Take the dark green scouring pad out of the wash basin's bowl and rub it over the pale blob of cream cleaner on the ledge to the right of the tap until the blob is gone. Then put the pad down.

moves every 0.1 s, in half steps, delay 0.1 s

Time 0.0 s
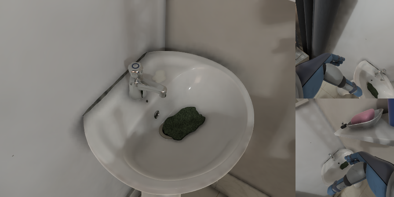C550 R598593332406531488499532595081t513490603i518589604m503590605r489590602e694565249 L507611266508533594591459507081t513510603i518411604m503411605r489410602e605567210

hold
L500498500
L500494507501502503500
R499498497 L498486521498504506500
L497476537499506509500
L494466552498508513500e488492504
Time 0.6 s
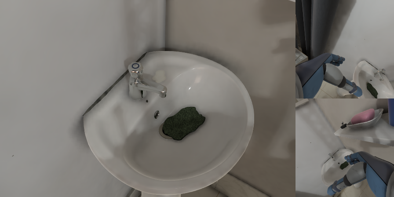C550 R598593332406531488499532595081t513490603i518589604m503590605r489590602e694565249 L507609268509534594592461506081t513510603i518411604m503411605r489410602e605567210

R500500500 L491458568498508518500e481484511
L480452585496504521500e471474522
L466450602493500524500e458462537
L457456618491496525500e448452557
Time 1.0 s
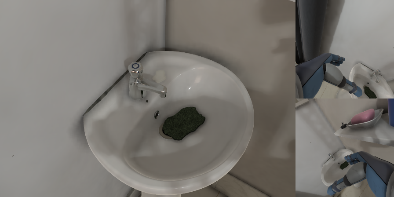C550 R598593332406531488499532595081t513490603i518589604m503590605r489590602e694565249 L504601282509537592596472502081t513510603i518411604m503411605r489410602e601563213

L457466630488492526500e443448570
L467480639487490523500e442450579
L480496645484490521500e442456587
L496514646483490518500e443462592
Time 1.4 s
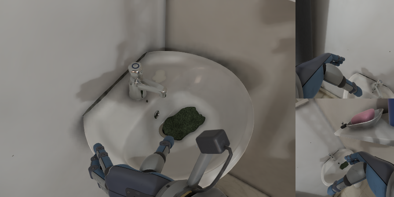C550 R598593332406531488499532595081t513490603i518589604m503590605r489590602e694565249 L496594310497546589599490508081t513510603i518411604m503411605r489410602e589552227

L514530644481490514500e447468597
L532548636478490512500e452476600
L550570627471490507500
L564582610469492503500
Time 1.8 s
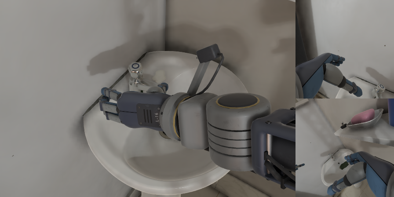C550 R598593332406531488499532595081t513490603i518589604m503590605r489590602e694565249 L497601340486558580599503515081t513510603i518411604m503410605r489410602e578545248

L573586585468492501500
L579590565468492498500
L583588545468492498500
L579582529468494498500
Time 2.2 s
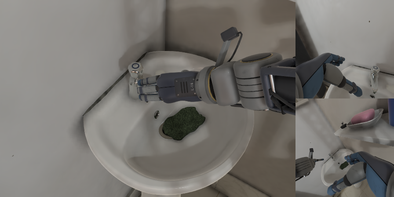C550 R598593332406531488499532595081t513490603i518589604m503590605r489590602e694565249 L512620359481575563598508520081t513510603i518411604m503410605r489410602e572545270

L574572515471496497500
L564558504473498497500e493512550
L552544498478500497500e490510537
L532530495485500497500
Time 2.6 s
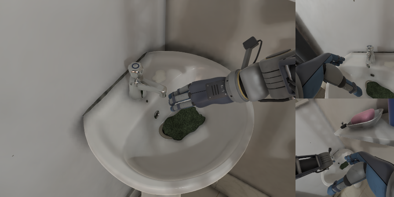C550 R598593332406531488499532595081t513490603i518589604m503590605r489590602e694565249 L528637363481587545597511521081t513510603i518411604m503410605r489410602e571547284

L518514498492500497500
L507504497
L501498498500500500500
hold
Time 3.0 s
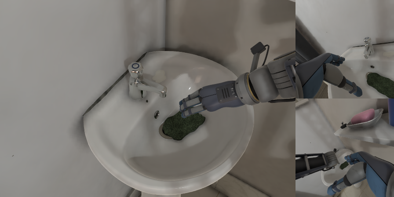C550 R598593332406531488499532595081t513490603i518589604m503590605r489590602e694565249 L533641363482591538597511520081t513510603i518411604m503410605r489410602e570548288

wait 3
L499496497
hold
hold
L502518511501492498500t500498501i500502501m500502500r500502500
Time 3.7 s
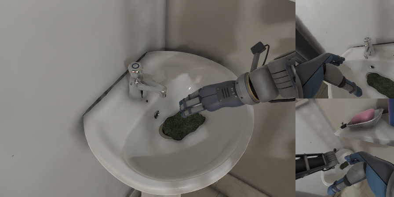C550 R598593332406531488499532595081t513490603i518589604m503590605r489590602e694565249 L533641363482591538597511520081t513510603i518411604m503410605r489410602e570548287

L505538525502484497500t500494501i500503501r500506500
L507558540502476494500t500480504i500511503m500506501r500506500
L508566549502472494500t500493500i500509500m500510500r500509500
L509574552502472494500i500510500m500512500r500505500
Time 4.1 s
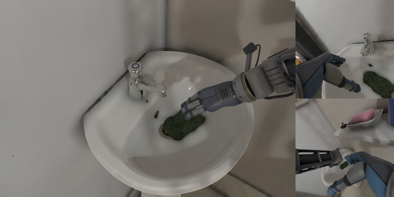C550 R598593332406531488499532595081t513490603i518589604m503590605r489590602e694565249 L534650369480591536594508533071t513499606i518418606m503414606r490416602e568552298

L506576552503472495500t500498498i500507498m500511499r500510500
L501578549503476495500t500498500i500499500m500501500r500506500
L494578544503480495500t500482500i500508500m500505500r500507500
L483576537502486497500t500495500i500504500r500504500
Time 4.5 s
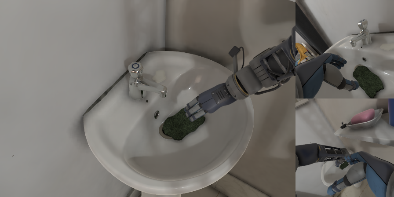C550 R598593332406531488499532595081t513490603i518589604m503590605r489590602e694565249 L534667380477591533586504551060t513496605i518424606m503424605r490425602e566565318

L476572529501494498500i500503500
L475560519t500496499i500503500m500504500
L479544513t500502500i500499500m500501500
L488522507
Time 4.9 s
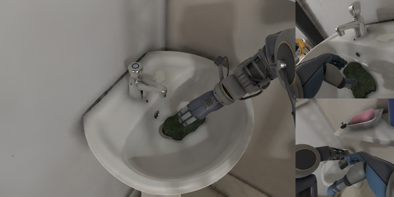C550 R598593332406531488499532595081t513490603i518589604m503590605r489590602e694565249 L530681386476591533584502555046t513488604i518430606m503430605r490429602e563577330

L496506502i500499500
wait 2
L499498497
L498502499
L497506501
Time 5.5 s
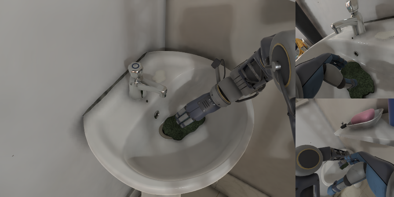C550 R598593332406531488499532595081t513490603i518589604m503590605r489590602e694565249 L529683387476591533584502554049t513492605i518430606m503430605r490429602e563580332

L496508502
L494508501
L494508501
L496508502500498500500
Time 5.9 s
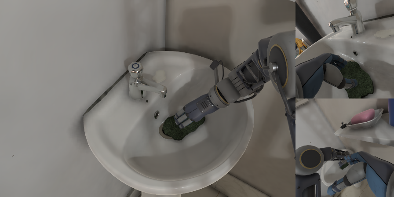C550 R598593332406531488499532595081t513490603i518589604m503590605r489590602e694565249 L528685387476591533584502554049t513492605i518430606m503430605r490429602e562581333

L496508502
L496508502
L494508501
L494508501
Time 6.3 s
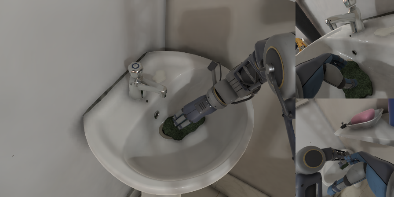C550 R598593332406531488499532595081t513490603i518589604m503590605r489590602e694565249 L527687388476591533583502555049t513492605i518430606m503430605r490429602e562583334

L496508502
L497510501
L497508501
L496508502
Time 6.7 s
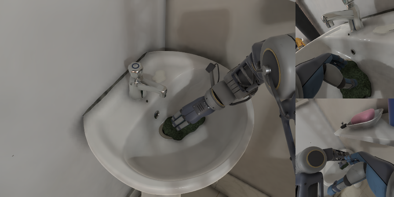C550 R598593332406531488499532595081t513490603i518589604m503590605r489590602e694565249 L526690389476591533583502555049t513492605i518430606m503430605r490429602e561585336

L497508501
L498510499
L501510498
L501510498
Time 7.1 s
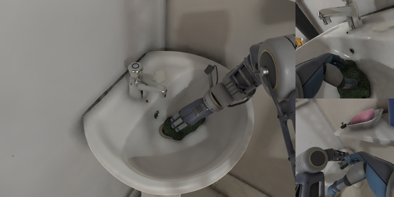C550 R598593332406531488499532595081t513490603i518589604m503590605r489590602e694565249 L525692389476591533583502555049t513492605i518430606m503430605r490429602e561587337

L499510497
L499510497
L501498498
hold
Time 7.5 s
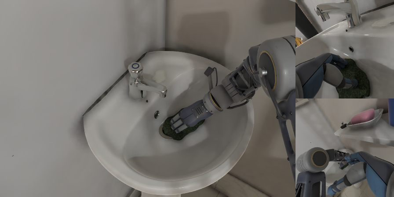C550 R598593332406531488499532595081t513490603i518589604m503590605r489590602e694565249 L526694389476591533583502555050t513492605i518430606m503430605r490429602e561588337

hold
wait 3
L499500497
L499502497t499495500i500505500m500506500r500506500
L499504497499500502500t499489500i500511500m500512500r500512500
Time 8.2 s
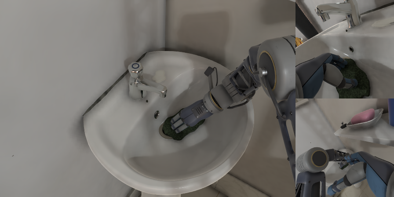C550 R598593332406531488499532595081t513490603i518589604m503590605r489590602e694565249 L526693389476591533583502555049t513492605i518430606m503430605r490429602e561588337

Lt499489500i500511500m500512500
Lt499489500i500513500m500512500r499512500
Lt499489500i500512500m500511500r499512500
Lt499489500i500507500m500506500r499511500
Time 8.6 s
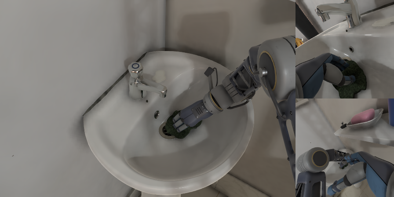C550 R598593332406531488499532595081t513490603i518589604m503590605r489590602e694565249 L525693389475591532583504555024t513481605i518444606m503444606r490440602e561588337

Lt500495499i500505499m500505499r500499500
Lt500498499i500503499m500502499r500501500
Lt501486495i500511497m500506498r500503499
Lt503475489i499516494m500509496r500503499
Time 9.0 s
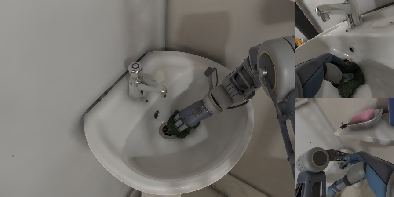C550 R598593332406531488499532595081t513490603i518589604m503590605r489590602e694565249 L525693389475591532583504555011t513473604i518451605m503449605r490443602e561588337

Lt503473487i499516493m500509496r500504499
Lt503478490i499513494m500507497
Lt502482493i499511496m501505499r500500501
Lt501486495i498509497m501504499
Lt501489496i499508497m500503499r500499501
Lt501492498i499507498m500503499
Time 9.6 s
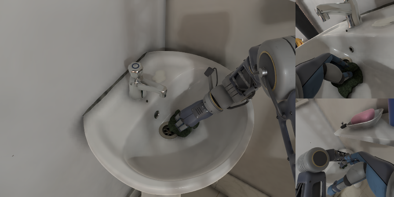C550 R598593332406531488499532595081t513490603i518589604m503590605r489590602e694565249 L525694389475591532583504555004t513470604i518453605m504453605r490447601e561588338

L503488499500504500500t501496499i500505499m500502500r499498501
L504462498499510502500t500497499i500504499m500501500
L504432498499516504500t500497499i500503499
L506408499498522506500t500497500
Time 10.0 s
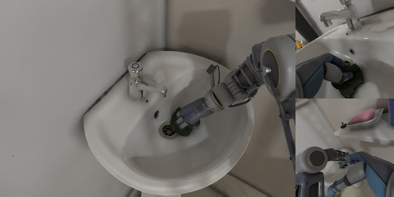C550 R598593332406531488499532595081t513490603i518589604m503590605r489590602e694565249 L526689389476591532586505551005t513471604i518454605m503453605r489446602e561585336

L512402503496528507500t500498500
L519404511494532508500i500502500
L528414516493532510500
L533422522493532510500
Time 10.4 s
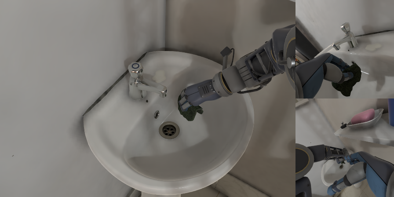C550 R598593332406531488499532595081t513490603i518589604m503590605r489590602e694565249 L529669390478591534594511532006t513472605i518453606m503453605r489445602e564572326

L533432522494532508500
L531438523494530508500
L522454517496522507500
L512478508
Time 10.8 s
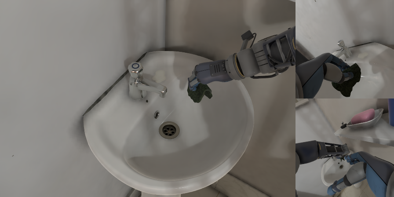C550 R598593332406531488499532595081t513490603i518589604m503590605r489590602e694565249 L536655395480591535598518510006t514472605i518453606m503453605r489445602e567565319

hold
L499498497
hold
L489498505502508501500
L474498521499520504500
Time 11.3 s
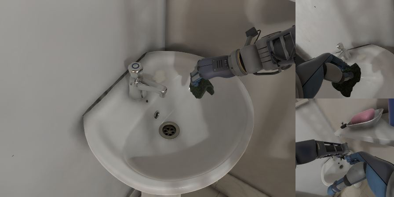C550 R598593332406531488499532595081t513490603i518589604m503590605r489590602e694565249 L537654396480591535598519508006t514472605i518453606m503453605r489445602e568564317

L461496534498528506500
L457494539497532508500
L455494539497534508500
L453496541499534509500
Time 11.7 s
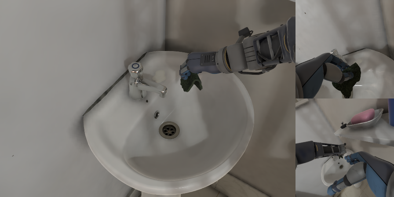C550 R598593332406531488499532595081t513490603i518589604m503590605r489590602e694565249 L530653403483591537597523490006t514472605i518453606m503453605r489445602e564565318

L452498540500534507500
L451498542500534507500
L448504542497532508500
L447514544498528506500
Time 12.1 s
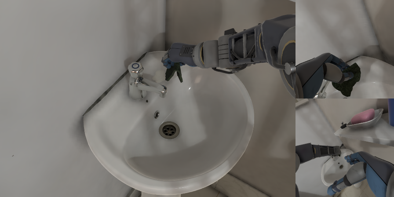C550 R598593332406531488499532595081t513490603i518589604m503590605r489590602e694565249 L520653412487591540590528466006t514472605i518453606m503453605r489445602e558568320

L450524539499520504500
L458530530501510503500
L474534517
L492536504
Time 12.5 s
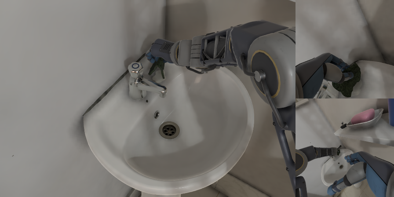C550 R598593332406531488499532595081t513490603i518589604m503590605r489590602e694565249 L509658420490591540583530452006t514472605i518453606m503453605r489445602e551575325

L504534498
L506534494
L506528494
L505524496
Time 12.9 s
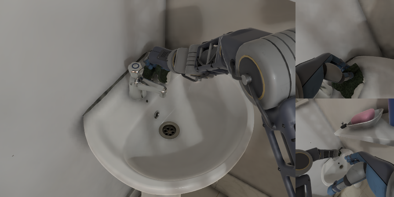C550 R598593332406531488499532595081t513490603i518589604m503590605r489590602e694565249 L509666421490591540582530452006t514472605i518453606m503453605r489445602e549579328

L502516497
hold
hold
hold
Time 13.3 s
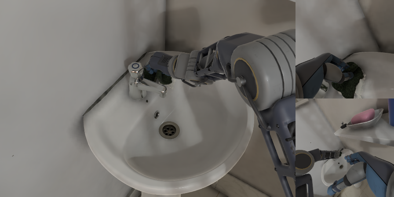C550 R598593332406531488499532595081t513490603i518589604m503590605r489590602e694565249 L509670420490591541583531452006t514472605i518453606m503453605r489445602e548581329

hold
hold
L498500499
L493502500
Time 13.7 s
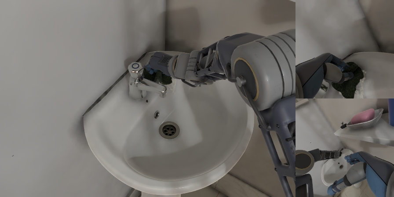C550 R598593332406531488499532595081t513490603i518589604m503590605r489590602e694565249 L509670420490591541583530452006t514472605i518453606m503453605r489445602e548581329

L495502497
L501502491
L506502492
L511502495
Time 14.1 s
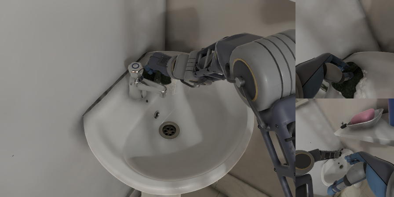C550 R598593332406531488499532595081t513490603i518589604m503590605r489590602e694565249 L509670420490591541583531452006t514472605i518453606m503453605r489445602e548581329

L511502502
L507502507t499499500
L502504508
L496504507
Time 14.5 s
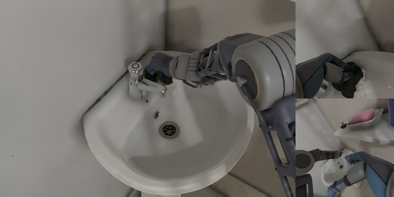C550 R598593332406531488499532595081t513490603i518589604m503590605r489590602e694565249 L510670420490591541583531453006t514471605i518453606m503453605r489445602e549581329

L489504502
L486504496
L491504489
L499504483
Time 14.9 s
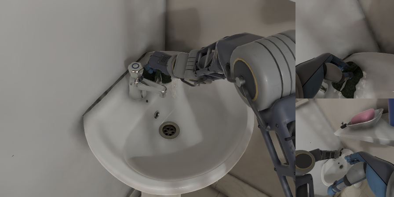C550 R598593332406531488499532595081t513490603i518589604m503590605r489590602e694565249 L509670421490591541582530452006t514471605i518453606m503453605r489445602e548582329

L509504487
L516504494m500501500
L517504504
L512504511
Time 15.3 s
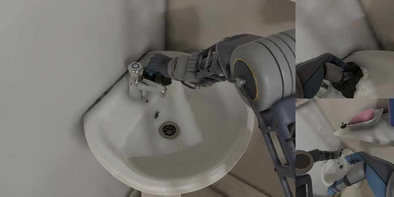C550 R598593332406531488499532595081t513490603i518589604m503590605r489590602e694565249 L509670419490591541583531453006t514471605i518452606m503453605r489445602e548581328

L503504514
L492504512
L483506503
L481506492
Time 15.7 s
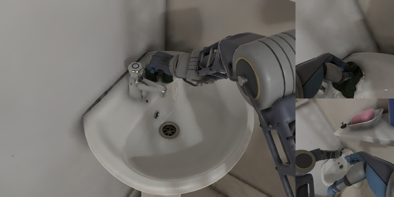C550 R598593332406531488499532595081t513490603i518589604m503590605r489590602e694565249 L510670422490591541583530452006t514471605i518453606m503453605r489445602e549582330

L487506484
L500506478
L512504482
L522504493
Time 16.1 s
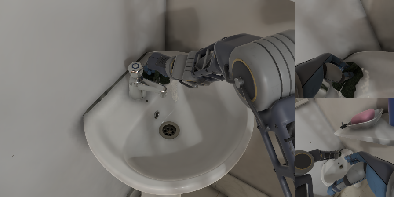C550 R598593332406531488499532595081t513490603i518589604m503590605r489590602e694565249 L508670420490591541582531452005t514471605i518452606m503453605r489445602e547581329

L520504506
L513504516
L501504517
L490504515
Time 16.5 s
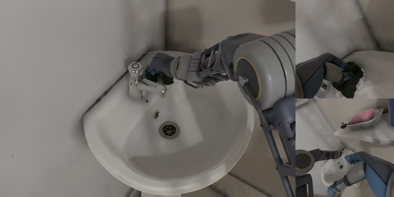C550 R598593332406531488499532595081t513490603i518589604m503590605r489590602e694565249 L511670420490591541583531453006t514471605i518452606m503453605r489445602e549581329

L487488508501496498500
L493468503501488498500
L504450493502478497500t499498499
L518440483502472494500
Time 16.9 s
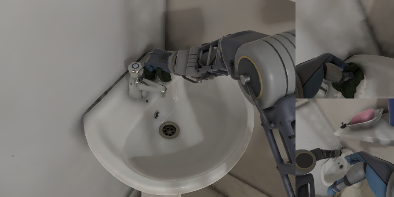C550 R598593332406531488499532595081t513490603i518589604m503590605r489590602e694565249 L509668422489591540585530456006t514472605i518453606m503454605r489445602e551581330

L534450467503468492500
L552468451503468492500i500503499
L564488440501468491500
L569498433500468493500
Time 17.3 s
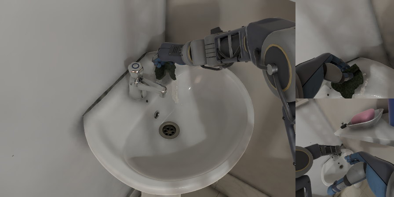C550 R598593332406531488499532595081t513490603i518589604m503590605r489590602e694565249 L516658416485591539594526476006t513472605i518453606m503453605r489445602e558574326

L566502433502470494500
L564500437502474494500
L557500444502476494500
L548500453501480496500
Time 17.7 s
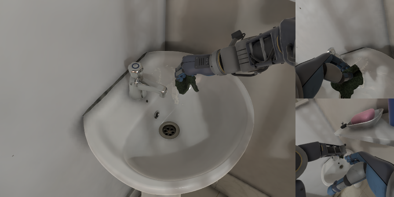C550 R598593332406531488499532595081t513490603i518589604m503590605r489590602e694565249 L530658403482591537598521497006t512472604i518454606m503453605r489445602e566568322

L531500468499486497500
hold
L502498497
hold
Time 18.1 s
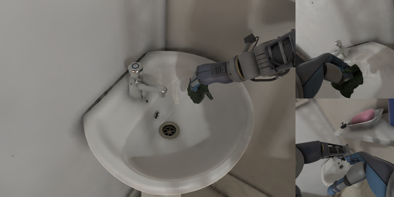C550 R598593332406531488499532595081t513490603i518589604m503590605r489590602e694565249 L537659396480591535598519507006t512472604i518454606m503453605r489445602e570566320

hold
hold
L482494509493510507500
L466490518484520513500
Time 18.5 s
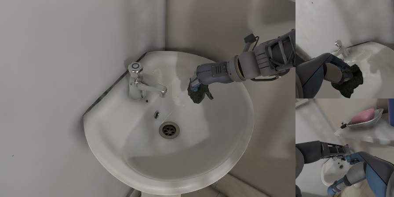C550 R598593332406531488499532595081t513490603i518589604m503590605r489590602e694565249 L537659396480592535598519507006t512472604i518454606m503453605r489445602e570566320

L457490522480526516500
L458490523480526516500
L457490524480526516500
L457488524480526516500
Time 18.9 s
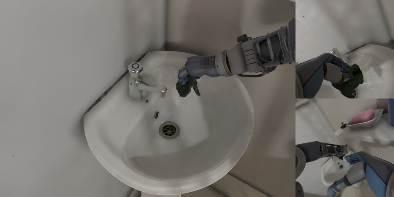C550 R598593332406531488499532595081t513490603i518589604m503590605r489590602e694565249 L529657400475593526595529488006t512472604i518454606m503453605r489445602e567568321

L456490523480526516500
L456494523480526516500
L450500524481524514500
L447504525482522512500
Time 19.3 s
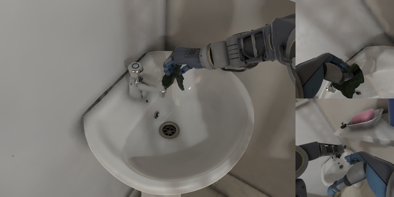C550 R598593332406531488499532595081t513490603i518589604m503590605r489590602e694565249 L519656406469593517587535465006t513472605i518453606m503453605r489445602e563570323

L448516521487516508500
L457528514
L473536508
L491536503
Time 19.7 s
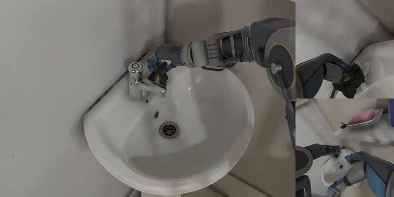C550 R598593332406531488499532595081t513490603i518589604m503590605r489590602e694565249 L508659410465593512580536452006t514472605i518453606m503454605r489445602e558575327

L497534501
L497530501
L497524501
L500518500
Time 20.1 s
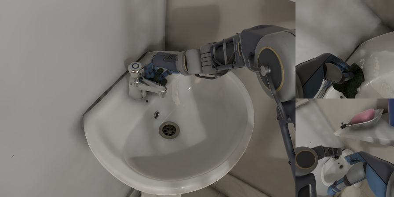C550 R598593332406531488499532595081t513490603i518589604m503590605r489590602e694565249 L507667411465593512580536453006t514472605i518453606m503454605r489445602e557579330

L501510498
hold
hold
hold
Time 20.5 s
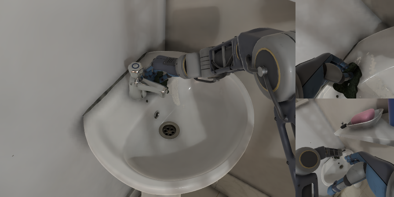C550 R598593332406531488499532595081t513490603i518589604m503590605r489590602e694565249 L507670411465593512580537453006t514472605i518453606m503454605r489445602e557581332

hold
L498498499
L493500496
L492504494
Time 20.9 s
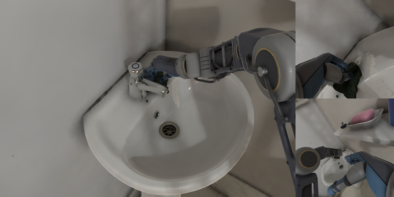C550 R598593332406531488499532595081t513490603i518589604m503590605r489590602e694565249 L507670411465593512580537453006t514472605i518453606m503454605r489445602e557581332

L498504492
L508504491
L514504497
L513504506
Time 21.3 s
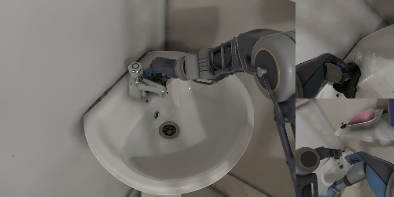C550 R598593332406531488499532595081t513490603i518589604m503590605r489590602e694565249 L506670410465593513580537453006t514472604i518453606m503454605r489445602e557581331

L505504511
L496506509
L487506506
L484508499
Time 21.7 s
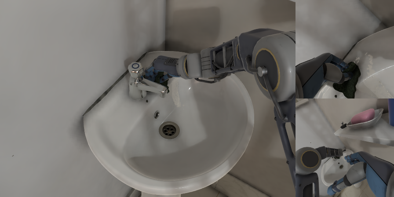C550 R598593332406531488499532595081t513490603i518589604m503590605r489590602e694565249 L507670412465593513580537453005t513471604i518453606m503454605r489445602e557582332

L489508491
L494508487499500502500
L502508487
L510508492
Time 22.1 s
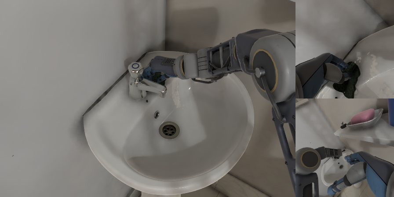C550 R598593332406531488499532595081t513490603i518589604m503590605r489590602e694565249 L505670411465593513580537453005t514471604i518453606m503453605r489445602e556582332

L512508503
L511508512
L505508518
L498508518
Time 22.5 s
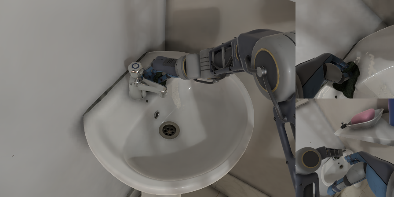C550 R598593332406531488499532595081t513490603i518589604m503590605r489590602e694565249 L507671412464592513580537453005t513470604i518452606m503453605r489445602e557582333

L489508512
L488510504
L491510496
L496510492
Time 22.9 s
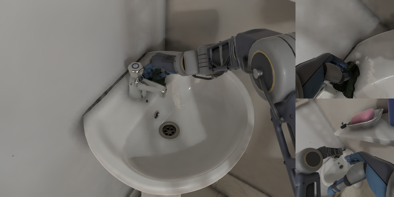C550 R598593332406531488499532595081t513490603i518589604m503590605r489590602e694565249 L505670415464593513580537452005t513470604i518452606m503453605r489445602e556584334

L502508494502502501500
L508508498501502503500
L510508507501502503500
L509508516502502504500
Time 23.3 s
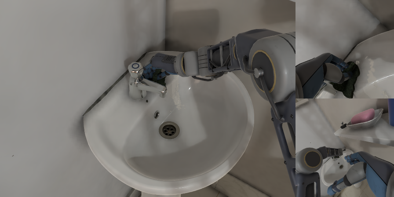C550 R598593332406531488499532595081t513490603i518589604m503590605r489590602e694565249 L506670415464592514579538452005t513470604i518452606m503453605r489445602e557584334

L502508518503504502500
L494508516503504502500
L490508508503504502500
L490510501502504504500
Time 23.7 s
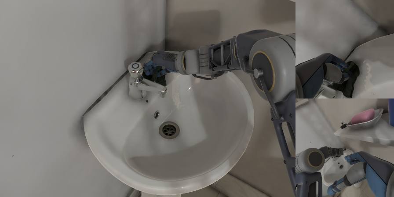C550 R598593332406531488499532595081t513490603i518589604m503590605r489590602e694565249 L506670418462591516577541451005t513470604i518452606m503453605r489445602e557586335

L494510494
L501508491501502503500
L508508496502502504500
L511508502502504504500
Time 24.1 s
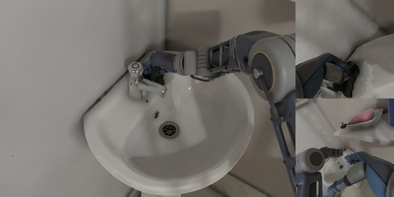C550 R598593332406531488499532595081t513490603i518589604m503590605r489590602e694565249 L505670418460590519575543451005t513469604i518452606m503453605r489445602e557586335

L512508511502504504500
L508508517
L499510519502504501500
L493510514503504502500
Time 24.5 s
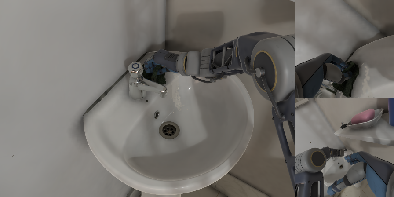C550 R598593332406531488499532595081t513490603i518589604m503590605r489590602e694565249 L506670420458588521573547450005t513469604i518452606m503453605r489445602e558587336

L489510505503504502500
L489510498502502504500
L496510492501502503500
L503510492501504503500
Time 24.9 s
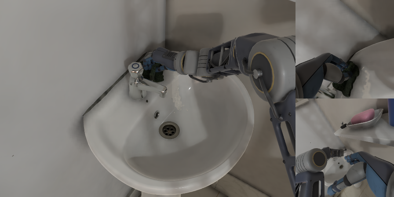C550 R598593332406531488499532595081t513490603i518589604m503590605r489590602e694565249 L505670422457587524571549449005t513469604i518452606m503453605r489445602e558588337

L508510498502504504500
L513508506
L513508513502502501500
L507510519503504502500
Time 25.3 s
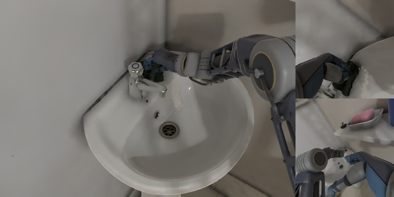C550 R598593332406531488499532595081t513490603i518589604m503590605r489590602e694565249 L506670423455585526569552449004t513469603i518451607m503453605r489445602e559588337

L496510517503504502500
L491510513501504503500
hold
L495514504
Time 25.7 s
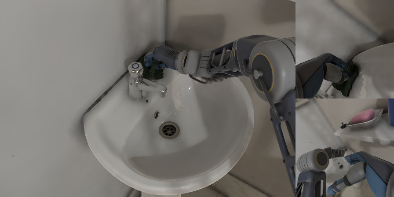C550 R598593332406531488499532595081t513490603i518589604m503590605r489590602e694565249 L506669426454584529566554449005t512469603i518452606m503453605r489445602e559590338

hold
hold
hold
L497514505
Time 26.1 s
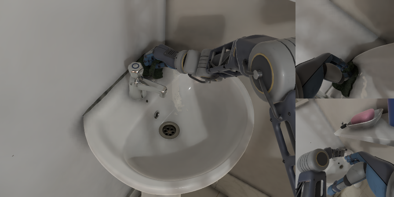C550 R598593332406531488499532595081t513490603i518589604m503590605r489590602e694565249 L506669426454584529566554448005t512469603i518452606m503453605r489445602e559590338

L496510514
L497510512500498500500
L494510494498498499500
L490510486497496501500
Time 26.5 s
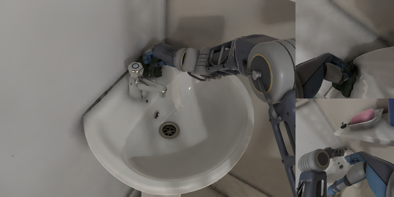C550 R598593332406531488499532595081t513490603i518589604m503590605r489590602e694565249 L505669428453584529566554449005t512469603i518452606m503452605r489445602e559591339

L479508496494492501500
L478506497492490502500
L488506482492488502500
L491508477492488502500
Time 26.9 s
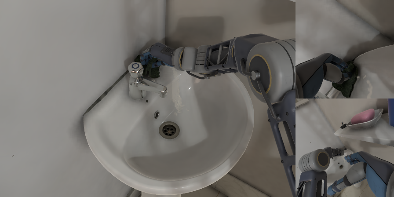C550 R598593332406531488499532595081t513490603i518589604m503590605r489590602e694565249 L502669426452584524569553450005t512469603i518452606m503452606r489445602e558592339

L484506492492488502500
L481506497492488502500
L489508483492488502500
L491508477493492503500
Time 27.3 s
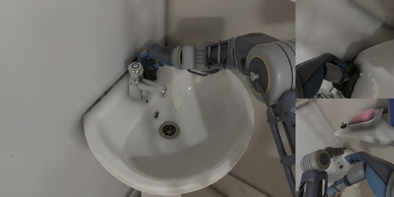C550 R598593332406531488499532595081t513490603i518589604m503590605r489590602e694565249 L500668424449585515572551453005t512470604i518452606m503452606r489445602e558593340

L483508486
L482506491
L493508486
L501508488500500500500
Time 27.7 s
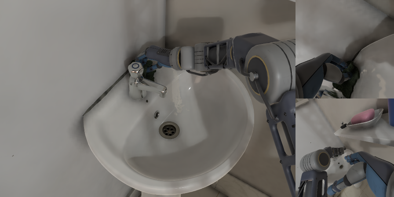C550 R598593332406531488499532595081t513490603i518589604m503590605r489590602e694565249 L498668421448585511573551454005t512470604i518452606m503452606r489445602e558592339

L505506503501502498500
L506506516504506498500
L513506521507510497500
L517506521508512498500
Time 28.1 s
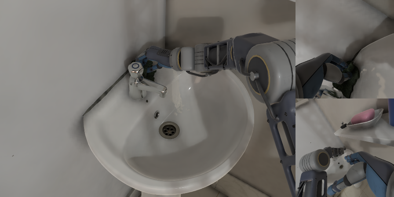C550 R598593332406531488499532595081t513490603i518589604m503590605r489590602e694565249 L499669422449585513573551454005t511470604i518452606m503452606r489445602e558592339

L521508519508512498500
L521506516508512498500
L521506512507512497500
L517494507508506496500
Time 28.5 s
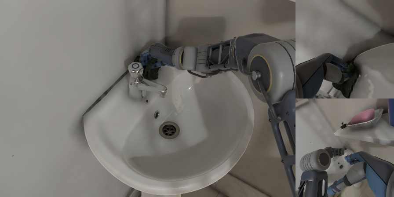C550 R598593332406531488499532595081t513490603i518589604m503590605r489590602e694565249 L503669426451584522569553451005t512470604i518452606m503453606r489445602e559592339

L512474503509496489500
L507456497512486486500
L507444490512480482500
L516450479513478480500
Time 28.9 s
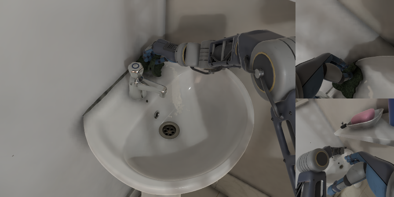C550 R598593332406531488499532595081t513490603i518589604m503590605r489590602e694565249 L505664427456586526573551456006t512471604i518453606m503453605r489445602e559589338

L532464466513478480500
L545482451513476480500
L556494441512476479500
L560500435512476479500
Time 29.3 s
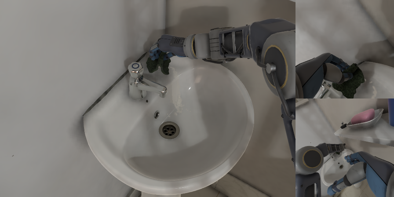C550 R598593332406531488499532595081t513490603i518589604m503590605r489590602e694565249 L512657421464589528586543474006t512472604i518453606m503453605r489445602e561580332

L564500432513478480500
L564498432513478480500
L560498435511478481500
L554500440509480482500
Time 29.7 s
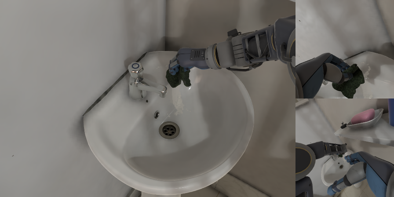C550 R598593332406531488499532595081t513490603i518589604m503590605r489590602e694565249 L525657407473591532595531492006t511472604i518454606m503453605r489445602e566571325

L549500448510482485500
L535500461508486488500
L518500481
hold
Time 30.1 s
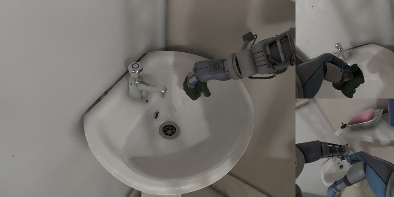C550 R598593332406531488499532595081t513490603i518589604m503590605r489590602e694565249 L535657397479591535598520507006t511472604i518454606m503453605r489445602e569566320

hold
hold
L489496505489510505500
L482494512481518511500
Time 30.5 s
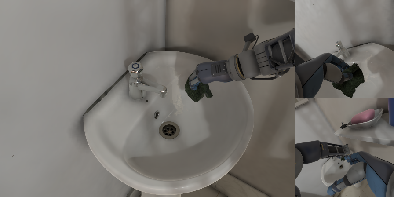C550 R598593332406531488499532595081t513490603i518589604m503590605r489590602e694565249 L536658396479591535598520507006t511472604i518454606m503453605r489445602e570566319

L478494514478522514500
L478494514478522514500
L477494516477522513500
L478494514478522512500
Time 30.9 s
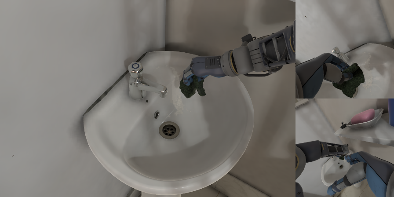C550 R598593332406531488499532595081t513490603i518589604m503590605r489590602e694565249 L532657399475594525595528490006t512472604i518454606m503453605r489445602e568567321

L480494516478522512500
L480494516478522514500
L478496514478522514500
L479496513478524514500
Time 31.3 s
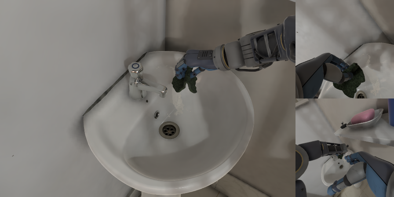C550 R598593332406531488499532595081t513490603i518589604m503590605r489590602e694565249 L527656402469594513589533469006t513472605i518454606m503453605r489445602e566569323

L479496513478524512500
L479496513478522512500
L476498511478522514500
L475498512478522514500
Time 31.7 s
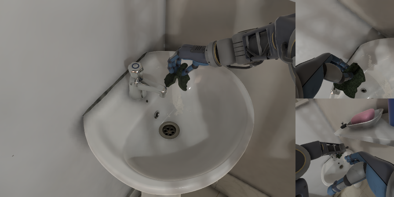C550 R598593332406531488499532595081t513490603i518589604m503590605r489590602e694565249 L522655405462592503579535449006t513472605i518454606m503453605r489445602e564570324

L474500509477522513500
L471502507477522513500
L467508502478522514500
L463512497479522513500
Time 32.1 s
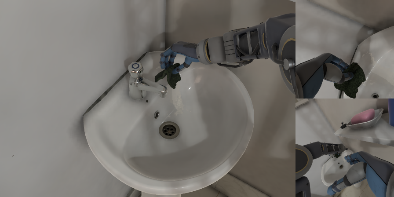C550 R598593332406531488499532595081t513490603i518589604m503590605r489590602e694565249 L517656407452588495566532432006t514472605i518454606m503454605r489445602e562572325

L461518493479522513500
L459522489481520511500
L474530492488512507500
L491534496
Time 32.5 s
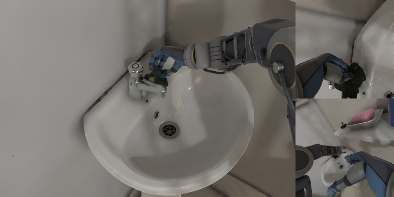C550 R598593332406531488499532595081t513490603i518589604m503590605r489590602e694565249 L508660406443582490551526418006t514472605i518454606m503454605r489445602e559574327

L501536498
L499532497
L499526497
L500518500
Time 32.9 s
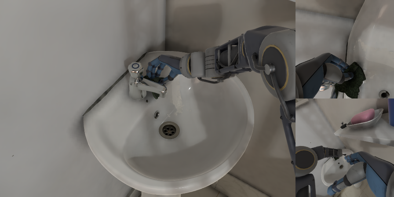C550 R598593332406531488499532595081t513490603i518589604m503590605r489590602e694565249 L507667406442581490549525417006t514472605i518454606m503454605r489445602e558578330

L500508500
hold
hold
hold
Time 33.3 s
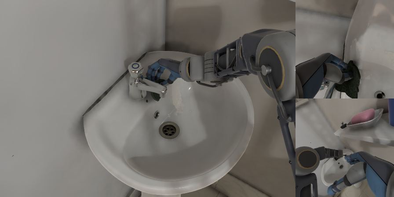C550 R598593332406531488499532595081t513490603i518589604m503590605r489590602e694565249 L507670406442581490549525417006t514472605i518454606m503454605r489445602e558580331

L499500497
L499500494
L501502491
L504502493
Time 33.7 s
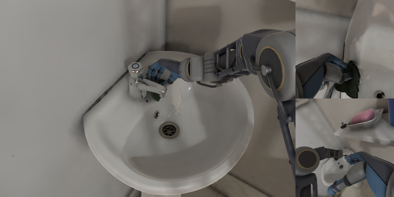C550 R598593332406531488499532595081t513490603i518589604m503590605r489590602e694565249 L507670406442581490549525417006t514472605i518454606m503454605r489445602e558580331

L508502498
L508502506
L504502508
L496502509
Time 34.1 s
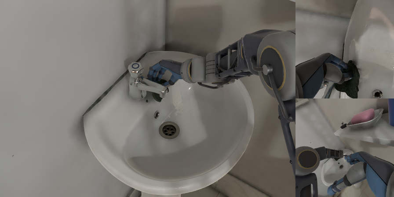C550 R598593332406531488499532595081t513490603i518589604m503590605r489590602e694565249 L508671406442581490549525417006t514472605i518454606m503454605r489445602e558580331

L488502507
L486502500
L487502494
L494502491
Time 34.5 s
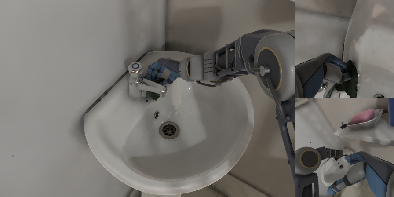C550 R598593332406531488499532595081t513490603i518589604m503590605r489590602e694565249 L506671407442581490549525417006t513472604i518454606m503454605r489445602e558581332

L501504491
L505504496
L506504502
L503504509
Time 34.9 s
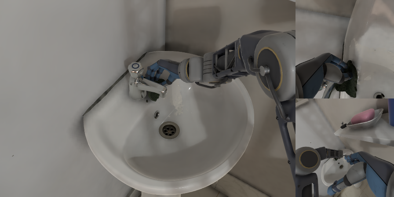C550 R598593332406531488499532595081t513490603i518589604m503590605r489590602e694565249 L506671407442581490549525417006t513472604i518453606m503454605r489445602e558581332

L499504512
L493504510
L488504504
L489506498
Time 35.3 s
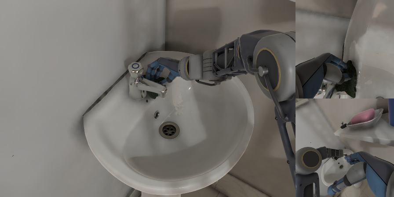C550 R598593332406531488499532595081t513490603i518589604m503590605r489590602e694565249 L506671409442581490549525417006t512472604i518454606m503454605r489445602e557582333

L493506493
L501504491
L506504492
L513504499
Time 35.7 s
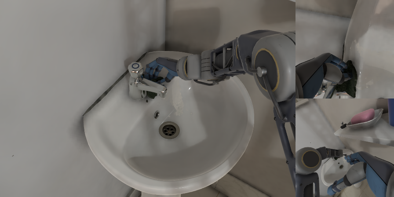C550 R598593332406531488499532595081t513490603i518589604m503590605r489590602e694565249 L505671409442581490549525417006t512472604i518453606m503454605r489445602e557582333

L514506504
L511506509
L506506513
L501506510
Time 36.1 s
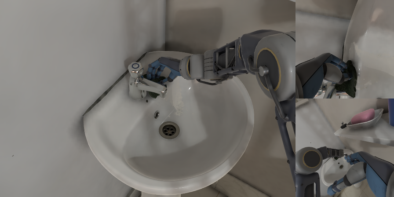C550 R598593332406531488499532595081t513490603i518589604m503590605r489590602e694565249 L507671410442581490550525417006t512472604i518454606m503454605r489445602e558583333

L497502505501500498500
L498482506507498493500
L504464512516494484500
L509452516522492481500
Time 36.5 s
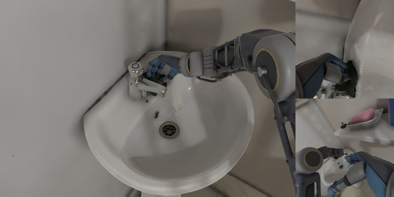C550 R598593332406531488499532595081t513490603i518589604m503590605r489590602e694565249 L507670412444582491551526418006t512472604i518454606m503454605r489445602e558583333

L510456514525490481500
L513468513526492479500
L511482512526492479500
L511494512526492479500
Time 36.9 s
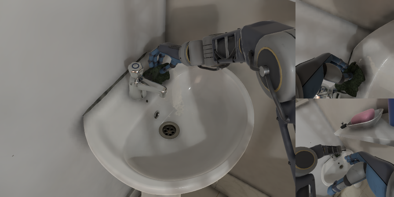C550 R598593332406531488499532595081t513490603i518589604m503590605r489590602e694565249 L510662416457590503560531426006t512472604i518454606m503454605r489445602e556578329

L511502512526490479500
L512504511526490479500
L511504509526490479500
L511504509526492479500
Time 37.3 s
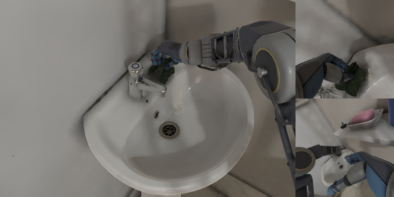C550 R598593332406531488499532595081t513490603i518589604m503590605r489590602e694565249 L513663419470594518570534437006t512472604i518454606m503454605r489445602e555578328

L511504509526492479500
L512504511527492477500
L511502509525492481500
L507500504516494487500
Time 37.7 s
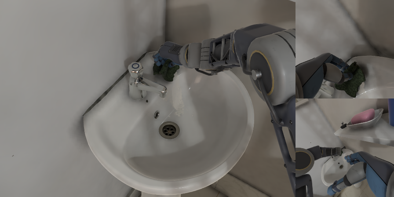C550 R598593332406531488499532595081t513490603i518589604m503590605r489590602e694565249 L515664422484592534579533448006t512472604i518454606m503454605r489445602e553578328

hold
hold
L501498498
hold
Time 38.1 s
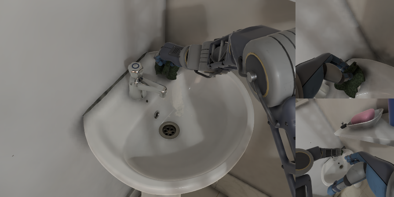C550 R598593332406531488499532595081t513490603i518589604m503590605r489590602e694565249 L516664423488591540582532452006t512472604i518454606m503454605r489445602e552578328

hold
L501498498
L503506499
L503520499
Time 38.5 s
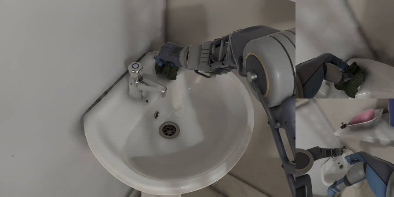C550 R598593332406531488499532595081t513490603i518589604m503590605r489590602e694565249 L517664423488591540582532452006t512472604i518454606m503454605r489445602e552578328

L500528500
L498524499
L499514497
hold
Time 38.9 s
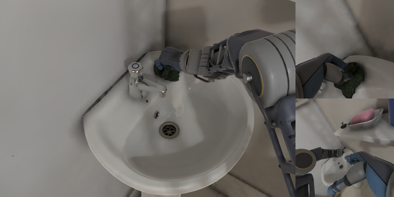C550 R598593332406531488499532595081t513490603i518589604m503590605r489590602e694565249 L517669423488591540582532452006t512472604i518454606m503453605r489445602e551581330

hold
hold
hold
L495500497
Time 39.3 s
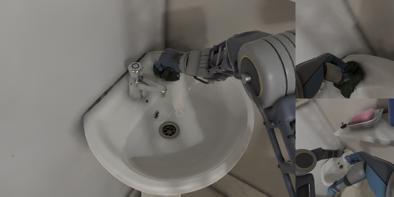C550 R598593332406531488499532595081t513490603i518589604m503590605r489590602e694565249 L517670423488591540582532452006t512472604i518454606m503453605r489445602e551581330

L492502494
L498502492
L508502491
L514502497
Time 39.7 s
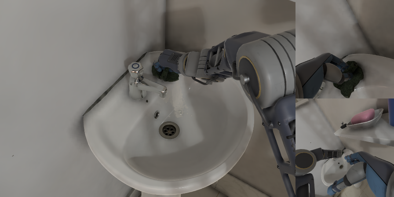C550 R598593332406531488499532595081t513490603i518589604m503590605r489590602e694565249 L516670422488591540582532452006t512472604i518454606m503453605r489445602e550581330

L514502504
L508504510
L501506510
L492506504
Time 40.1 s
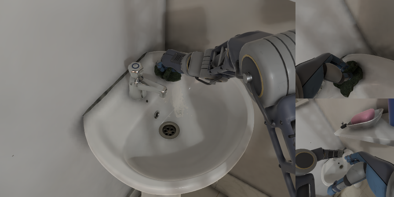C550 R598593332406531488499532595081t513490603i518589604m503590605r489590602e694565249 L518670423488591540582532452006t512471604i518454606m503453605r489445602e551582331

L488506499
L488506492
L496506485
L504506486
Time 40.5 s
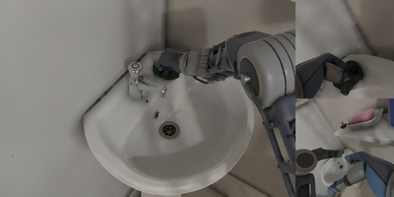C550 R598593332406531488499532595081t513490603i518589604m503590605r489590602e694565249 L516670423488591541582532452005t513471604i518453606m503453605r489445602e551582331

L511504491
L513504502
L509504511
L502506518
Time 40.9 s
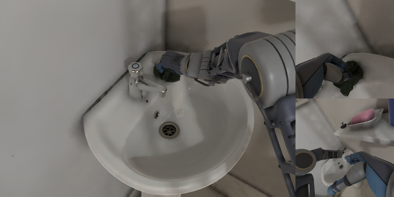C550 R598593332406531488499532595081t513490603i518589604m503590605r489590602e694565249 L517670422488591541582532452005t512471604i518453606m503453605r489445602e551581330

L492506519
L485506512
L483506503
L486506496
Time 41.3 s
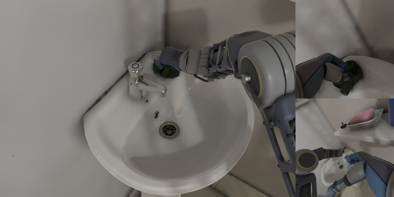C550 R598593332406531488499532595081t513490603i518589604m503590605r489590602e694565249 L517670426488591541582532452005t512471604i518453606m503453605r489445602e551583332

L493506493499498502500
L501506496500500507500
L509506501498502513500
L507506507497504515500
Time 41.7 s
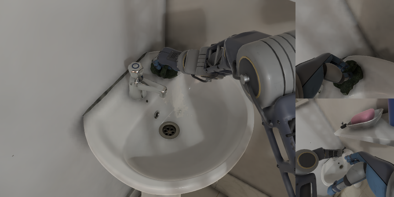C550 R598593332406531488499532595081t513490603i518589604m503590605r489590602e694565249 L515670425486590540581534452005t513471604i518453606m503453605r489445602e551583332

L503506514497504515500
L494506516497502515500
L486508514497502515500
L478508507497504515500
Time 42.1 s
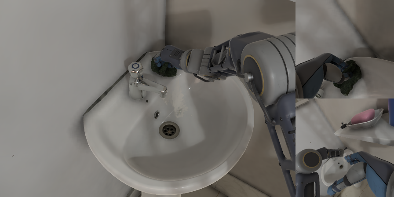C550 R598593332406531488499532595081t513490603i518589604m503590605r489590602e694565249 L515670427477589539576542450005t513471604i518453606m503453605r489445602e554585334

L476510501499504516500
L480510494499502516500
L489510491497502515500
L499508494497502515500
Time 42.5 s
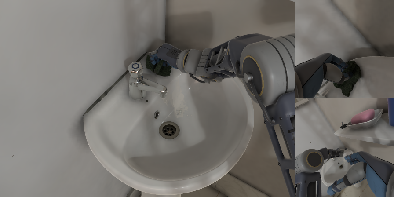C550 R598593332406531488499532595081t513490603i518589604m503590605r489590602e694565249 L511669428469587539570549448005t513470604i518452606m503453605r489445602e554587335

L502506501498502513500
L493506514499502509500
L483506525
L482508505
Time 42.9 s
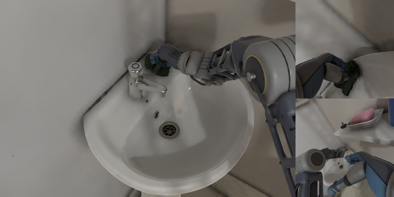C550 R598593332406531488499532595081t513490603i518589604m503590605r489590602e694565249 L511669429462584538564554446005t513470604i518452606m503453605r489445602e555588336

L488510482
L483510489
L479506506
L482506498
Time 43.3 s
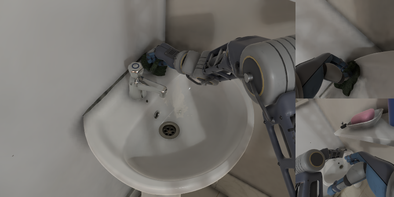C550 R598593332406531488499532595081t513490603i518589604m503590605r489590602e694565249 L508669429462584539564554446005t513469604i518452606m503452606r489445602e554589336

L488508482
L487508487
L486506503
L497506508
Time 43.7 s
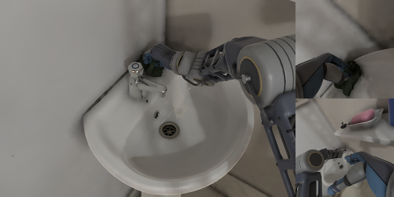C550 R598593332406531488499532595081t513490603i518589604m503590605r489590602e694565249 L505669427462584539564554446005t513470604i518452606m503453606r489445602e553588336

L514506507
L523506508
L523506508
L514506504
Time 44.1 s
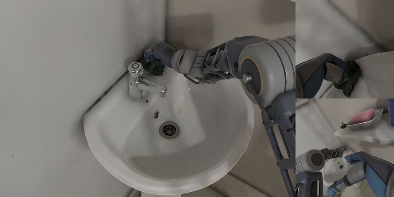C550 R598593332406531488499532595081t513490603i518589604m503590605r489590602e694565249 L507668429461584538564554446005t513469604i518452606m503453605r489445602e554589336

hold
hold
hold
L501480496502492494500
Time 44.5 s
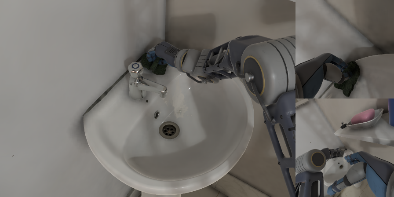C550 R598593332406531488499532595081t513490603i518589604m503590605r489590602e694565249 L508669430461584538564554446005t513469604i518452606m503453605r489445602e555589337

L498456492504482486500
L501440484509474482500
L509442475508472481500
L524456463508472481500
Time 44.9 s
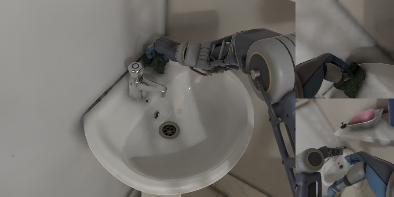C550 R598593332406531488499532595081t513490603i518589604m503590605r489590602e694565249 L509662428464586537574550455006t512471604i518453606m503453605r489445602e557585334

L538470451508474481500
L549482441508472481500
L556490434506472480500
L560496432507472478500
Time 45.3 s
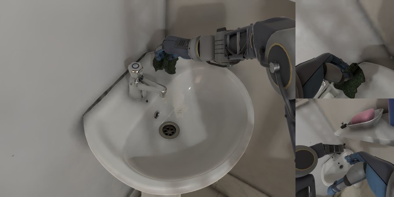C550 R598593332406531488499532595081t513490603i518589604m503590605r489590602e694565249 L516655419469588535588541474006t512471604i518453606m503453605r489445602e561576328

L561496430508472481500
L560498435507474483500
L553498439507476483500
L544498448506480484500
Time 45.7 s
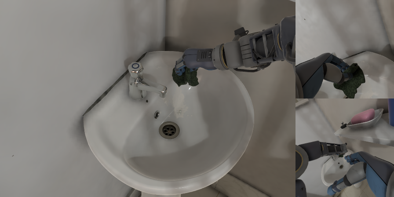C550 R598593332406531488499532595081t513490603i518589604m503590605r489590602e694565249 L529654404475590535596529495006t511472604i518454606m503453605r489445602e566568322

L538498458503484488500
L521498476502490494500
L507498490
hold
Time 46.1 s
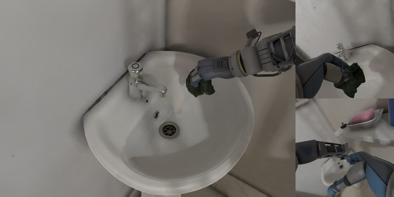C550 R598593332406531488499532595081t513490603i518589604m503590605r489590602e694565249 L537654396479591535598520507006t511472604i518454606m503453605r489445602e568565318

hold
hold
L493518500503488495500
L486540503506478492500
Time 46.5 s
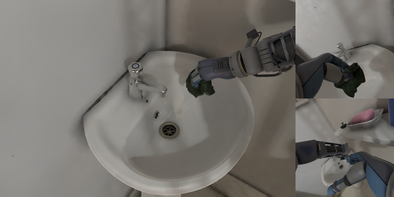C550 R598593332406531488499532595081t513490603i518589604m503590605r489590602e694565249 L537654396478591535598520507006t511472604i518454606m503453605r489445602e568565318

L482552502506472492500
L481550499506470492500
L481550499507470490500
L482552502507470490500
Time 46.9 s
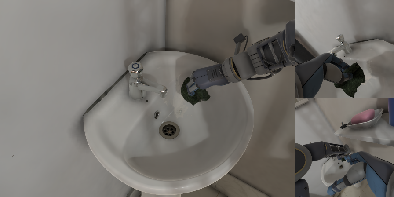C550 R598593332406531488499532595081t513490603i518589604m503590605r489590602e694565249 L533664397478591534596514526006t511472604i518454606m503453605r489445602e566571325

L482552502507470490500
L483550503507472490500
L486552503503482495500
L488552504501494498500
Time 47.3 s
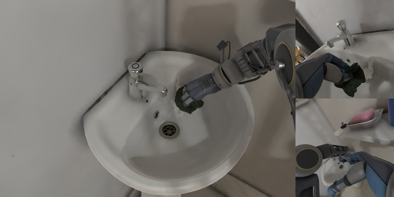C550 R598593332406531488499532595081t513490603i518589604m503590605r489590602e694565249 L530675397477591534588505547006t511472604i518454606m503453605r489445602e563580332

L488548507
L486542507
L487536508
L489530505
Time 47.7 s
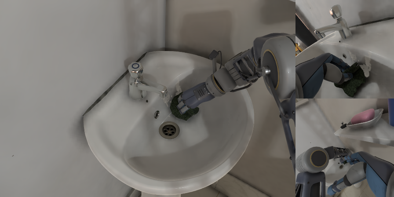C550 R598593332406531488499532595081t513490603i518589604m503590605r489590602e694565249 L527686399477591533587504549006t511472604i518454606m503453605r489445602e562588337

L493522503
L496514502
L497508501
hold
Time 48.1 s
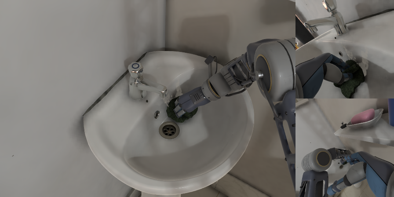C550 R598593332406531488499532595081t513490603i518589604m503590605r489590602e694565249 L525692400477591533587504549006t511472604i518454606m503453605r489445602e561592340

hold
hold
hold
L499500497
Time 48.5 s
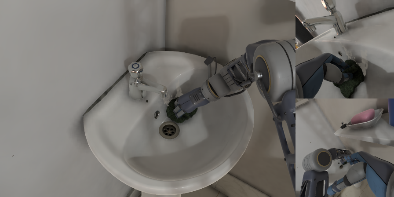C550 R598593332406531488499532595081t513490603i518589604m503590605r489590602e694565249 L525692400477591533587504549006t511472604i518454606m503453605r489445602e561592340

L495504497
L492506494
L497504493
L507504493
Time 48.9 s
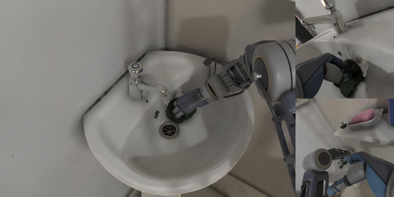C550 R598593332406531488499532595081t513490603i518589604m503590605r489590602e694565249 L524693400477591534587504549006t511472604i518454606m503453605r489446602e560592340

L513502499
L513502506
L506504513r500499500
L499504516
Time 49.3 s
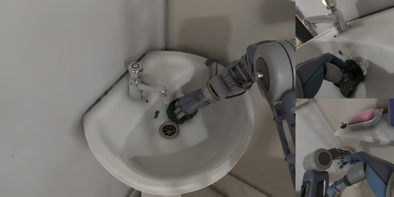C550 R598593332406531488499532595081t513490603i518589604m503590605r489590602e694565249 L526693400476591533587505549006t511472604i518454606m503453605r489445602e561592340

L494506513
L491508506
L494508498
L499510494
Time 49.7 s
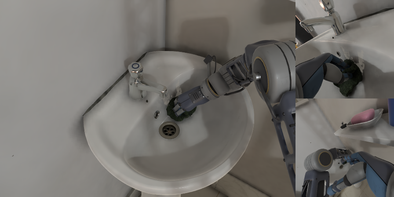C550 R598593332406531488499532595081t513490603i518589604m503590605r489590602e694565249 L525692402476591533587504549005t511471604i518454606m503453605r489445602e561594341

L506508494
L512506496
L516504506
L516504513
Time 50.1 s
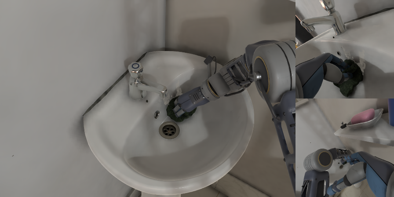C550 R598593332406531488499532595081t513490603i518589604m503590605r489590602e694565249 L525693401476591534587505549005t512471604i518454606m503453605r489444602e561593341

L506506513r500499500
L494508508
L487510498
L484512492
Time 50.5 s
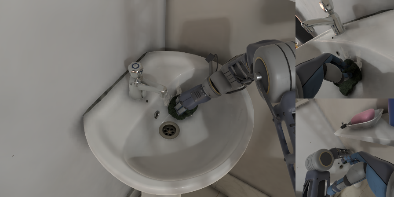C550 R598593332406531488499532595081t513490603i518589604m503590605r489590602e694565249 L526692403476591533587505549005t511470604i518453606m503452605r489444602e561594341

L487512484
L493510478
L501508481
L506506487r500499501
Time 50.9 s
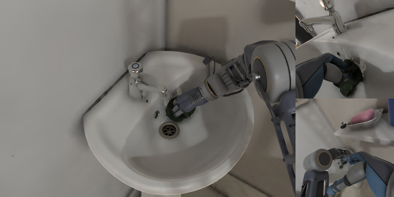C550 R598593332406531488499532595081t513490603i518589604m503590605r489590602e694565249 L524693401477591534587504549005t512471604i518454606m503453605r489444602e560593340

L508506496
L506504502
L498506503
L492508502
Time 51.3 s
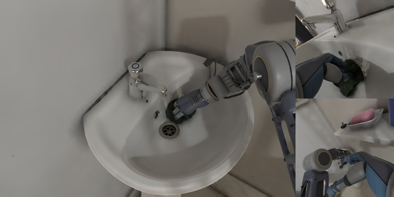C550 R598593332406531488499532595081t513490603i518589604m503590605r489590602e694565249 L524693400476591533587505549006t512471604i518454606m503453605r490443602e561593340

L484508494
L484510487r500499500
L489510481r500499500
L496510478r500499500
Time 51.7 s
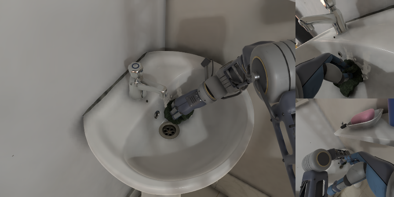C550 R598593332406531488499532595081t513490603i518589604m503590605r489590602e694565249 L522693399477591534587504549005t512472604i518454606m503454605r490444602e559592340

L502508482
L511500488
L516480491499506502500r500498501
L517456492498512503500
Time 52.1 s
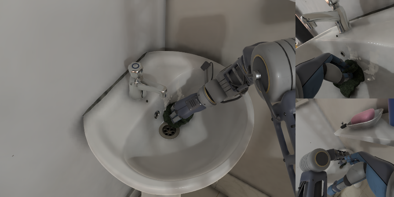C550 R598593332406531488499532595081t513490603i518589604m503590605r489590602e694565249 L522693396477591533587504549006t512472604i518454606m503453605r490444602e560591339

L521432494497518505500
L523418494496520507500
L528412494494524508500
L530412498494528508500
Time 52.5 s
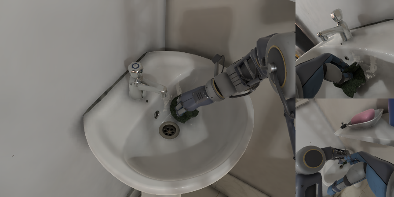C550 R598593332406531488499532595081t513490603i518589604m503590605r489590602e694565249 L527681395477591534592509538006t512472604i518454606m503453605r490443602e563581333

L533418501494530508500
L534426503493530510500
L531438504494526508500
L524452504496522507500
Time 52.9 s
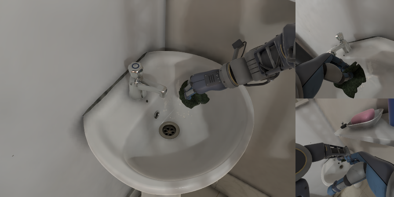C550 R598593332406531488499532595081t513490603i518589604m503590605r489590602e694565249 L534664395479591535597516517006t513472604i518454606m503453605r490443602e567569323

L513472502
L506490499499504502500
hold
hold
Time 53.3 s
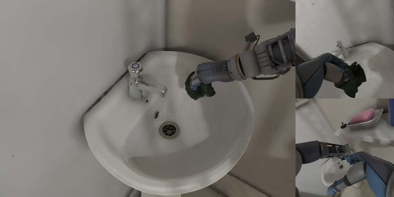C550 R598593332406531488499532595081t513490603i518589604m503590605r489590602e694565249 L537658396479592535598519507006t513472604i518454606m503454605r490443602e568566319

hold
hold
hold
hold
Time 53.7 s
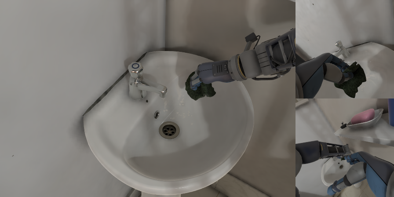C550 R598593332406531488499532595081t513490603i518589604m503590605r489590602e694565249 L537658396479592535598520507006t513472604i518454606m503454605r490443602e568566319

L480496516501506503500
L460492536498514506500
L442490551496518507500
L432488558496522507500
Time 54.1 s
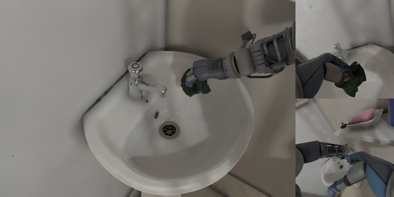C550 R598593332406531488499532595081t513490603i518589604m503590605r489590602e694565249 L533657400479591535598522502006t513472604i518454606m503454605r490443602e567567321

L428490565497524508500
L429498563496522509500
L437514554497518508500
L448528542498514506500
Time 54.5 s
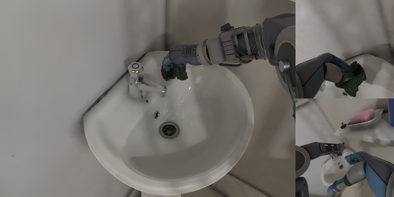C550 R598593332406531488499532595081t513490603i518589604m503590605r489590602e694565249 L518656413480591535595527486006t514472604i518454606m503454605r490443602e560573325

L468540527
L481546514502504501500
L491542506
L493530503
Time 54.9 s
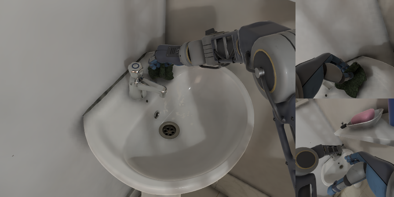C550 R598593332406531488499532595081t513490603i518589604m503590605r489590602e694565249 L511664420480591535593529479006t514472605i518454606m503454605r490443602e555581331

L497516501t499501500i500498500m500497500r500499500
Lt499506500i500491500m500490500r500497500
Lt499510500i499486499m500486500r500496500
Lt499509500m500488500
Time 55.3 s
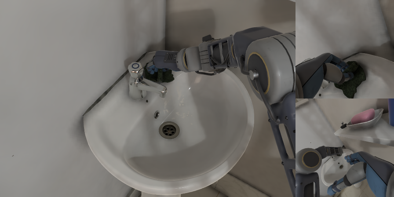C550 R598593332406531488499532595081t513490603i518589604m503590605r489590602e694565249 L510669420480591536593529479011t513474605i518451606m503450605r490441602e555584333

Li500492500
hold
hold
hold
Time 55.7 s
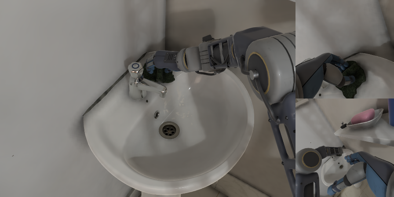C550 R598593332406531488499532595081t513490603i518589604m503590605r489590602e694565249 L510669420480591536593529479031t512482605i518439606m503439605r490438602e555584333

hold
hold
L506474494t500504500i500497500m500496500r500496500
L512450489t500505500i500495500m500495500r500495500
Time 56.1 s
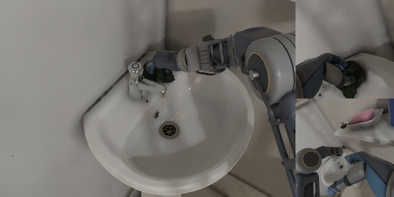C550 R598593332406531488499532595081t513490603i518589604m503590605r489590602e694565249 L510669420480591536593529479032t512483605i518439606m503439605r490438602e555584333

L519428482500498500500t500509500i500491500m500491500r500491500
L528424473500496500500t500504500i500496500m500496500r500496500
L542430458501492498500t500510500i500491500m500491500r500490500
L554446444502490497500t500505500i500496500m500496500r500495500
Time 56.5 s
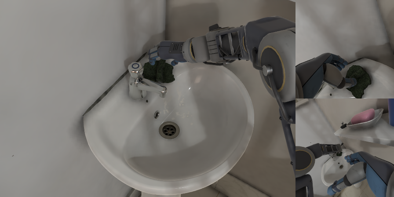C550 R598593332406531488499532595081t513490603i518589604m503590605r489590602e694565249 L513656417479591536594529481046t512490605i518431606m503431605r490431602e557575327

L559460436502488497500t500511500i500490500m500490500r500490500
L562470433502484497500t500506500i500494500m500494500r500495500
L563478431502484497500t500510500i500490500m500490500r500491500
L562480433502484497500
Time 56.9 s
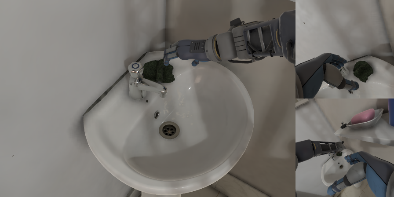C550 R598593332406531488499532595081t513490603i518589604m503590605r489590602e694565249 L526647405478591536596527490065t512499605i518422606m503422605r490422603e564564317

L555482438502486497500t501507499i500493499m500492500r500492499
L549484444502488497500t501506498i500495498m500493500r500493499
L542486451501490498500
L534486460501492498500t500503499r500497500
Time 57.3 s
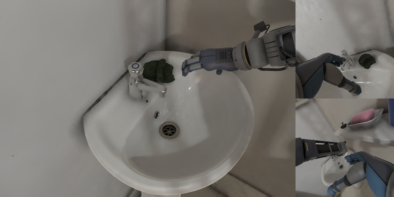C550 R598593332406531488499532595081t513490603i518589604m503590605r489590602e694565249 L537643392476591535597525500081t513508604i518414605m503413605r490413602e570558309

L518492476501494498500
L507496490
hold
hold
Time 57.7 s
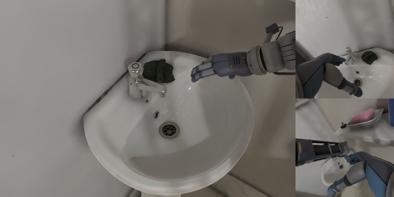C550 R598593332406531488499532595081t513490603i518589604m503590605r489590602e694565249 L542642386476590535597524505081t513511603i518415605m503410605r490410602e572556306

hold
hold
hold
hold
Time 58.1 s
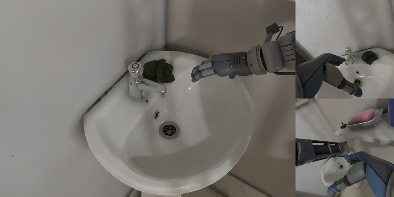C550 R598593332406531488499532595081t513490603i518589604m503590605r489590602e694565249 L542642387476590535597524504081t513511603i518415605m503410605r490410602e572556306

hold
hold
hold
hold
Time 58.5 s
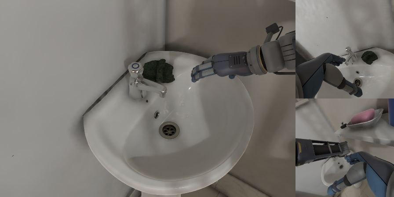C550 R598593332406531488499532595081t513490603i518589604m503590605r489590602e694565249 L542642387476591535597524504081t513511603i518414605m503410605r490410602e572556306

hold
hold
hold
hold
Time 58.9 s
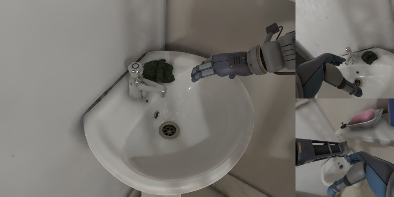C550 R598593332406531488499532595081t513490603i518589604m503590605r489590602e694565249 L542642387476591535597524504081t513511603i518414605m503410605r490410602e572556306

hold
hold
hold
hold
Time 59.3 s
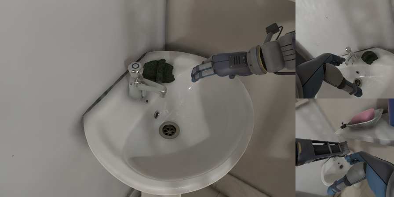C550 R598593332406531488499532595081t513490603i518589604m503590605r489590602e694565249 L542642387476591535597524504081t513511603i518414605m503410605r490410602e572556306

done
